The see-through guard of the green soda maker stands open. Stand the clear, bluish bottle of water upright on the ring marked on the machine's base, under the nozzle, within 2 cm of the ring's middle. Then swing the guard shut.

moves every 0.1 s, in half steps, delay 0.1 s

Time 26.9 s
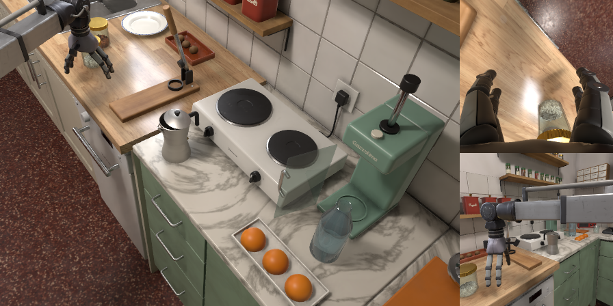C547 R391727554500600500401500513126t518426647i518574647m482574647r482426647e381666531

hold
R504500491503504501500t500506500i500494500m500494500r500506500
R508500476507512503500t500512500i500489500m500489500r500511500
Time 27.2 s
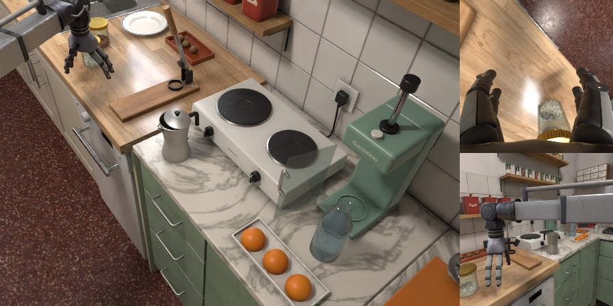C547 R391727554500600500401500513126t518426647i518574647m482574647r482426647e381666531

R516498450510522505500t500511500i500489500m500489500r500511500
R523498421519532507500t500509499i500491499m500491499r500509499
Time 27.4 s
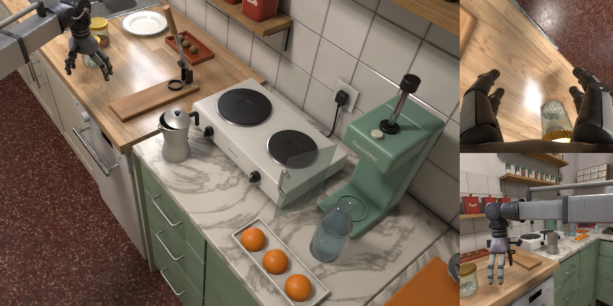C547 R392727551499600503402498519114t518435647i518565647m482565647r482435647e382666528

R530494405524540508500t500503502i500491502m500491502r500509502
R531492407524544508500t500496500i500499500m500499500r500501500
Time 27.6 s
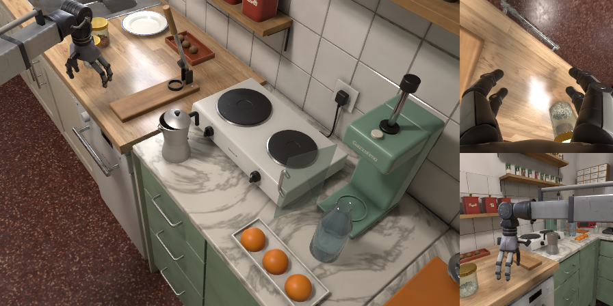C547 R395727542497599511405494531104t518440647i518560647m482560647r482440647e384666517

R534490412524548508500t500499500i500500499m500500499r500500499
R537490413523548509500t500501499i500501499m500501499r500499499
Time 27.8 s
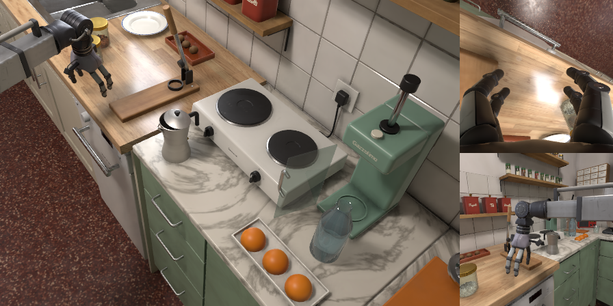C547 R398726533496598520412487545105t518437648i518558648m482558648r482442648e386666503

R540488406521546510500t500506500i500494500m500494500r500506500
R544488401517548513500t500517501i500477501m500477501r500523501
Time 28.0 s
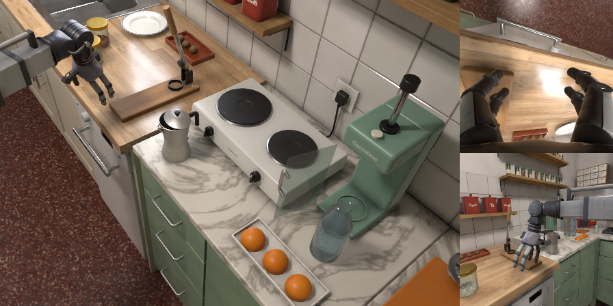C547 R402725524497596529421480559103t518439647i518559647m482559647r482441647e388666489

R548490396515548516500t500501500i500501500m500501500r500499500
R551490390512548519500
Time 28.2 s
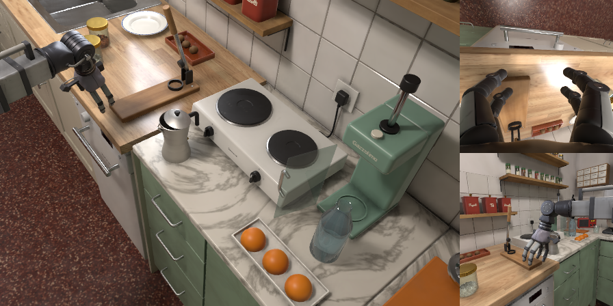C547 R407723513498594535434472570083t518448648i518547648m482547648r482453648e391666477

R552492391510548520500
R552492396509548518500t500497499
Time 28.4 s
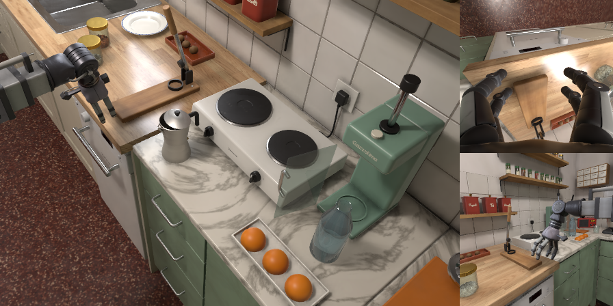C547 R412722502497592540449465578096t518443647i518555647m482555647r482445647e394666464

R553492397508548516500
R554492395510550515500
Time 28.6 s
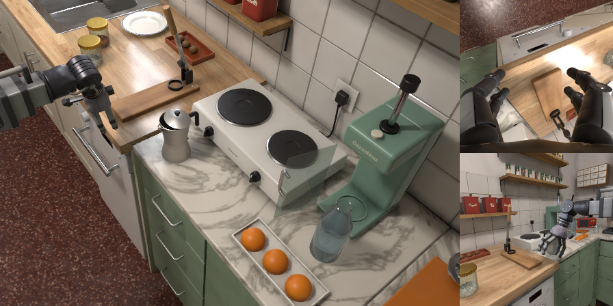C547 R418721491499590543466459585101t518441647i518558647m482558647r482442647e398666452

R552490398510550515500
R554490402511552514500
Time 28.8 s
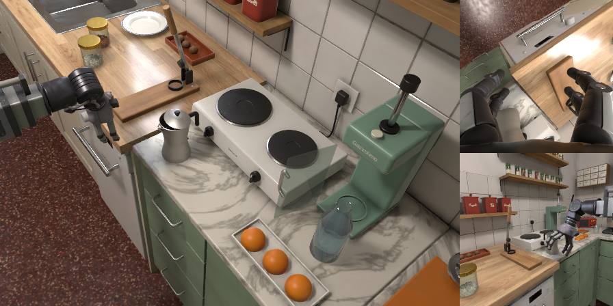C547 R423720480501588547484454587101t518441647i518558647m482558647r482442647e400666442

R555490408510550512500
R556490410512550511500
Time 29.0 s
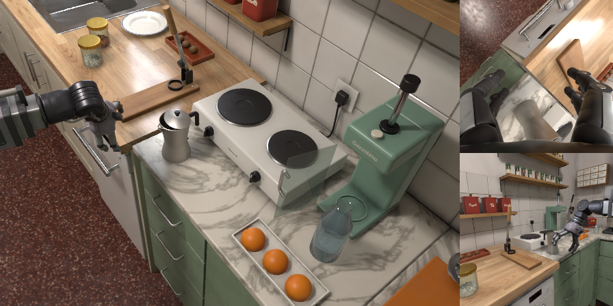C547 R429719470506587550503450587101t518441647i518558647m482558647r482442647e402666431

R560488415515550512500
R563486417516550514500
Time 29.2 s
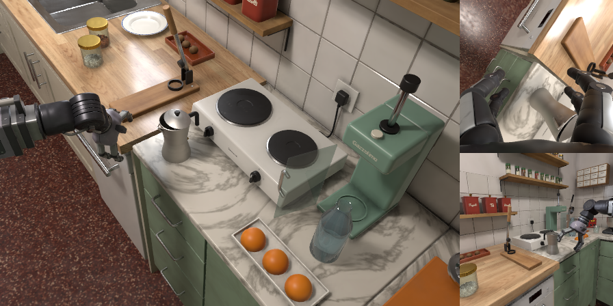C547 R435718461511584552520447582101t518441647i518558647m482558647r482442647e404666422

R566486418516550514500
R567486422517548513500
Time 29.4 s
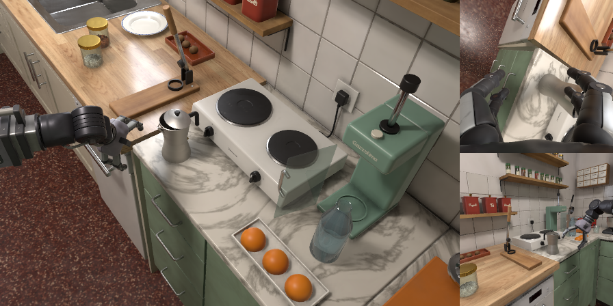C547 R440717454515582555533444576101t518441647i518558647m482558647r482442647e407666414

R569482425518548510500
R571480429521548508500
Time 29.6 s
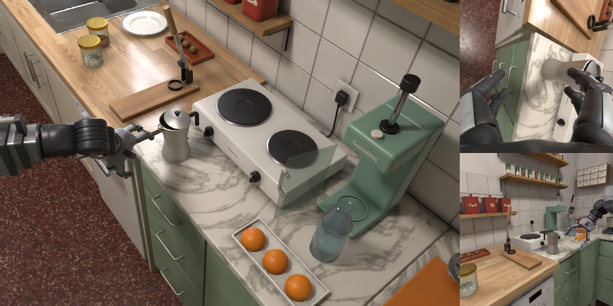C547 R449714444522579557552441562101t518441647i518558647m482558647r482442647e410666406

R574478429523548507500
R575476431524548508500
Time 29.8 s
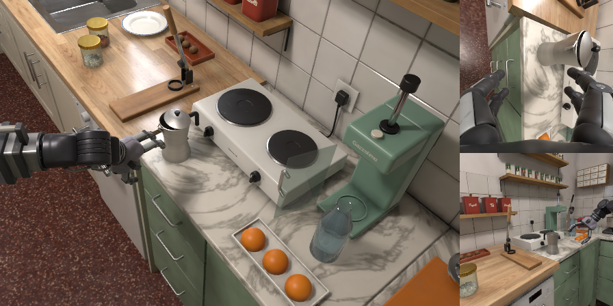C547 R457712437530575559563438547101t518441647i518558647m482558647r482442647e413666400

R574474434525546506500
R575470438527546502500
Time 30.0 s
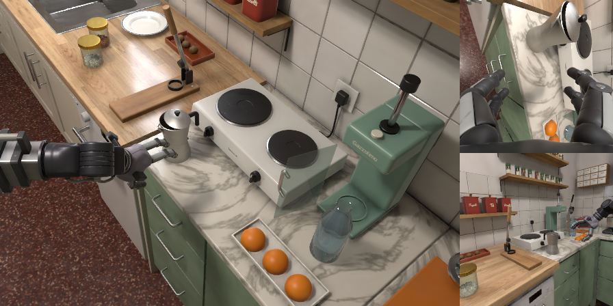C547 R465709430538571559572437530101t518441647i518558647m482558647r482442647e416666393

R578466443529544501500
R583464445530544502500
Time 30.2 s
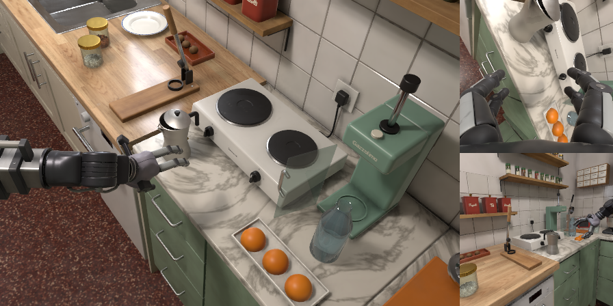C547 R473706423547565559575435512101t518441647i518559647m482558647r482442647e418666388

R591466445533544503500
R594466447533542503500
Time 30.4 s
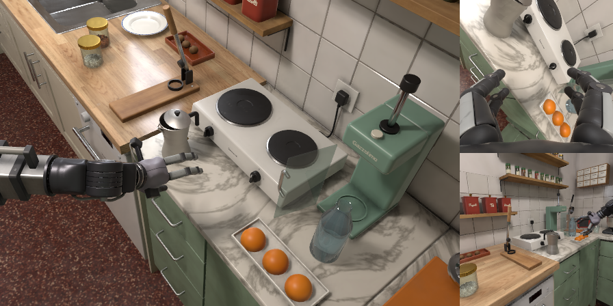C547 R482702418555559558576436493101t518441647i518559647m482558647r482442647e422666384

R598466449533542503500
R604466448535540504500
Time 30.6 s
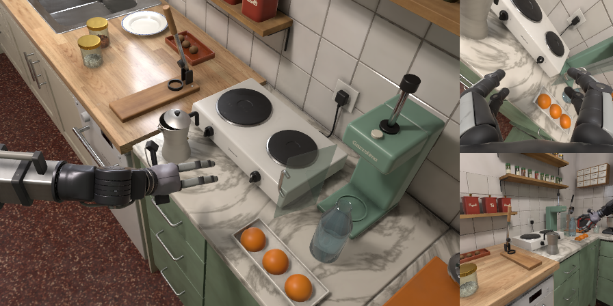C547 R492699412563554556575439474101t518441647i518559647m482558647r482442647e427666380

R608464446538540504500
R609464445537538502500
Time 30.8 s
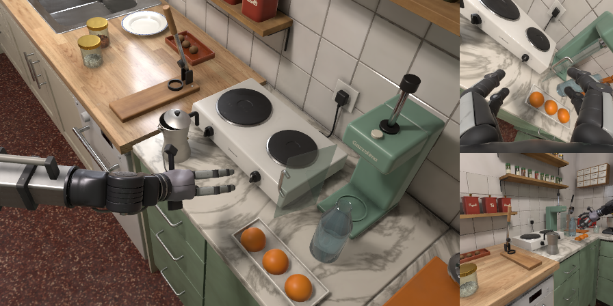C547 R503695406570547553571445456101t518441647i518559647m482559647r482442647e433666377

R607464444537538502500
R608464443540536503500
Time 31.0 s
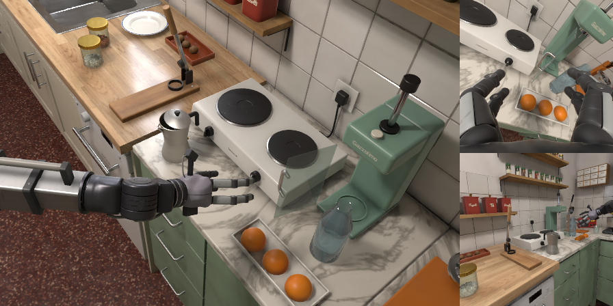C547 R515691400577541549564453439101t518441647i518559647m482559647r482442647e441666374

R602468445541534505500
R602472445544532505500
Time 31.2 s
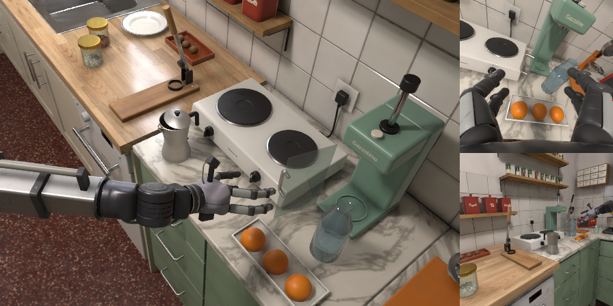C547 R526688394582536545556464426101t518441647i518559647m482559647r482442647e449666371

R593476448542530506500
R586480452540526508500
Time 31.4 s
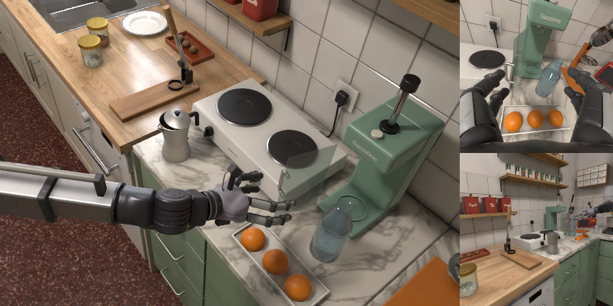C547 R534686390585532542550475417101t518441647i518559647m482559647r482442647e457666367

R570484460535522506500
R553488471524516504500
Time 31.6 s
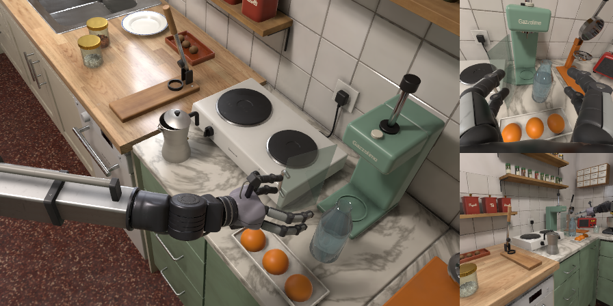C547 R545683383588528537541492409101t518441647i518559647m482559647r482442647e464666365

R530492483513508501500
R512496492504504500500
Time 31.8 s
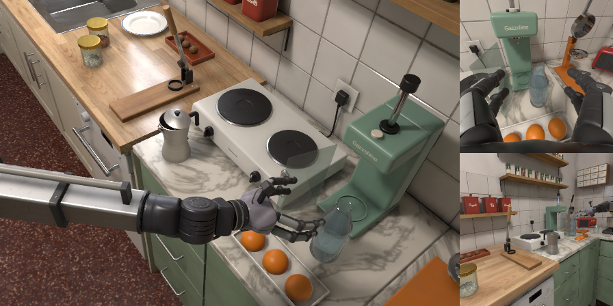C547 R550682381590526535536499407101t518441647i518559647m482559647r482442647e469666363

R502498499
hold
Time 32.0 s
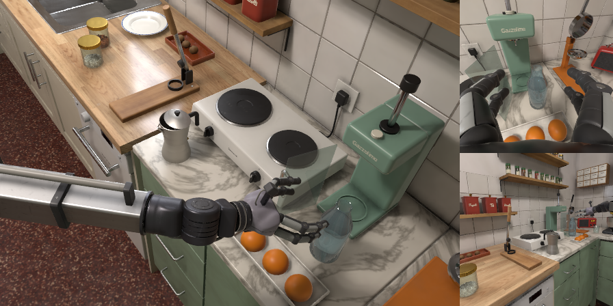C547 R551682380590526534535500406101t518441647i518559647m482559647r482442647e471666363

hold
hold
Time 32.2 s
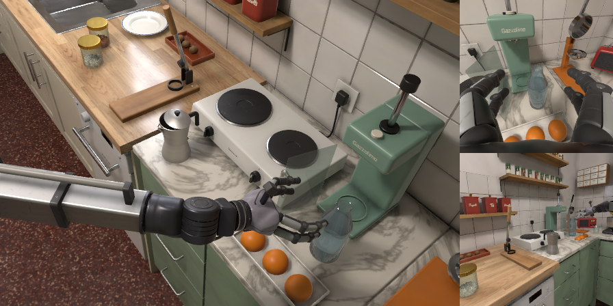C547 R551682380590526534535500406101t518441647i518559647m482559647r482442647e471666363

R500502500
R500508500e502508499
R500520500e502520499
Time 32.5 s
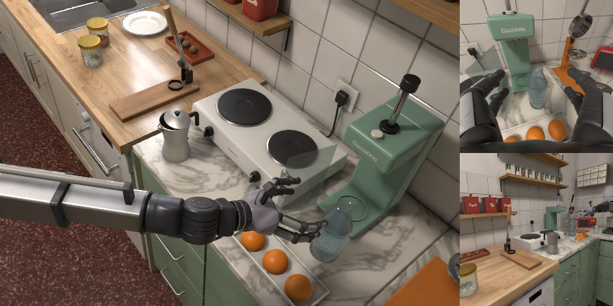C547 R551682380590526534535500406101t518441647i518559647m482559647r482442647e470666363

R500536500e502534499
R500548500e502544499
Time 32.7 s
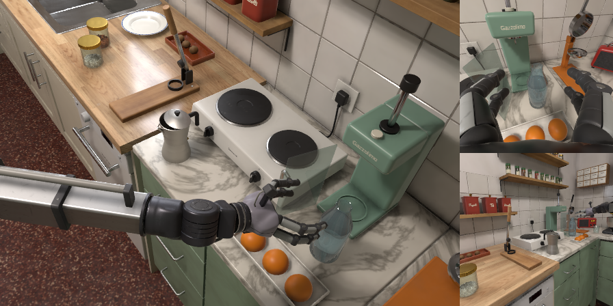C547 R551684380590526534535500406101t518441647i518559647m482559647r482442647e470668363

R500558500e502548499
R500558500e503546501
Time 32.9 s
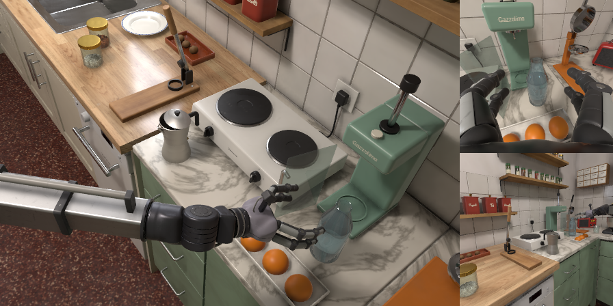C547 R551690380590526534535500406101t518441647i518559647m482559647r482442647e470672363

R500556500e502546499
R500552500e502546499
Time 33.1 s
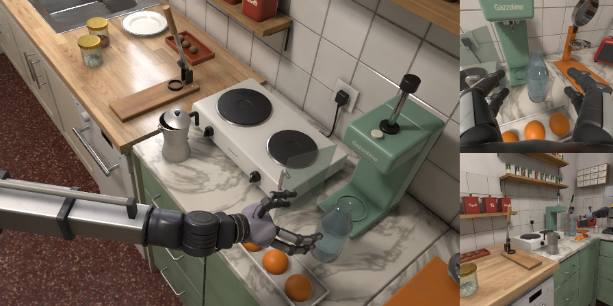C547 R551695380590527534535500406101t518441647i518559647m482559647r482442647e471677363

R500552500e502546499
R500552500e502546499
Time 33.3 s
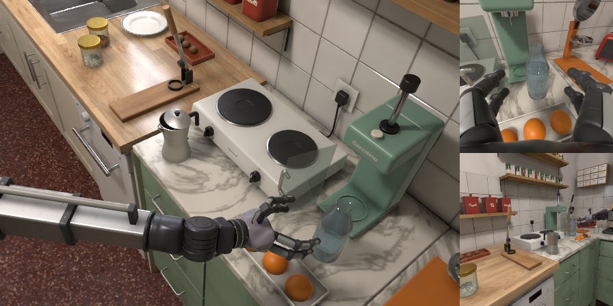C547 R551700380590527534535500406101t518441647i518559647m482559647r482442647e471682363

R500552500e502546499
R500552500e502546499
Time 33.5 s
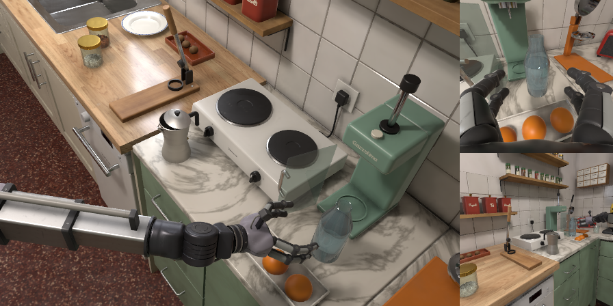C547 R551705380590527534535500406101t518441647i518559647m482559647r482442647e471687363

R500554500e502546499
R500550500e502546499
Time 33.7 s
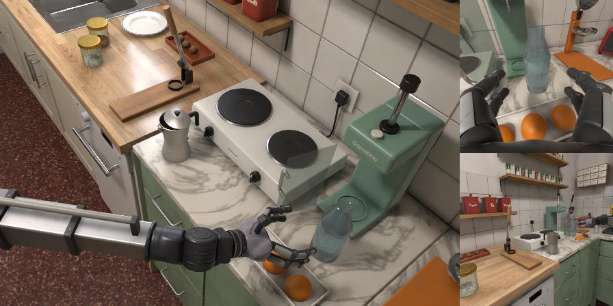C547 R551710380590528534535500406101t518441647i518559647m482559647r482442647e471692363

R500544500e499546498
R500530500e499538498
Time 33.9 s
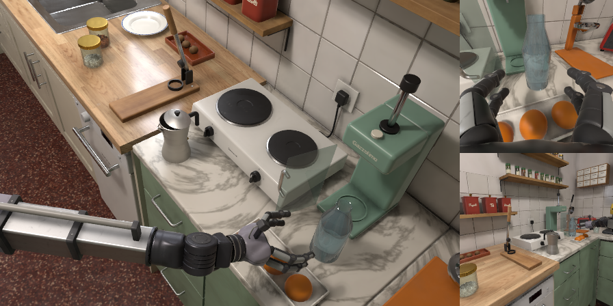C547 R551714380590528534535500406101t518441647i518559647m482559647r482442647e471697363

R500514500e499518498
hold
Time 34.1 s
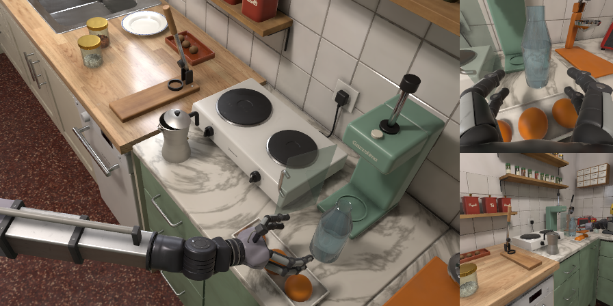C547 R551718380590526534535500406101t518441647i518559647m482559647r482442647e471702363

hold
hold
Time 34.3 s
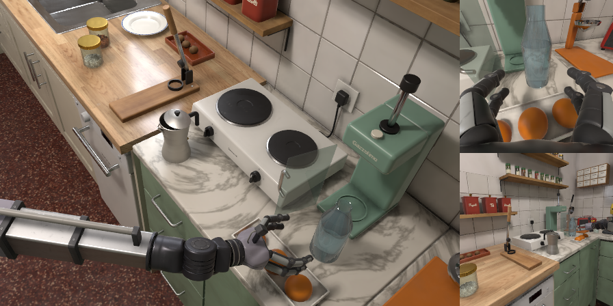C547 R551718380590526534535500406101t518441647i518559647m482559647r482442647e470702363

hold
R515500505
R534500512
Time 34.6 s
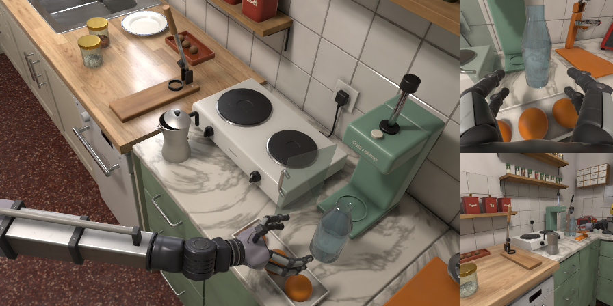C547 R551718380590526534535500406101t518441647i518559647m482559647r482442647e470702363

R558502520
R571502526
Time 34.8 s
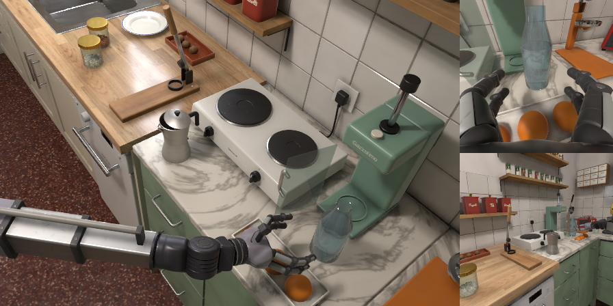C547 R554718381590526534535500406101t518441647i518559647m482559647r482442647e473702364

R575500528500498500500
R571500526
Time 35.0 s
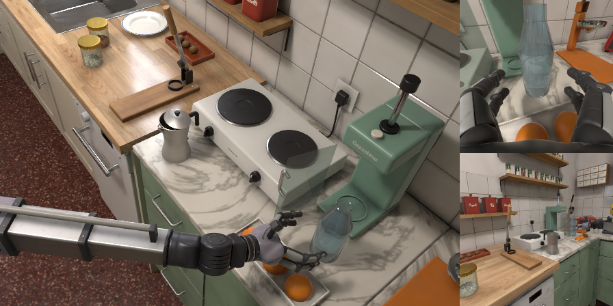C547 R559718383590526534535500406101t518441647i518559647m482559647r482442647e481702366

R559500522
R544500517
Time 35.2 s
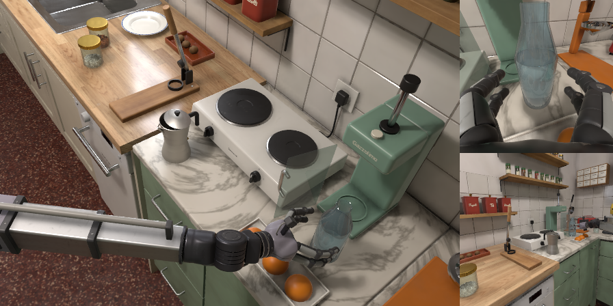C547 R569718387590526535536500407101t518441647i518559647m482559647r482442647e489702368

R529498512
R521500508
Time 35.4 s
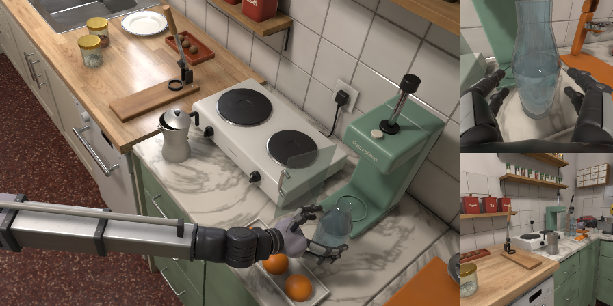C547 R574718389590526535536500407101t518441647i518559647m482559647r482442647e493702370

hold
R503500501
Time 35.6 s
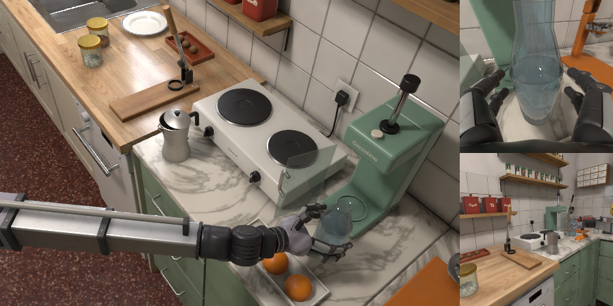C547 R576718390590526535536500407101t518441647i518559647m482559647r482442647e496702370

R500500500
hold
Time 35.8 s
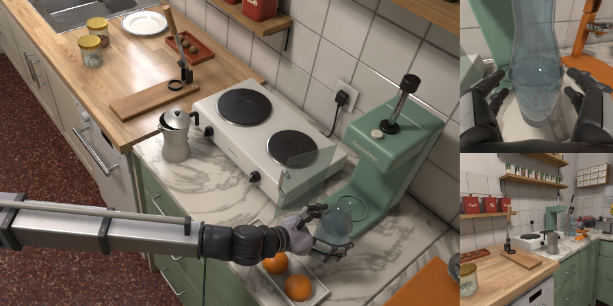C547 R576718390590526535536500407101t518441647i518559647m482559647r482442647e496702370

Rt500504500i500498500m500498500r500502500
Rt500506500i500496500m500496500r500504500
Ri500496500m500496500r500504500
Ri500495500m500495500r500505500
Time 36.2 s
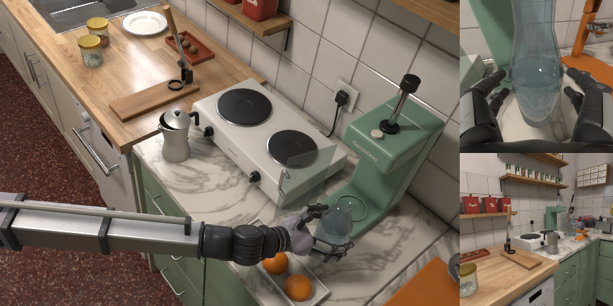C547 R577718390590526535536500407096t518445647i518557647m482557647r482443647e496702371

Ri500495500m500495500r500505500
Rt500501500i500495500m500495500r500505500
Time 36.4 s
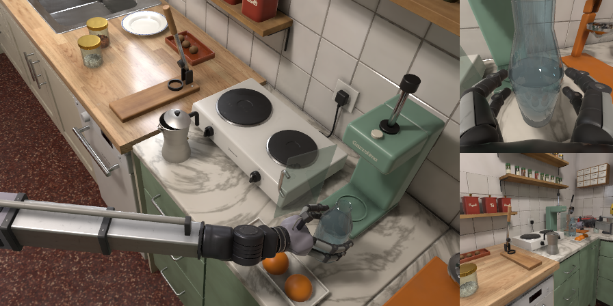C547 R577718390590526535536500407091t518447647i518555647m482555647r482445647e496702370

Rt500502500i500495500m500495500r500505500
Rt500503500i500495500m500495500r500505500
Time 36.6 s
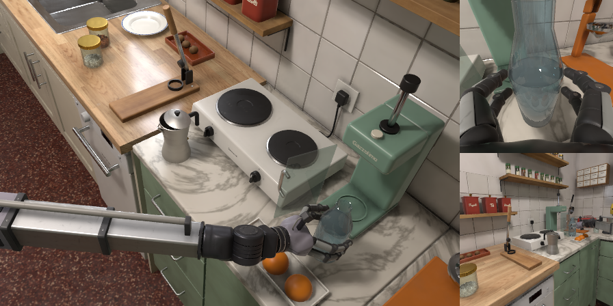C547 R577718390590526535536500407088t518447647i518551647m482551647r482449647e496702370

Rt500503500i500495500m500495500r500505500
Rt500503500i500495500m500495500r500505500
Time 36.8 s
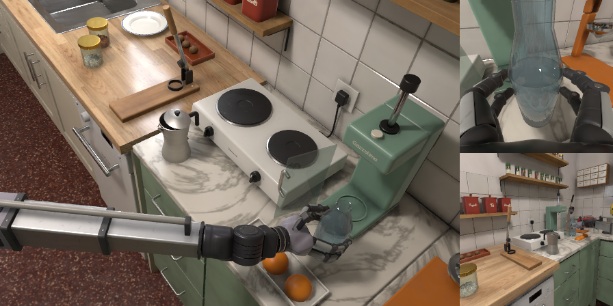C547 R577718390590526535536500407084t518449646i518549647m482549647r482451647e496702370

Rt500504500i500495500m500495500r500505500
Rt500504500i500495500m500495500r500505500
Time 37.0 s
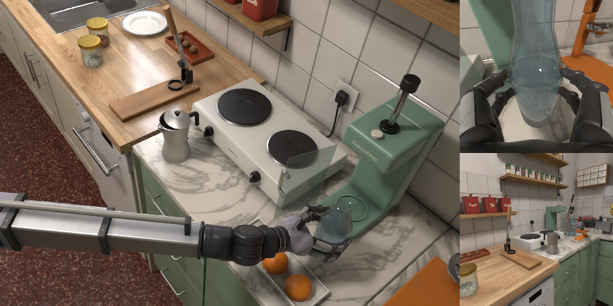C547 R577718390590526535536500407079t518451646i518546647m482546647r482454647e496702370

Rt500504500i500499500m500501500r500500499
Rt500503500m500501500r500499500
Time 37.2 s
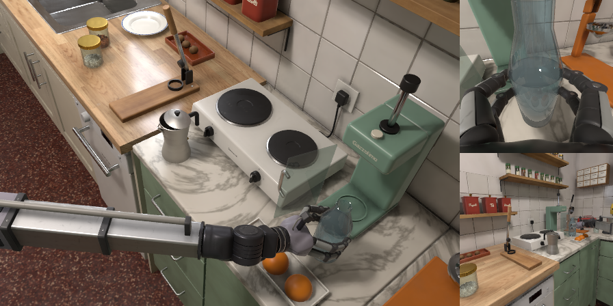C547 R577718390590526535536500407075t518453646i518544647m482545647r482455647e496702370

Rt500504500i500493500m500493500r500507500
Rt500513499i500479497m500478497r500521498
Rt500522497i500466493m500466493r500534494
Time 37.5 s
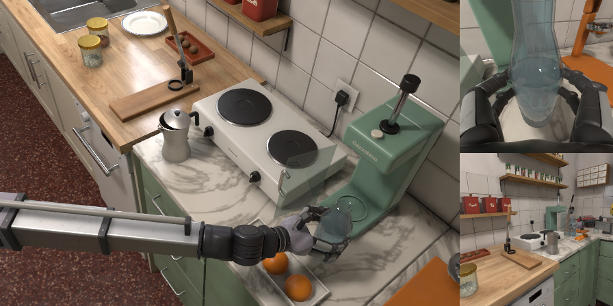C547 R577718390590526535536500407073t518455647i518544647m482545647r482456647e496702370

Rt500525496i500463491m500464492r500536492
Rt500524496
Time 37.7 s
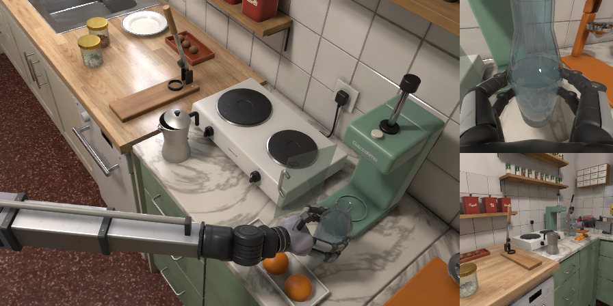C547 R577718390590526535536500407070t518456646i518542646m482543646r482457647e496702370

hold
hold
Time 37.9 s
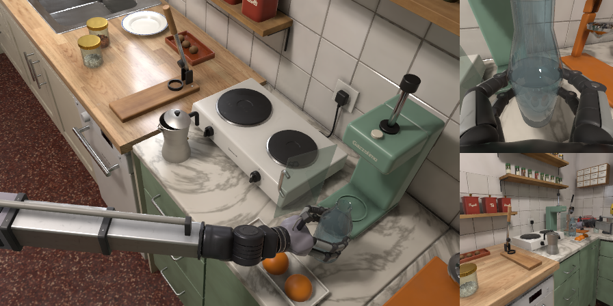C547 R577718390590526535536500407070t518456646i518542646m482543646r482457647e496702370

R500494500
R500482500e498482501
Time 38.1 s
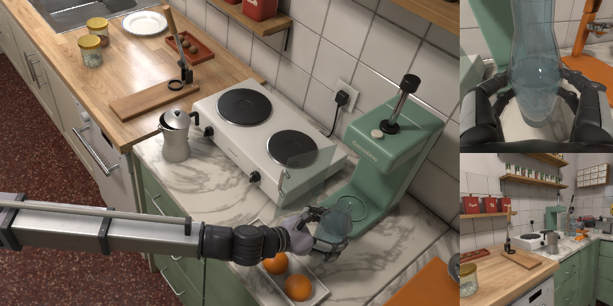C547 R577718390590526535536500407070t518456646i518542646m482543646r482457647e496702370

R500466500e498468501
R497456499e498460501
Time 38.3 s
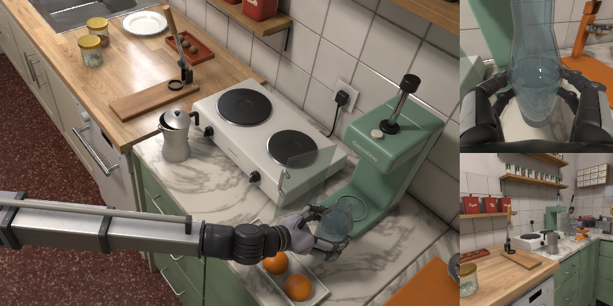C547 R577716390590526535536500407070t518456646i518542646m482543646r482457647e496701370

R497462499e497466499
R497478499
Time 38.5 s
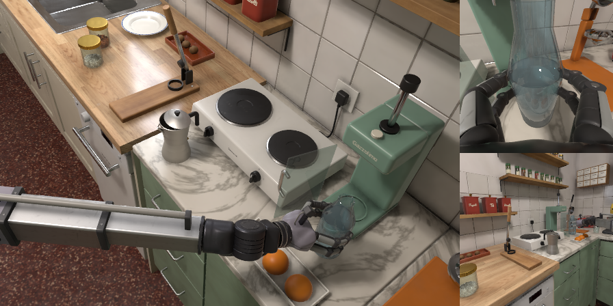C547 R577713390590526535536500407070t518456646i518542646m482543646r482457647e496697371

hold
hold
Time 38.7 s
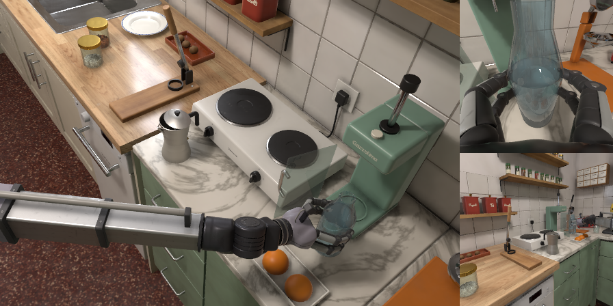C547 R577710390590526535536500407070t518456646i518542646m482543646r482457647e496694370

hold
hold
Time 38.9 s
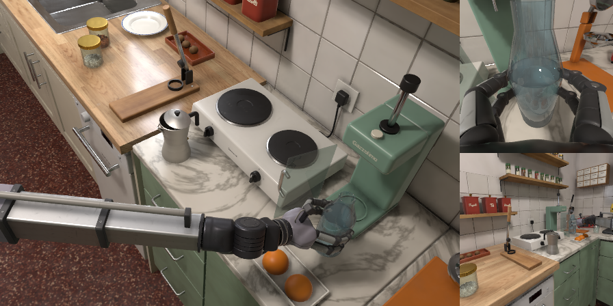C547 R577710390590526535536500407070t518456646i518542646m482543646r482457647e496694370

R515496505497498499500
R531496508496496498500
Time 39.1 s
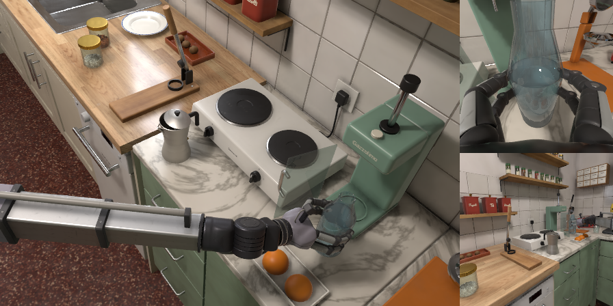C547 R577710390590526535536500407070t518456646i518542646m482543646r482457647e496694370

R550496511490490495500
R558494508485484491500
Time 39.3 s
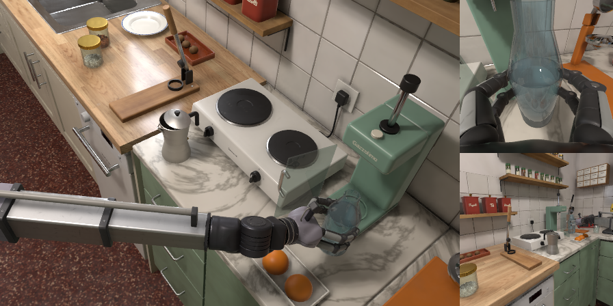C547 R581710391590526536538498408070t518456646i518542646m482543646r482457647e500694371

R559492507483480487500
R554492506481480486500
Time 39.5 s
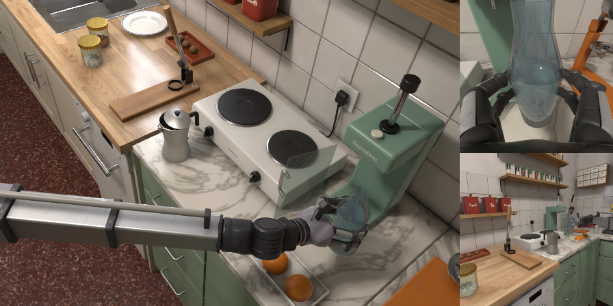C547 R587710392588525540544490411070t518456646i518542646m482543646r482457647e506694370

R546494506481480486500
R544496505481480486500
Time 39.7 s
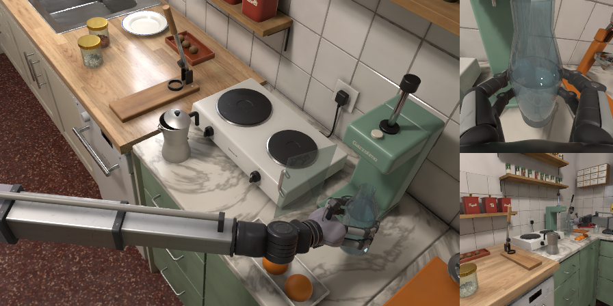C547 R593709393586524545549482415070t518456646i518542646m482543646r482457647e513694368

R543498508481480488500
R541496512484482489500
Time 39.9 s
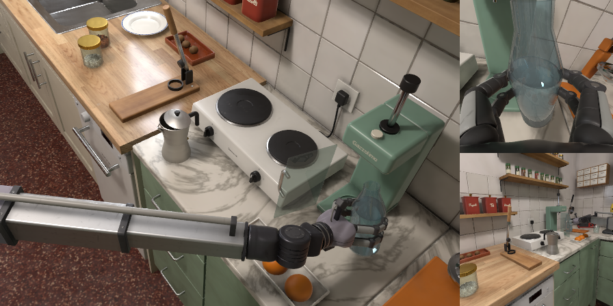C547 R597709394584523550554474420070t518456646i518542646m482543646r482457647e519694366

R540496515484482489500
R538496519484484489500
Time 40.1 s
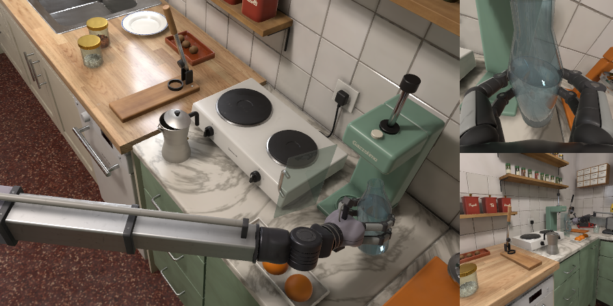C547 R602709395581523553558468425070t518456646i518542646m482543646r482457647e525694365

R536498527485486491500
R533498536487488491500
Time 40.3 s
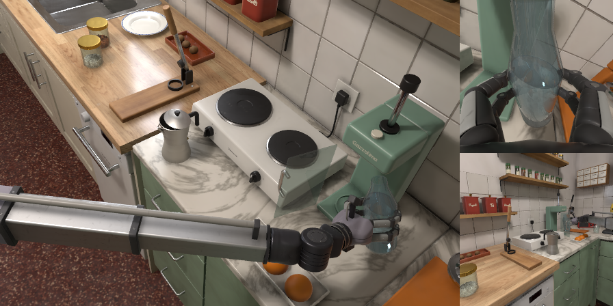C547 R606709397579523557561461431070t518456646i518542646m482543646r482457647e531694365

R524498542491490494500
R513500546495496496500
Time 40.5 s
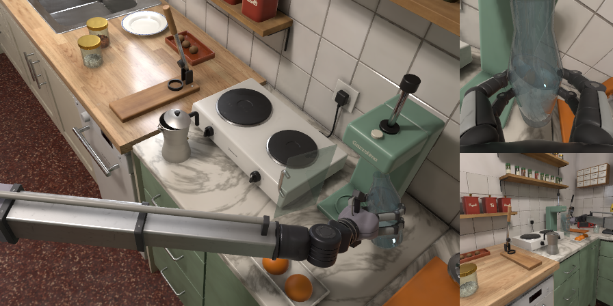C547 R609709401577524559563456435070t518456646i518542646m482543646r482457647e536694367

R501498547498498497500
R493498545
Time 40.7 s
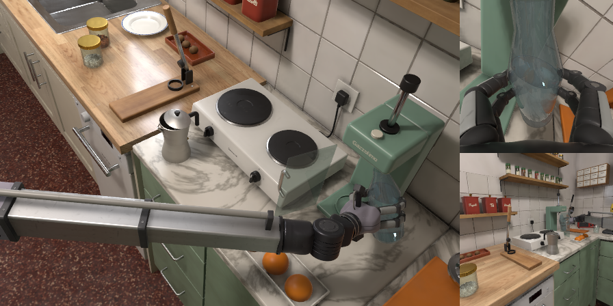C547 R610709406577524560563455437070t518456646i518542646m482543646r482457647e538694370

R488498534507500503500
R484496531513500509500
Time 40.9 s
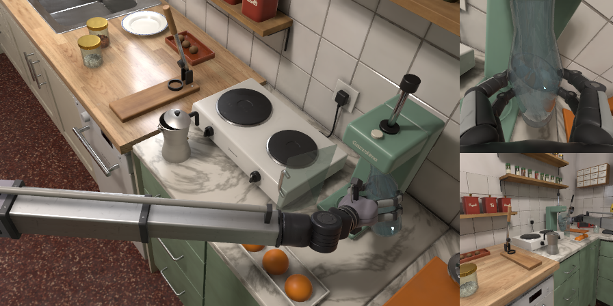C547 R610709411576524560563455437070t518456646i518542646m482543646r482457647e538694374

R486496526515498509500
R487498520514496510500
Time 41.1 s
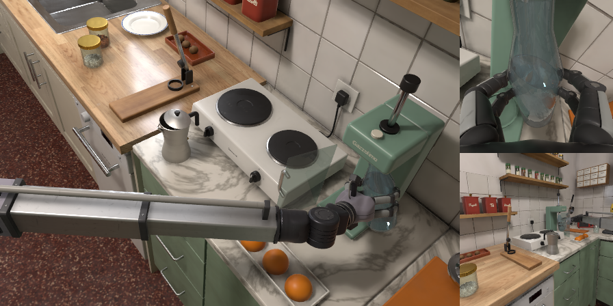C547 R608709414575524561565461435070t518456646i518542646m482543646r482457647e537694377

R490498514514494510500
R490498514514490510500
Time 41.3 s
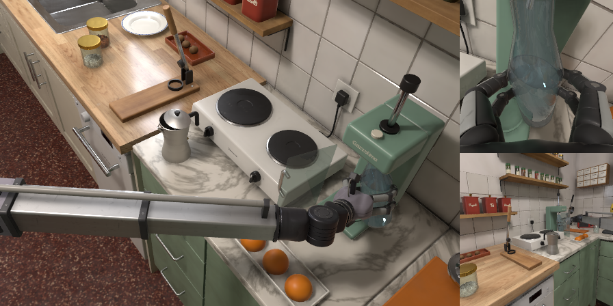C547 R607709416573524564568467434070t518456646i518542646m482543646r482457647e537694378

R491498513512490511500
R490500511512490511500
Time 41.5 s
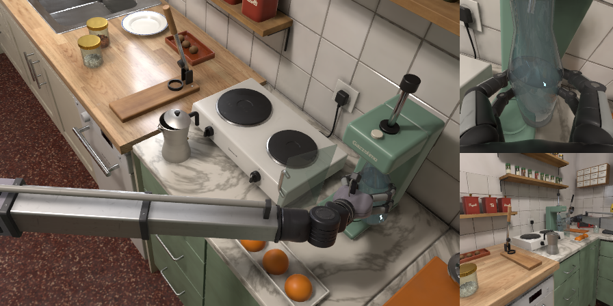C547 R606709417570524567571473435070t518456646i518542646m482543646r482457647e538694377

R489500509510488512500
R490500506510488512500
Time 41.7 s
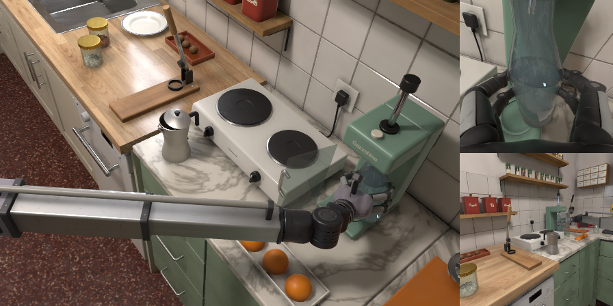C547 R605709419567524571575479437070t518456646i518542646m482543646r482457647e539694377

R492500505509488511500
R490500506508488512500
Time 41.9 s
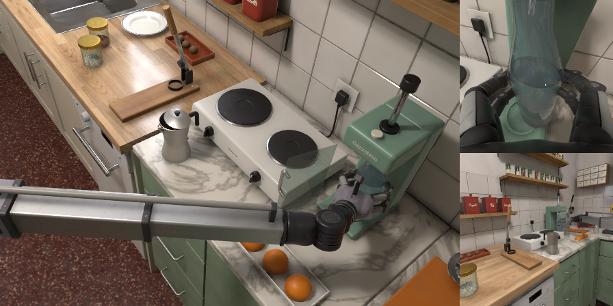C547 R604709419562524574578485440070t518456646i518542646m482543646r482457647e540694375

R490502506508488512500
R490502504506490510500
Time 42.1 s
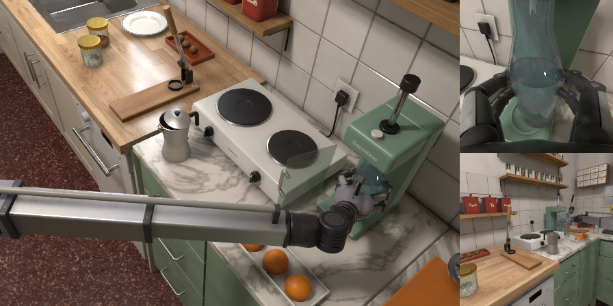C547 R603709420558525578581490443070t518456646i518542646m482543646r482457647e542694374

R492500503505490508500
R494500502504492507500
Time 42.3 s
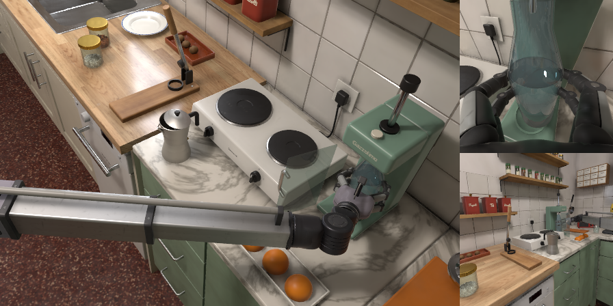C547 R602710421554525580584494445070t518456646i518542646m482543646r482457647e544694373

R496500500503494505500
R496500500503496505500
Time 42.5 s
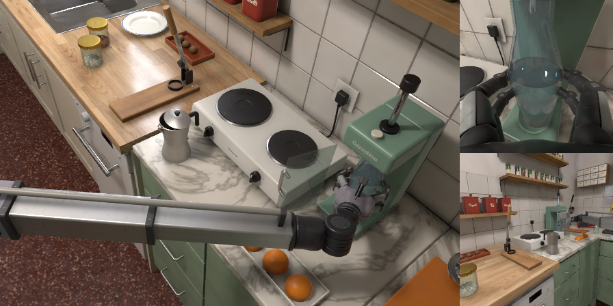C547 R602710421551526582585497448070t518456646i518542646m482543646r482457647e545694373

R496498500502496503500
R496498500502496503500
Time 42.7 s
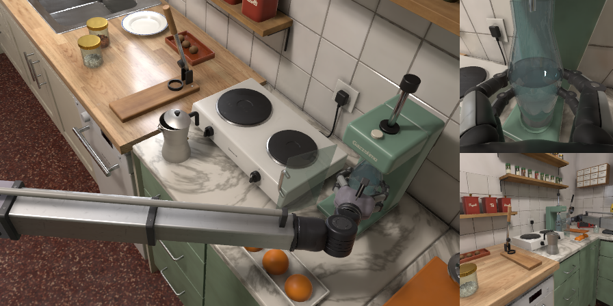C547 R601710421550526583586499449070t518456646i518542646m482543646r482457647e546694372

hold
hold
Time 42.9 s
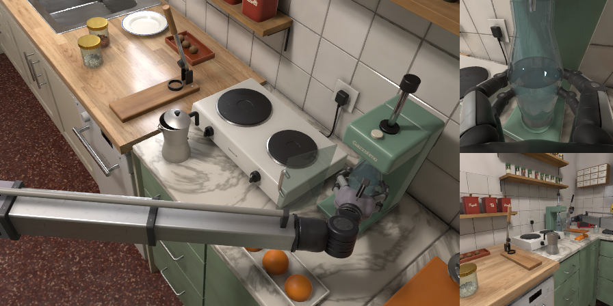C547 R601710422548526584587500450070t518456646i518542646m482543646r482457647e546694372

hold
R499502498e498506501
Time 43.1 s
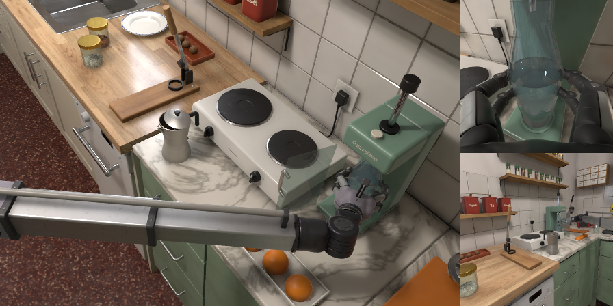C547 R601710422548526584587500450070t518456646i518542646m482543646r482457647e546694372

R499510498e498516501
R500518500e498522501
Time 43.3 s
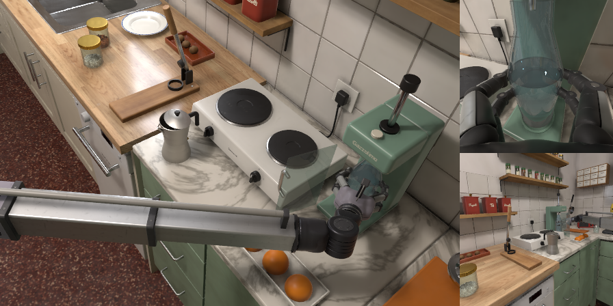C547 R601710422548526584587500450070t518456646i518542646m482543646r482457647e546694372

R498516501e498520501
hold
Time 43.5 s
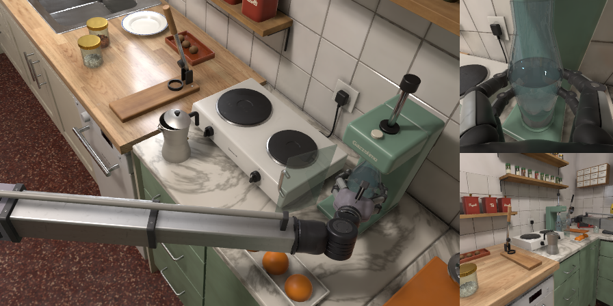C547 R601713422548526584587500450070t518456646i518542646m482543646r482457647e547696372

hold
hold
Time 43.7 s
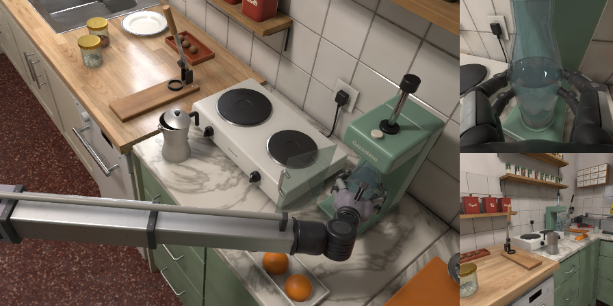C547 R601713422548526584587500450070t518456646i518542646m482543646r482457647e546697372

hold
R499502498t500518498i500473495m500473496r500527495
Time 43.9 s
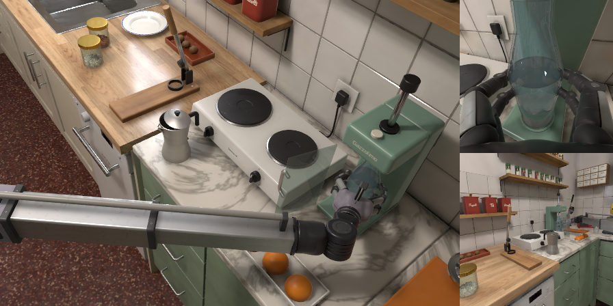C547 R601713422548526584587500450070t518456646i518542646m482543646r482457647e547697372

Rt500506500i500491500m500491500r500510500
Rt500499500i500501500m500501500r500499500
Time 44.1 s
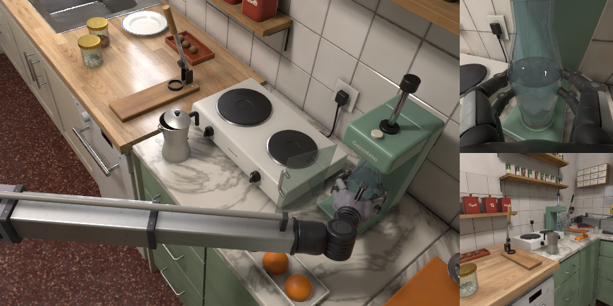C547 R601713422548526584587500450070t518456646i518542646m482543646r482457647e547697372

Rt500499500i500501500m500501500r500499500
Rt500498500i500501500m500501500r500498500
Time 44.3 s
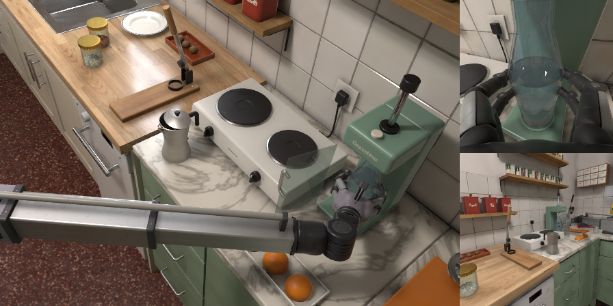C547 R601713422548526584587500450074t518454647i518544647m482545647r482455647e547697372

R500500500t500498500i500501500m500501500r500498500
Rt500495500i500506500m500505500r500495500
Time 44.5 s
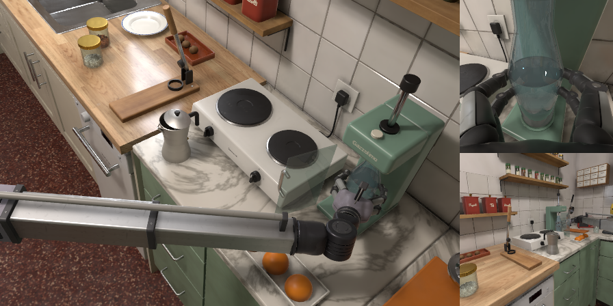C547 R601713422548526584587500450075t518453647i518545647m482546647r482454647e546697372

Rt500491500i500513500m500512500r500490500
Ri500510500m500509500
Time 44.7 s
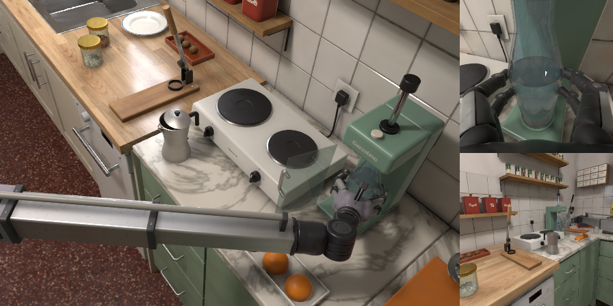C547 R601713422548526584587500450078t518452647i518546647m482547647r482453647e546697372

hold
Rt500499500
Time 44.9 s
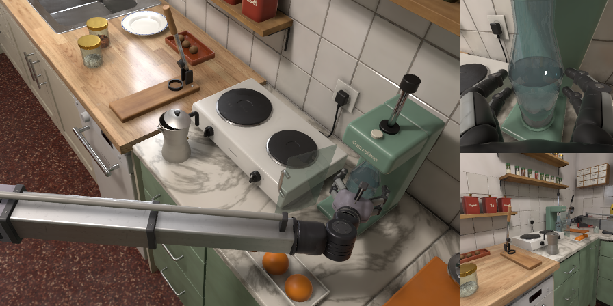C547 R601713422548526584587500450094t518445647i518555647m482555647r482445647e546697372

hold
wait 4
R490500485
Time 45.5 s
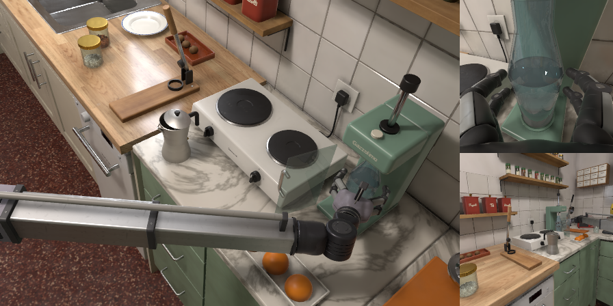C547 R601713422548526584587500450095t518445647i518556647m482555647r482444647e546697372

R482500469
R471500447
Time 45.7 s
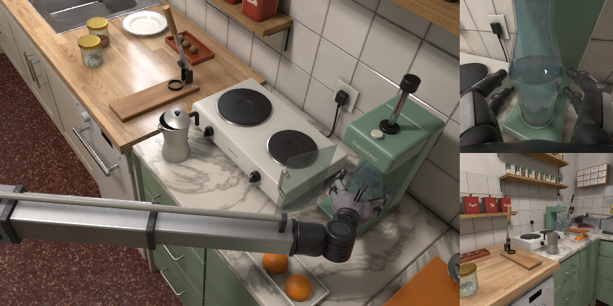C547 R600713420548526584587500450095t518445647i518556647m482555647r482444647e546697371

R465500437
R452498424502504499500
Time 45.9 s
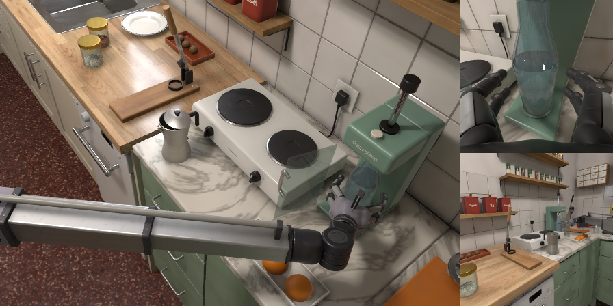C547 R597713414548526584587500450095t518445647i518556647m482555647r482444647e543697366

R442496421502510499500
R429496426502516499500
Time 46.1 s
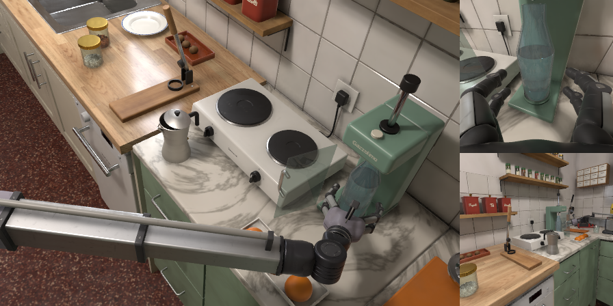C547 R592713406550525583586500449095t518445647i518556647m482555647r482444647e538697360

R419494433503522498500
R411492445503526498500
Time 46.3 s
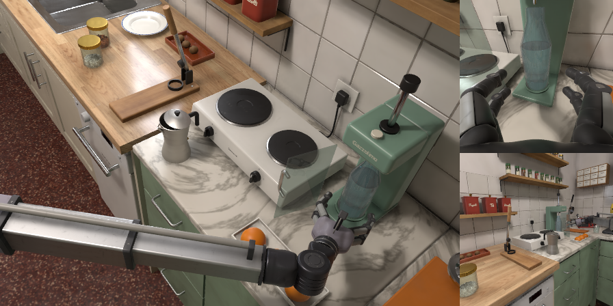C547 R584712398555525580582500443095t518445647i518556647m482556647r482444647e528697354

R404492454503528498500
R399492467502532496500
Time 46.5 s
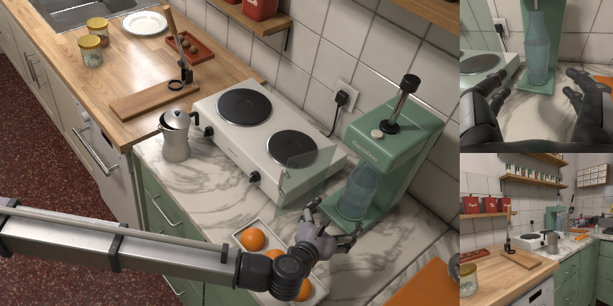C547 R575712392563523574576500435095t518445647i518556647m482556647r482444647e515697351

R397492480502534496500
R396492500502534496500
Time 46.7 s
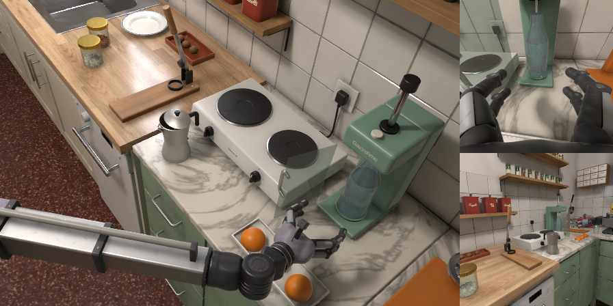C547 R565711389571522567568500427095t518445647i518556647m482556647r482444647e500697352

R399492519502532496500
R410492545502528496500
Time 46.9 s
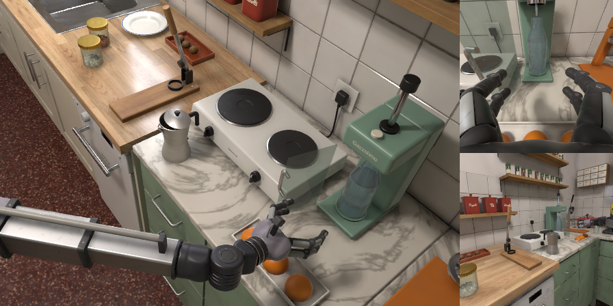C547 R554710389579520558559500419095t518445647i518556647m482556647r482444647e485697356

R428494562502524496500
R455496571502516499500
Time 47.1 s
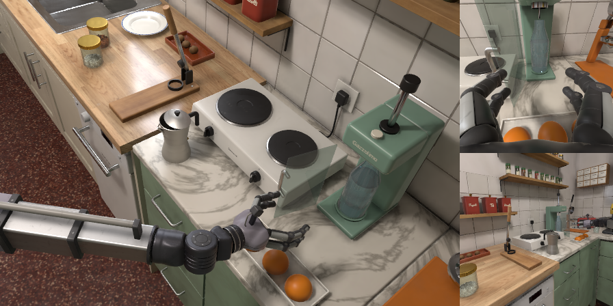C547 R545709394584519550551500414095t518445647i518556647m482556647r482444647e471697364

R480496572502510499500
R505498563
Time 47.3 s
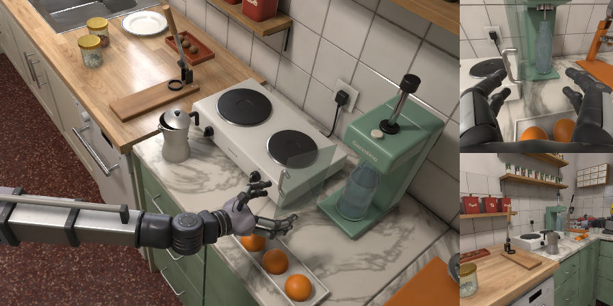C547 R541708402587518546547500412095t518445647i518556647m482556647r482444647e463697374

R521498555
R534500538500500500500
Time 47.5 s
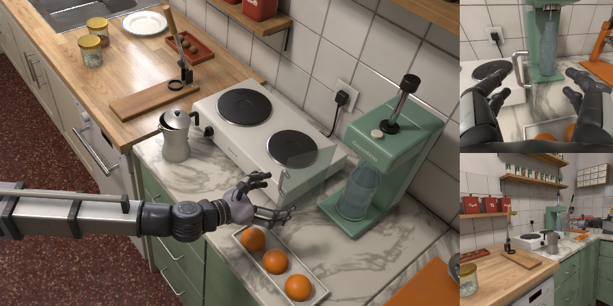C547 R542708408588518545545500411095t518445647i518556647m482556647r482444647e463697380

R539500525
R537500517
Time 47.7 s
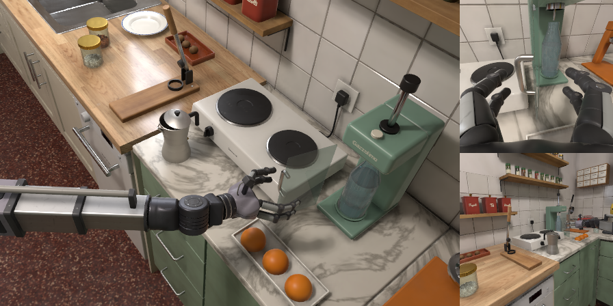C547 R546708412588518545545500411095t518445647i518556647m482556647r482444647e466697384

R532500513
R519500507
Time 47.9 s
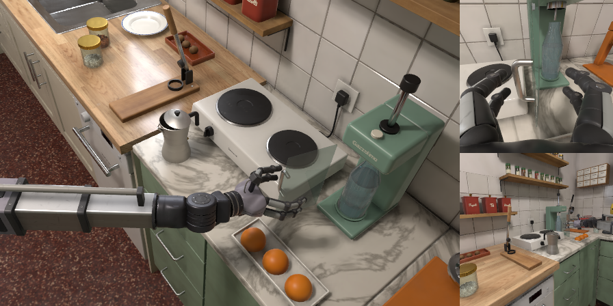C547 R549708413588518545545500411095t518445647i518556647m482556647r482444647e470697386

hold
hold
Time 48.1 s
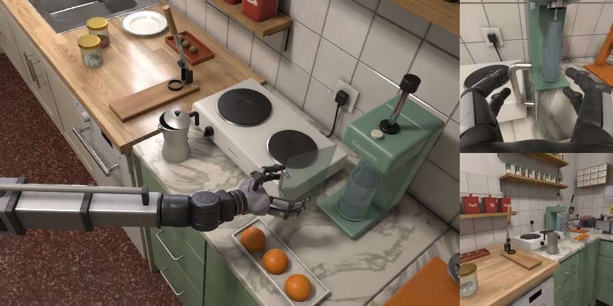C547 R552708414588518545545500411095t518445647i518556647m482556647r482444647e473697386

hold
R503500486
R508500471
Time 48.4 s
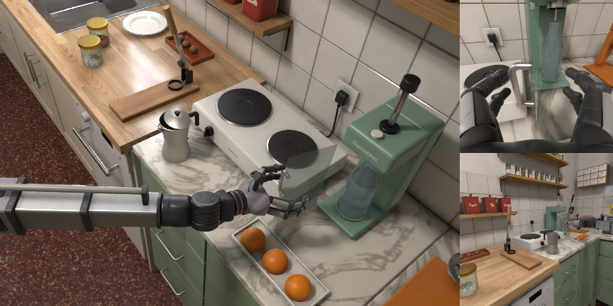C547 R551708414588518545545500411095t518445647i518556647m482556647r482444647e473697387

R515500457
R520500449
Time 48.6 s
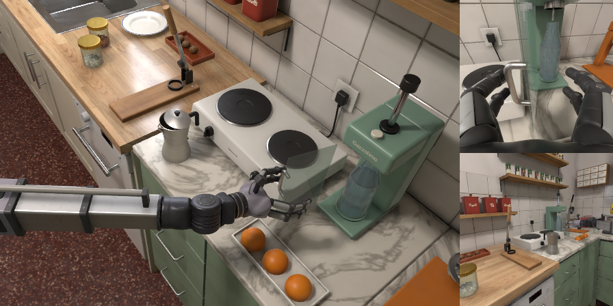C547 R552708411588518545545500411095t518445647i518556647m482556647r482444647e473697384

R529500441
R537500436
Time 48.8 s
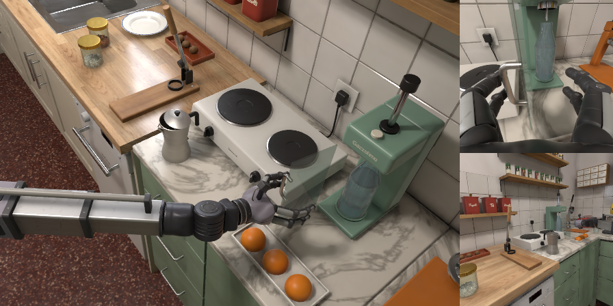C547 R553708408588518545546500411095t518444647i518556647m482556647r482444647e475697380

R547500439
R553500445
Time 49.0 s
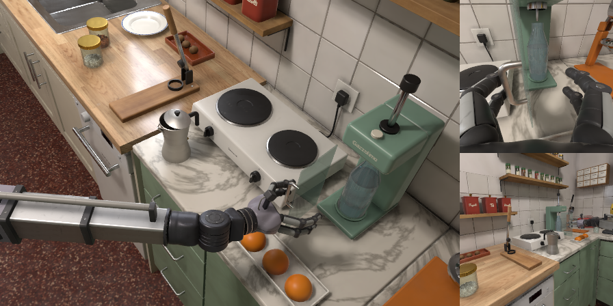C547 R558708400588518545546500411095t518444647i518556647m482556647r482444647e479697374

R560500452
R565500461
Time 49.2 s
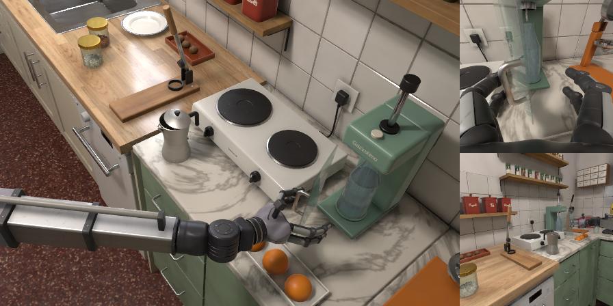C547 R563708394588518545546500411095t518444647i518556647m482556647r482444647e484697369

R571500469
R571500478
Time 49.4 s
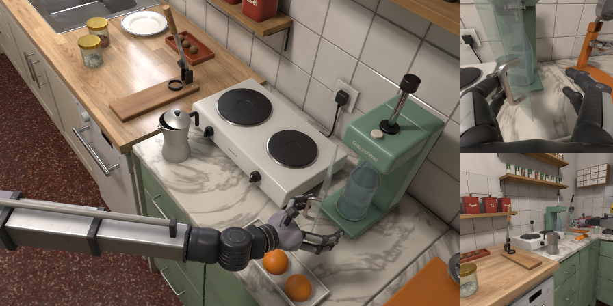C547 R570708390588518545546500411095t518444647i518556647m482556647r482444647e491697365

R570500487
R563500495
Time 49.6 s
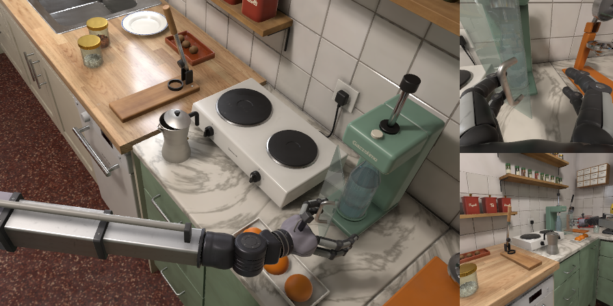C547 R577708387588518545546500411095t518444647i518556647m482556647r482444647e499697363

R558500501
R548500508
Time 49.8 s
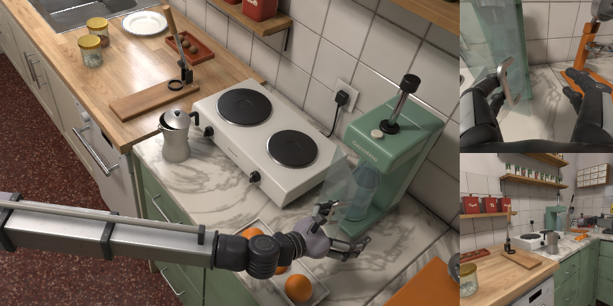C547 R584708386588518545546500411095t518444647i518556647m482556647r482444647e505697362

R537500510
R530498510
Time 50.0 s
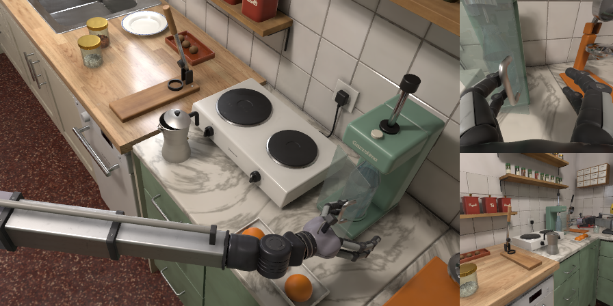C547 R589708387588518545546500411095t518444647i518556647m482556647r482444647e511697362

R523500507
R519500507
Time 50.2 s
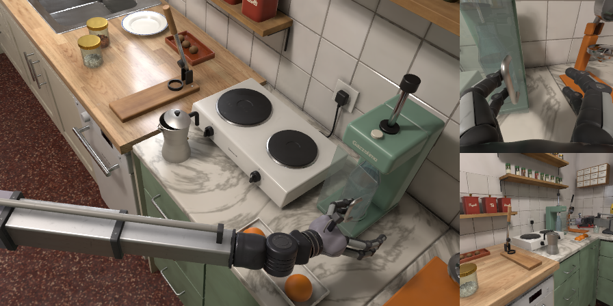C547 R592708388588518545546500411095t518444647i518556647m482556647r482444647e514697363

hold
hold
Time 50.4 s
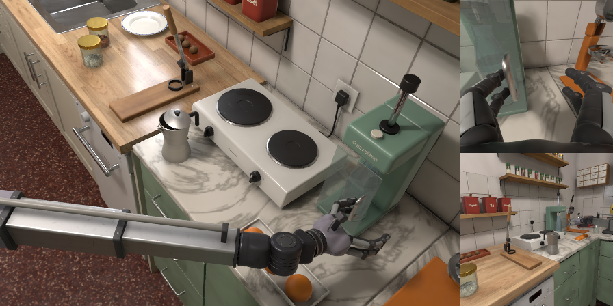C547 R595708389588518545546500411095t518444647i518556647m482556647r482444647e516697364

hold
R488500503
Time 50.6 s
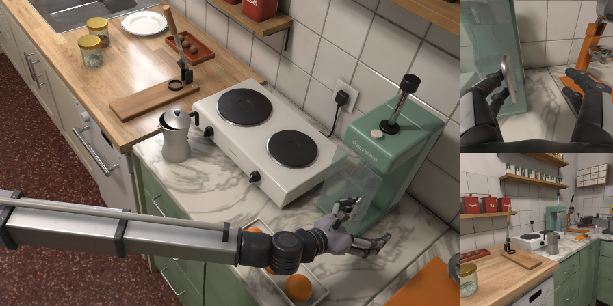C547 R595708389588518545546500411095t518444647i518556647m482556647r482444647e516697364

R472500504
R450498496
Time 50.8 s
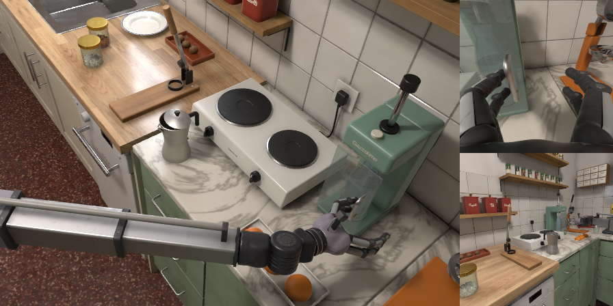C547 R593708389588518545546500411095t518444647i518556647m482556647r482444647e515697364

R437500483
R428500472
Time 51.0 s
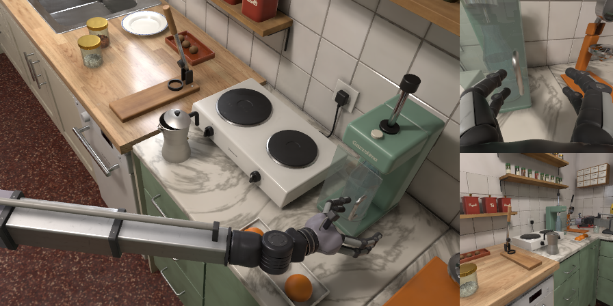C547 R588708388588517545545500411095t518444647i518556647m482556647r482444647e511697364

R427500468
R431500466
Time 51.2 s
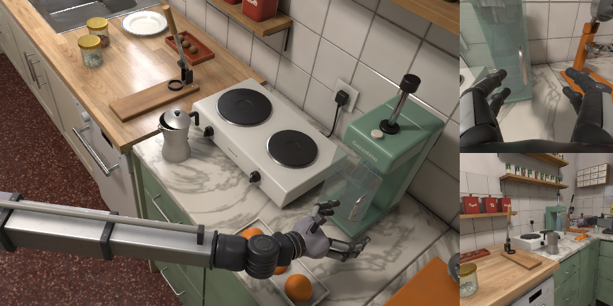C547 R582708386588518545545500411095t518444647i518556647m482556647r482444647e503697362

R435500465
R450500473
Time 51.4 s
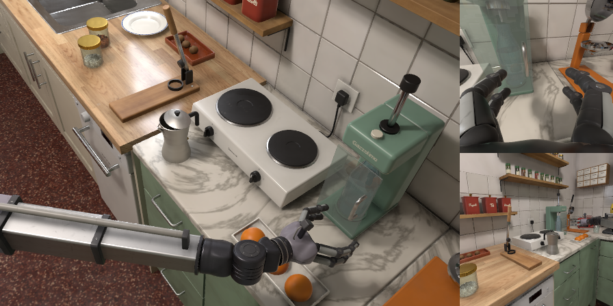C547 R573708382588517545545500411095t518444647i518556647m482556647r482444647e496697359

R464500480
R483500492
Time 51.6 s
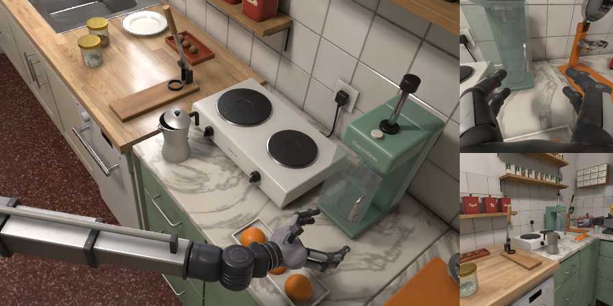C547 R568708379588517545545500411095t518444647i518556647m482556647r482444647e490697356

hold
hold
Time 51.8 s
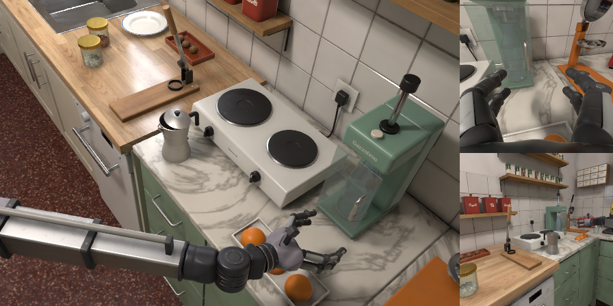C547 R566708378588517545545500411095t518444647i518556647m482556647r482444647e488697355

R500500500
hold
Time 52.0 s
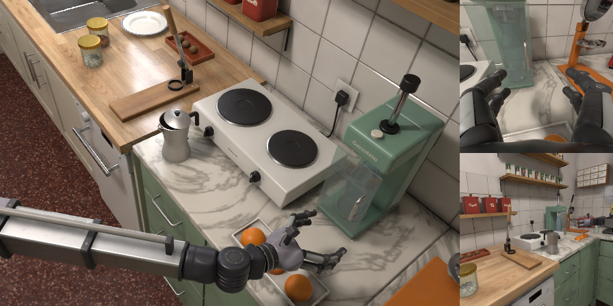C547 R567708378588517545545500411095t518444647i518556647m482556647r482444647e488697355

hold
hold
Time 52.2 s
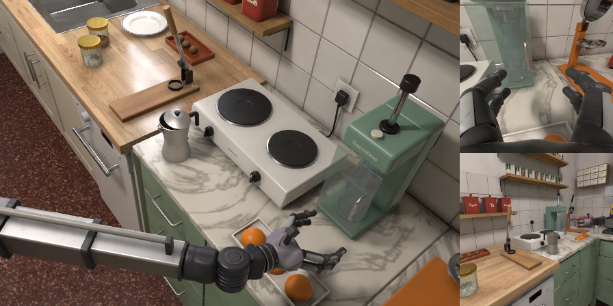C547 R566708378588518545545500411095t518444647i518556647m482556647r482444647e488697355

hold
hold
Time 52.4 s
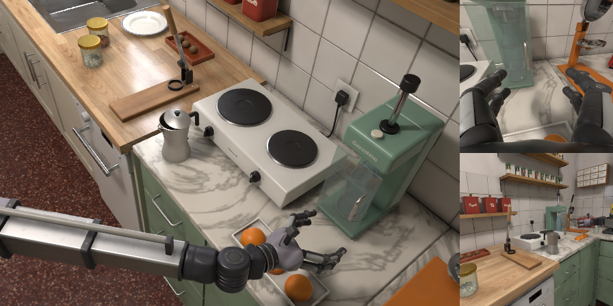C547 R566708378588518545545500411095t518444647i518556647m482556647r482444647e488697355

done
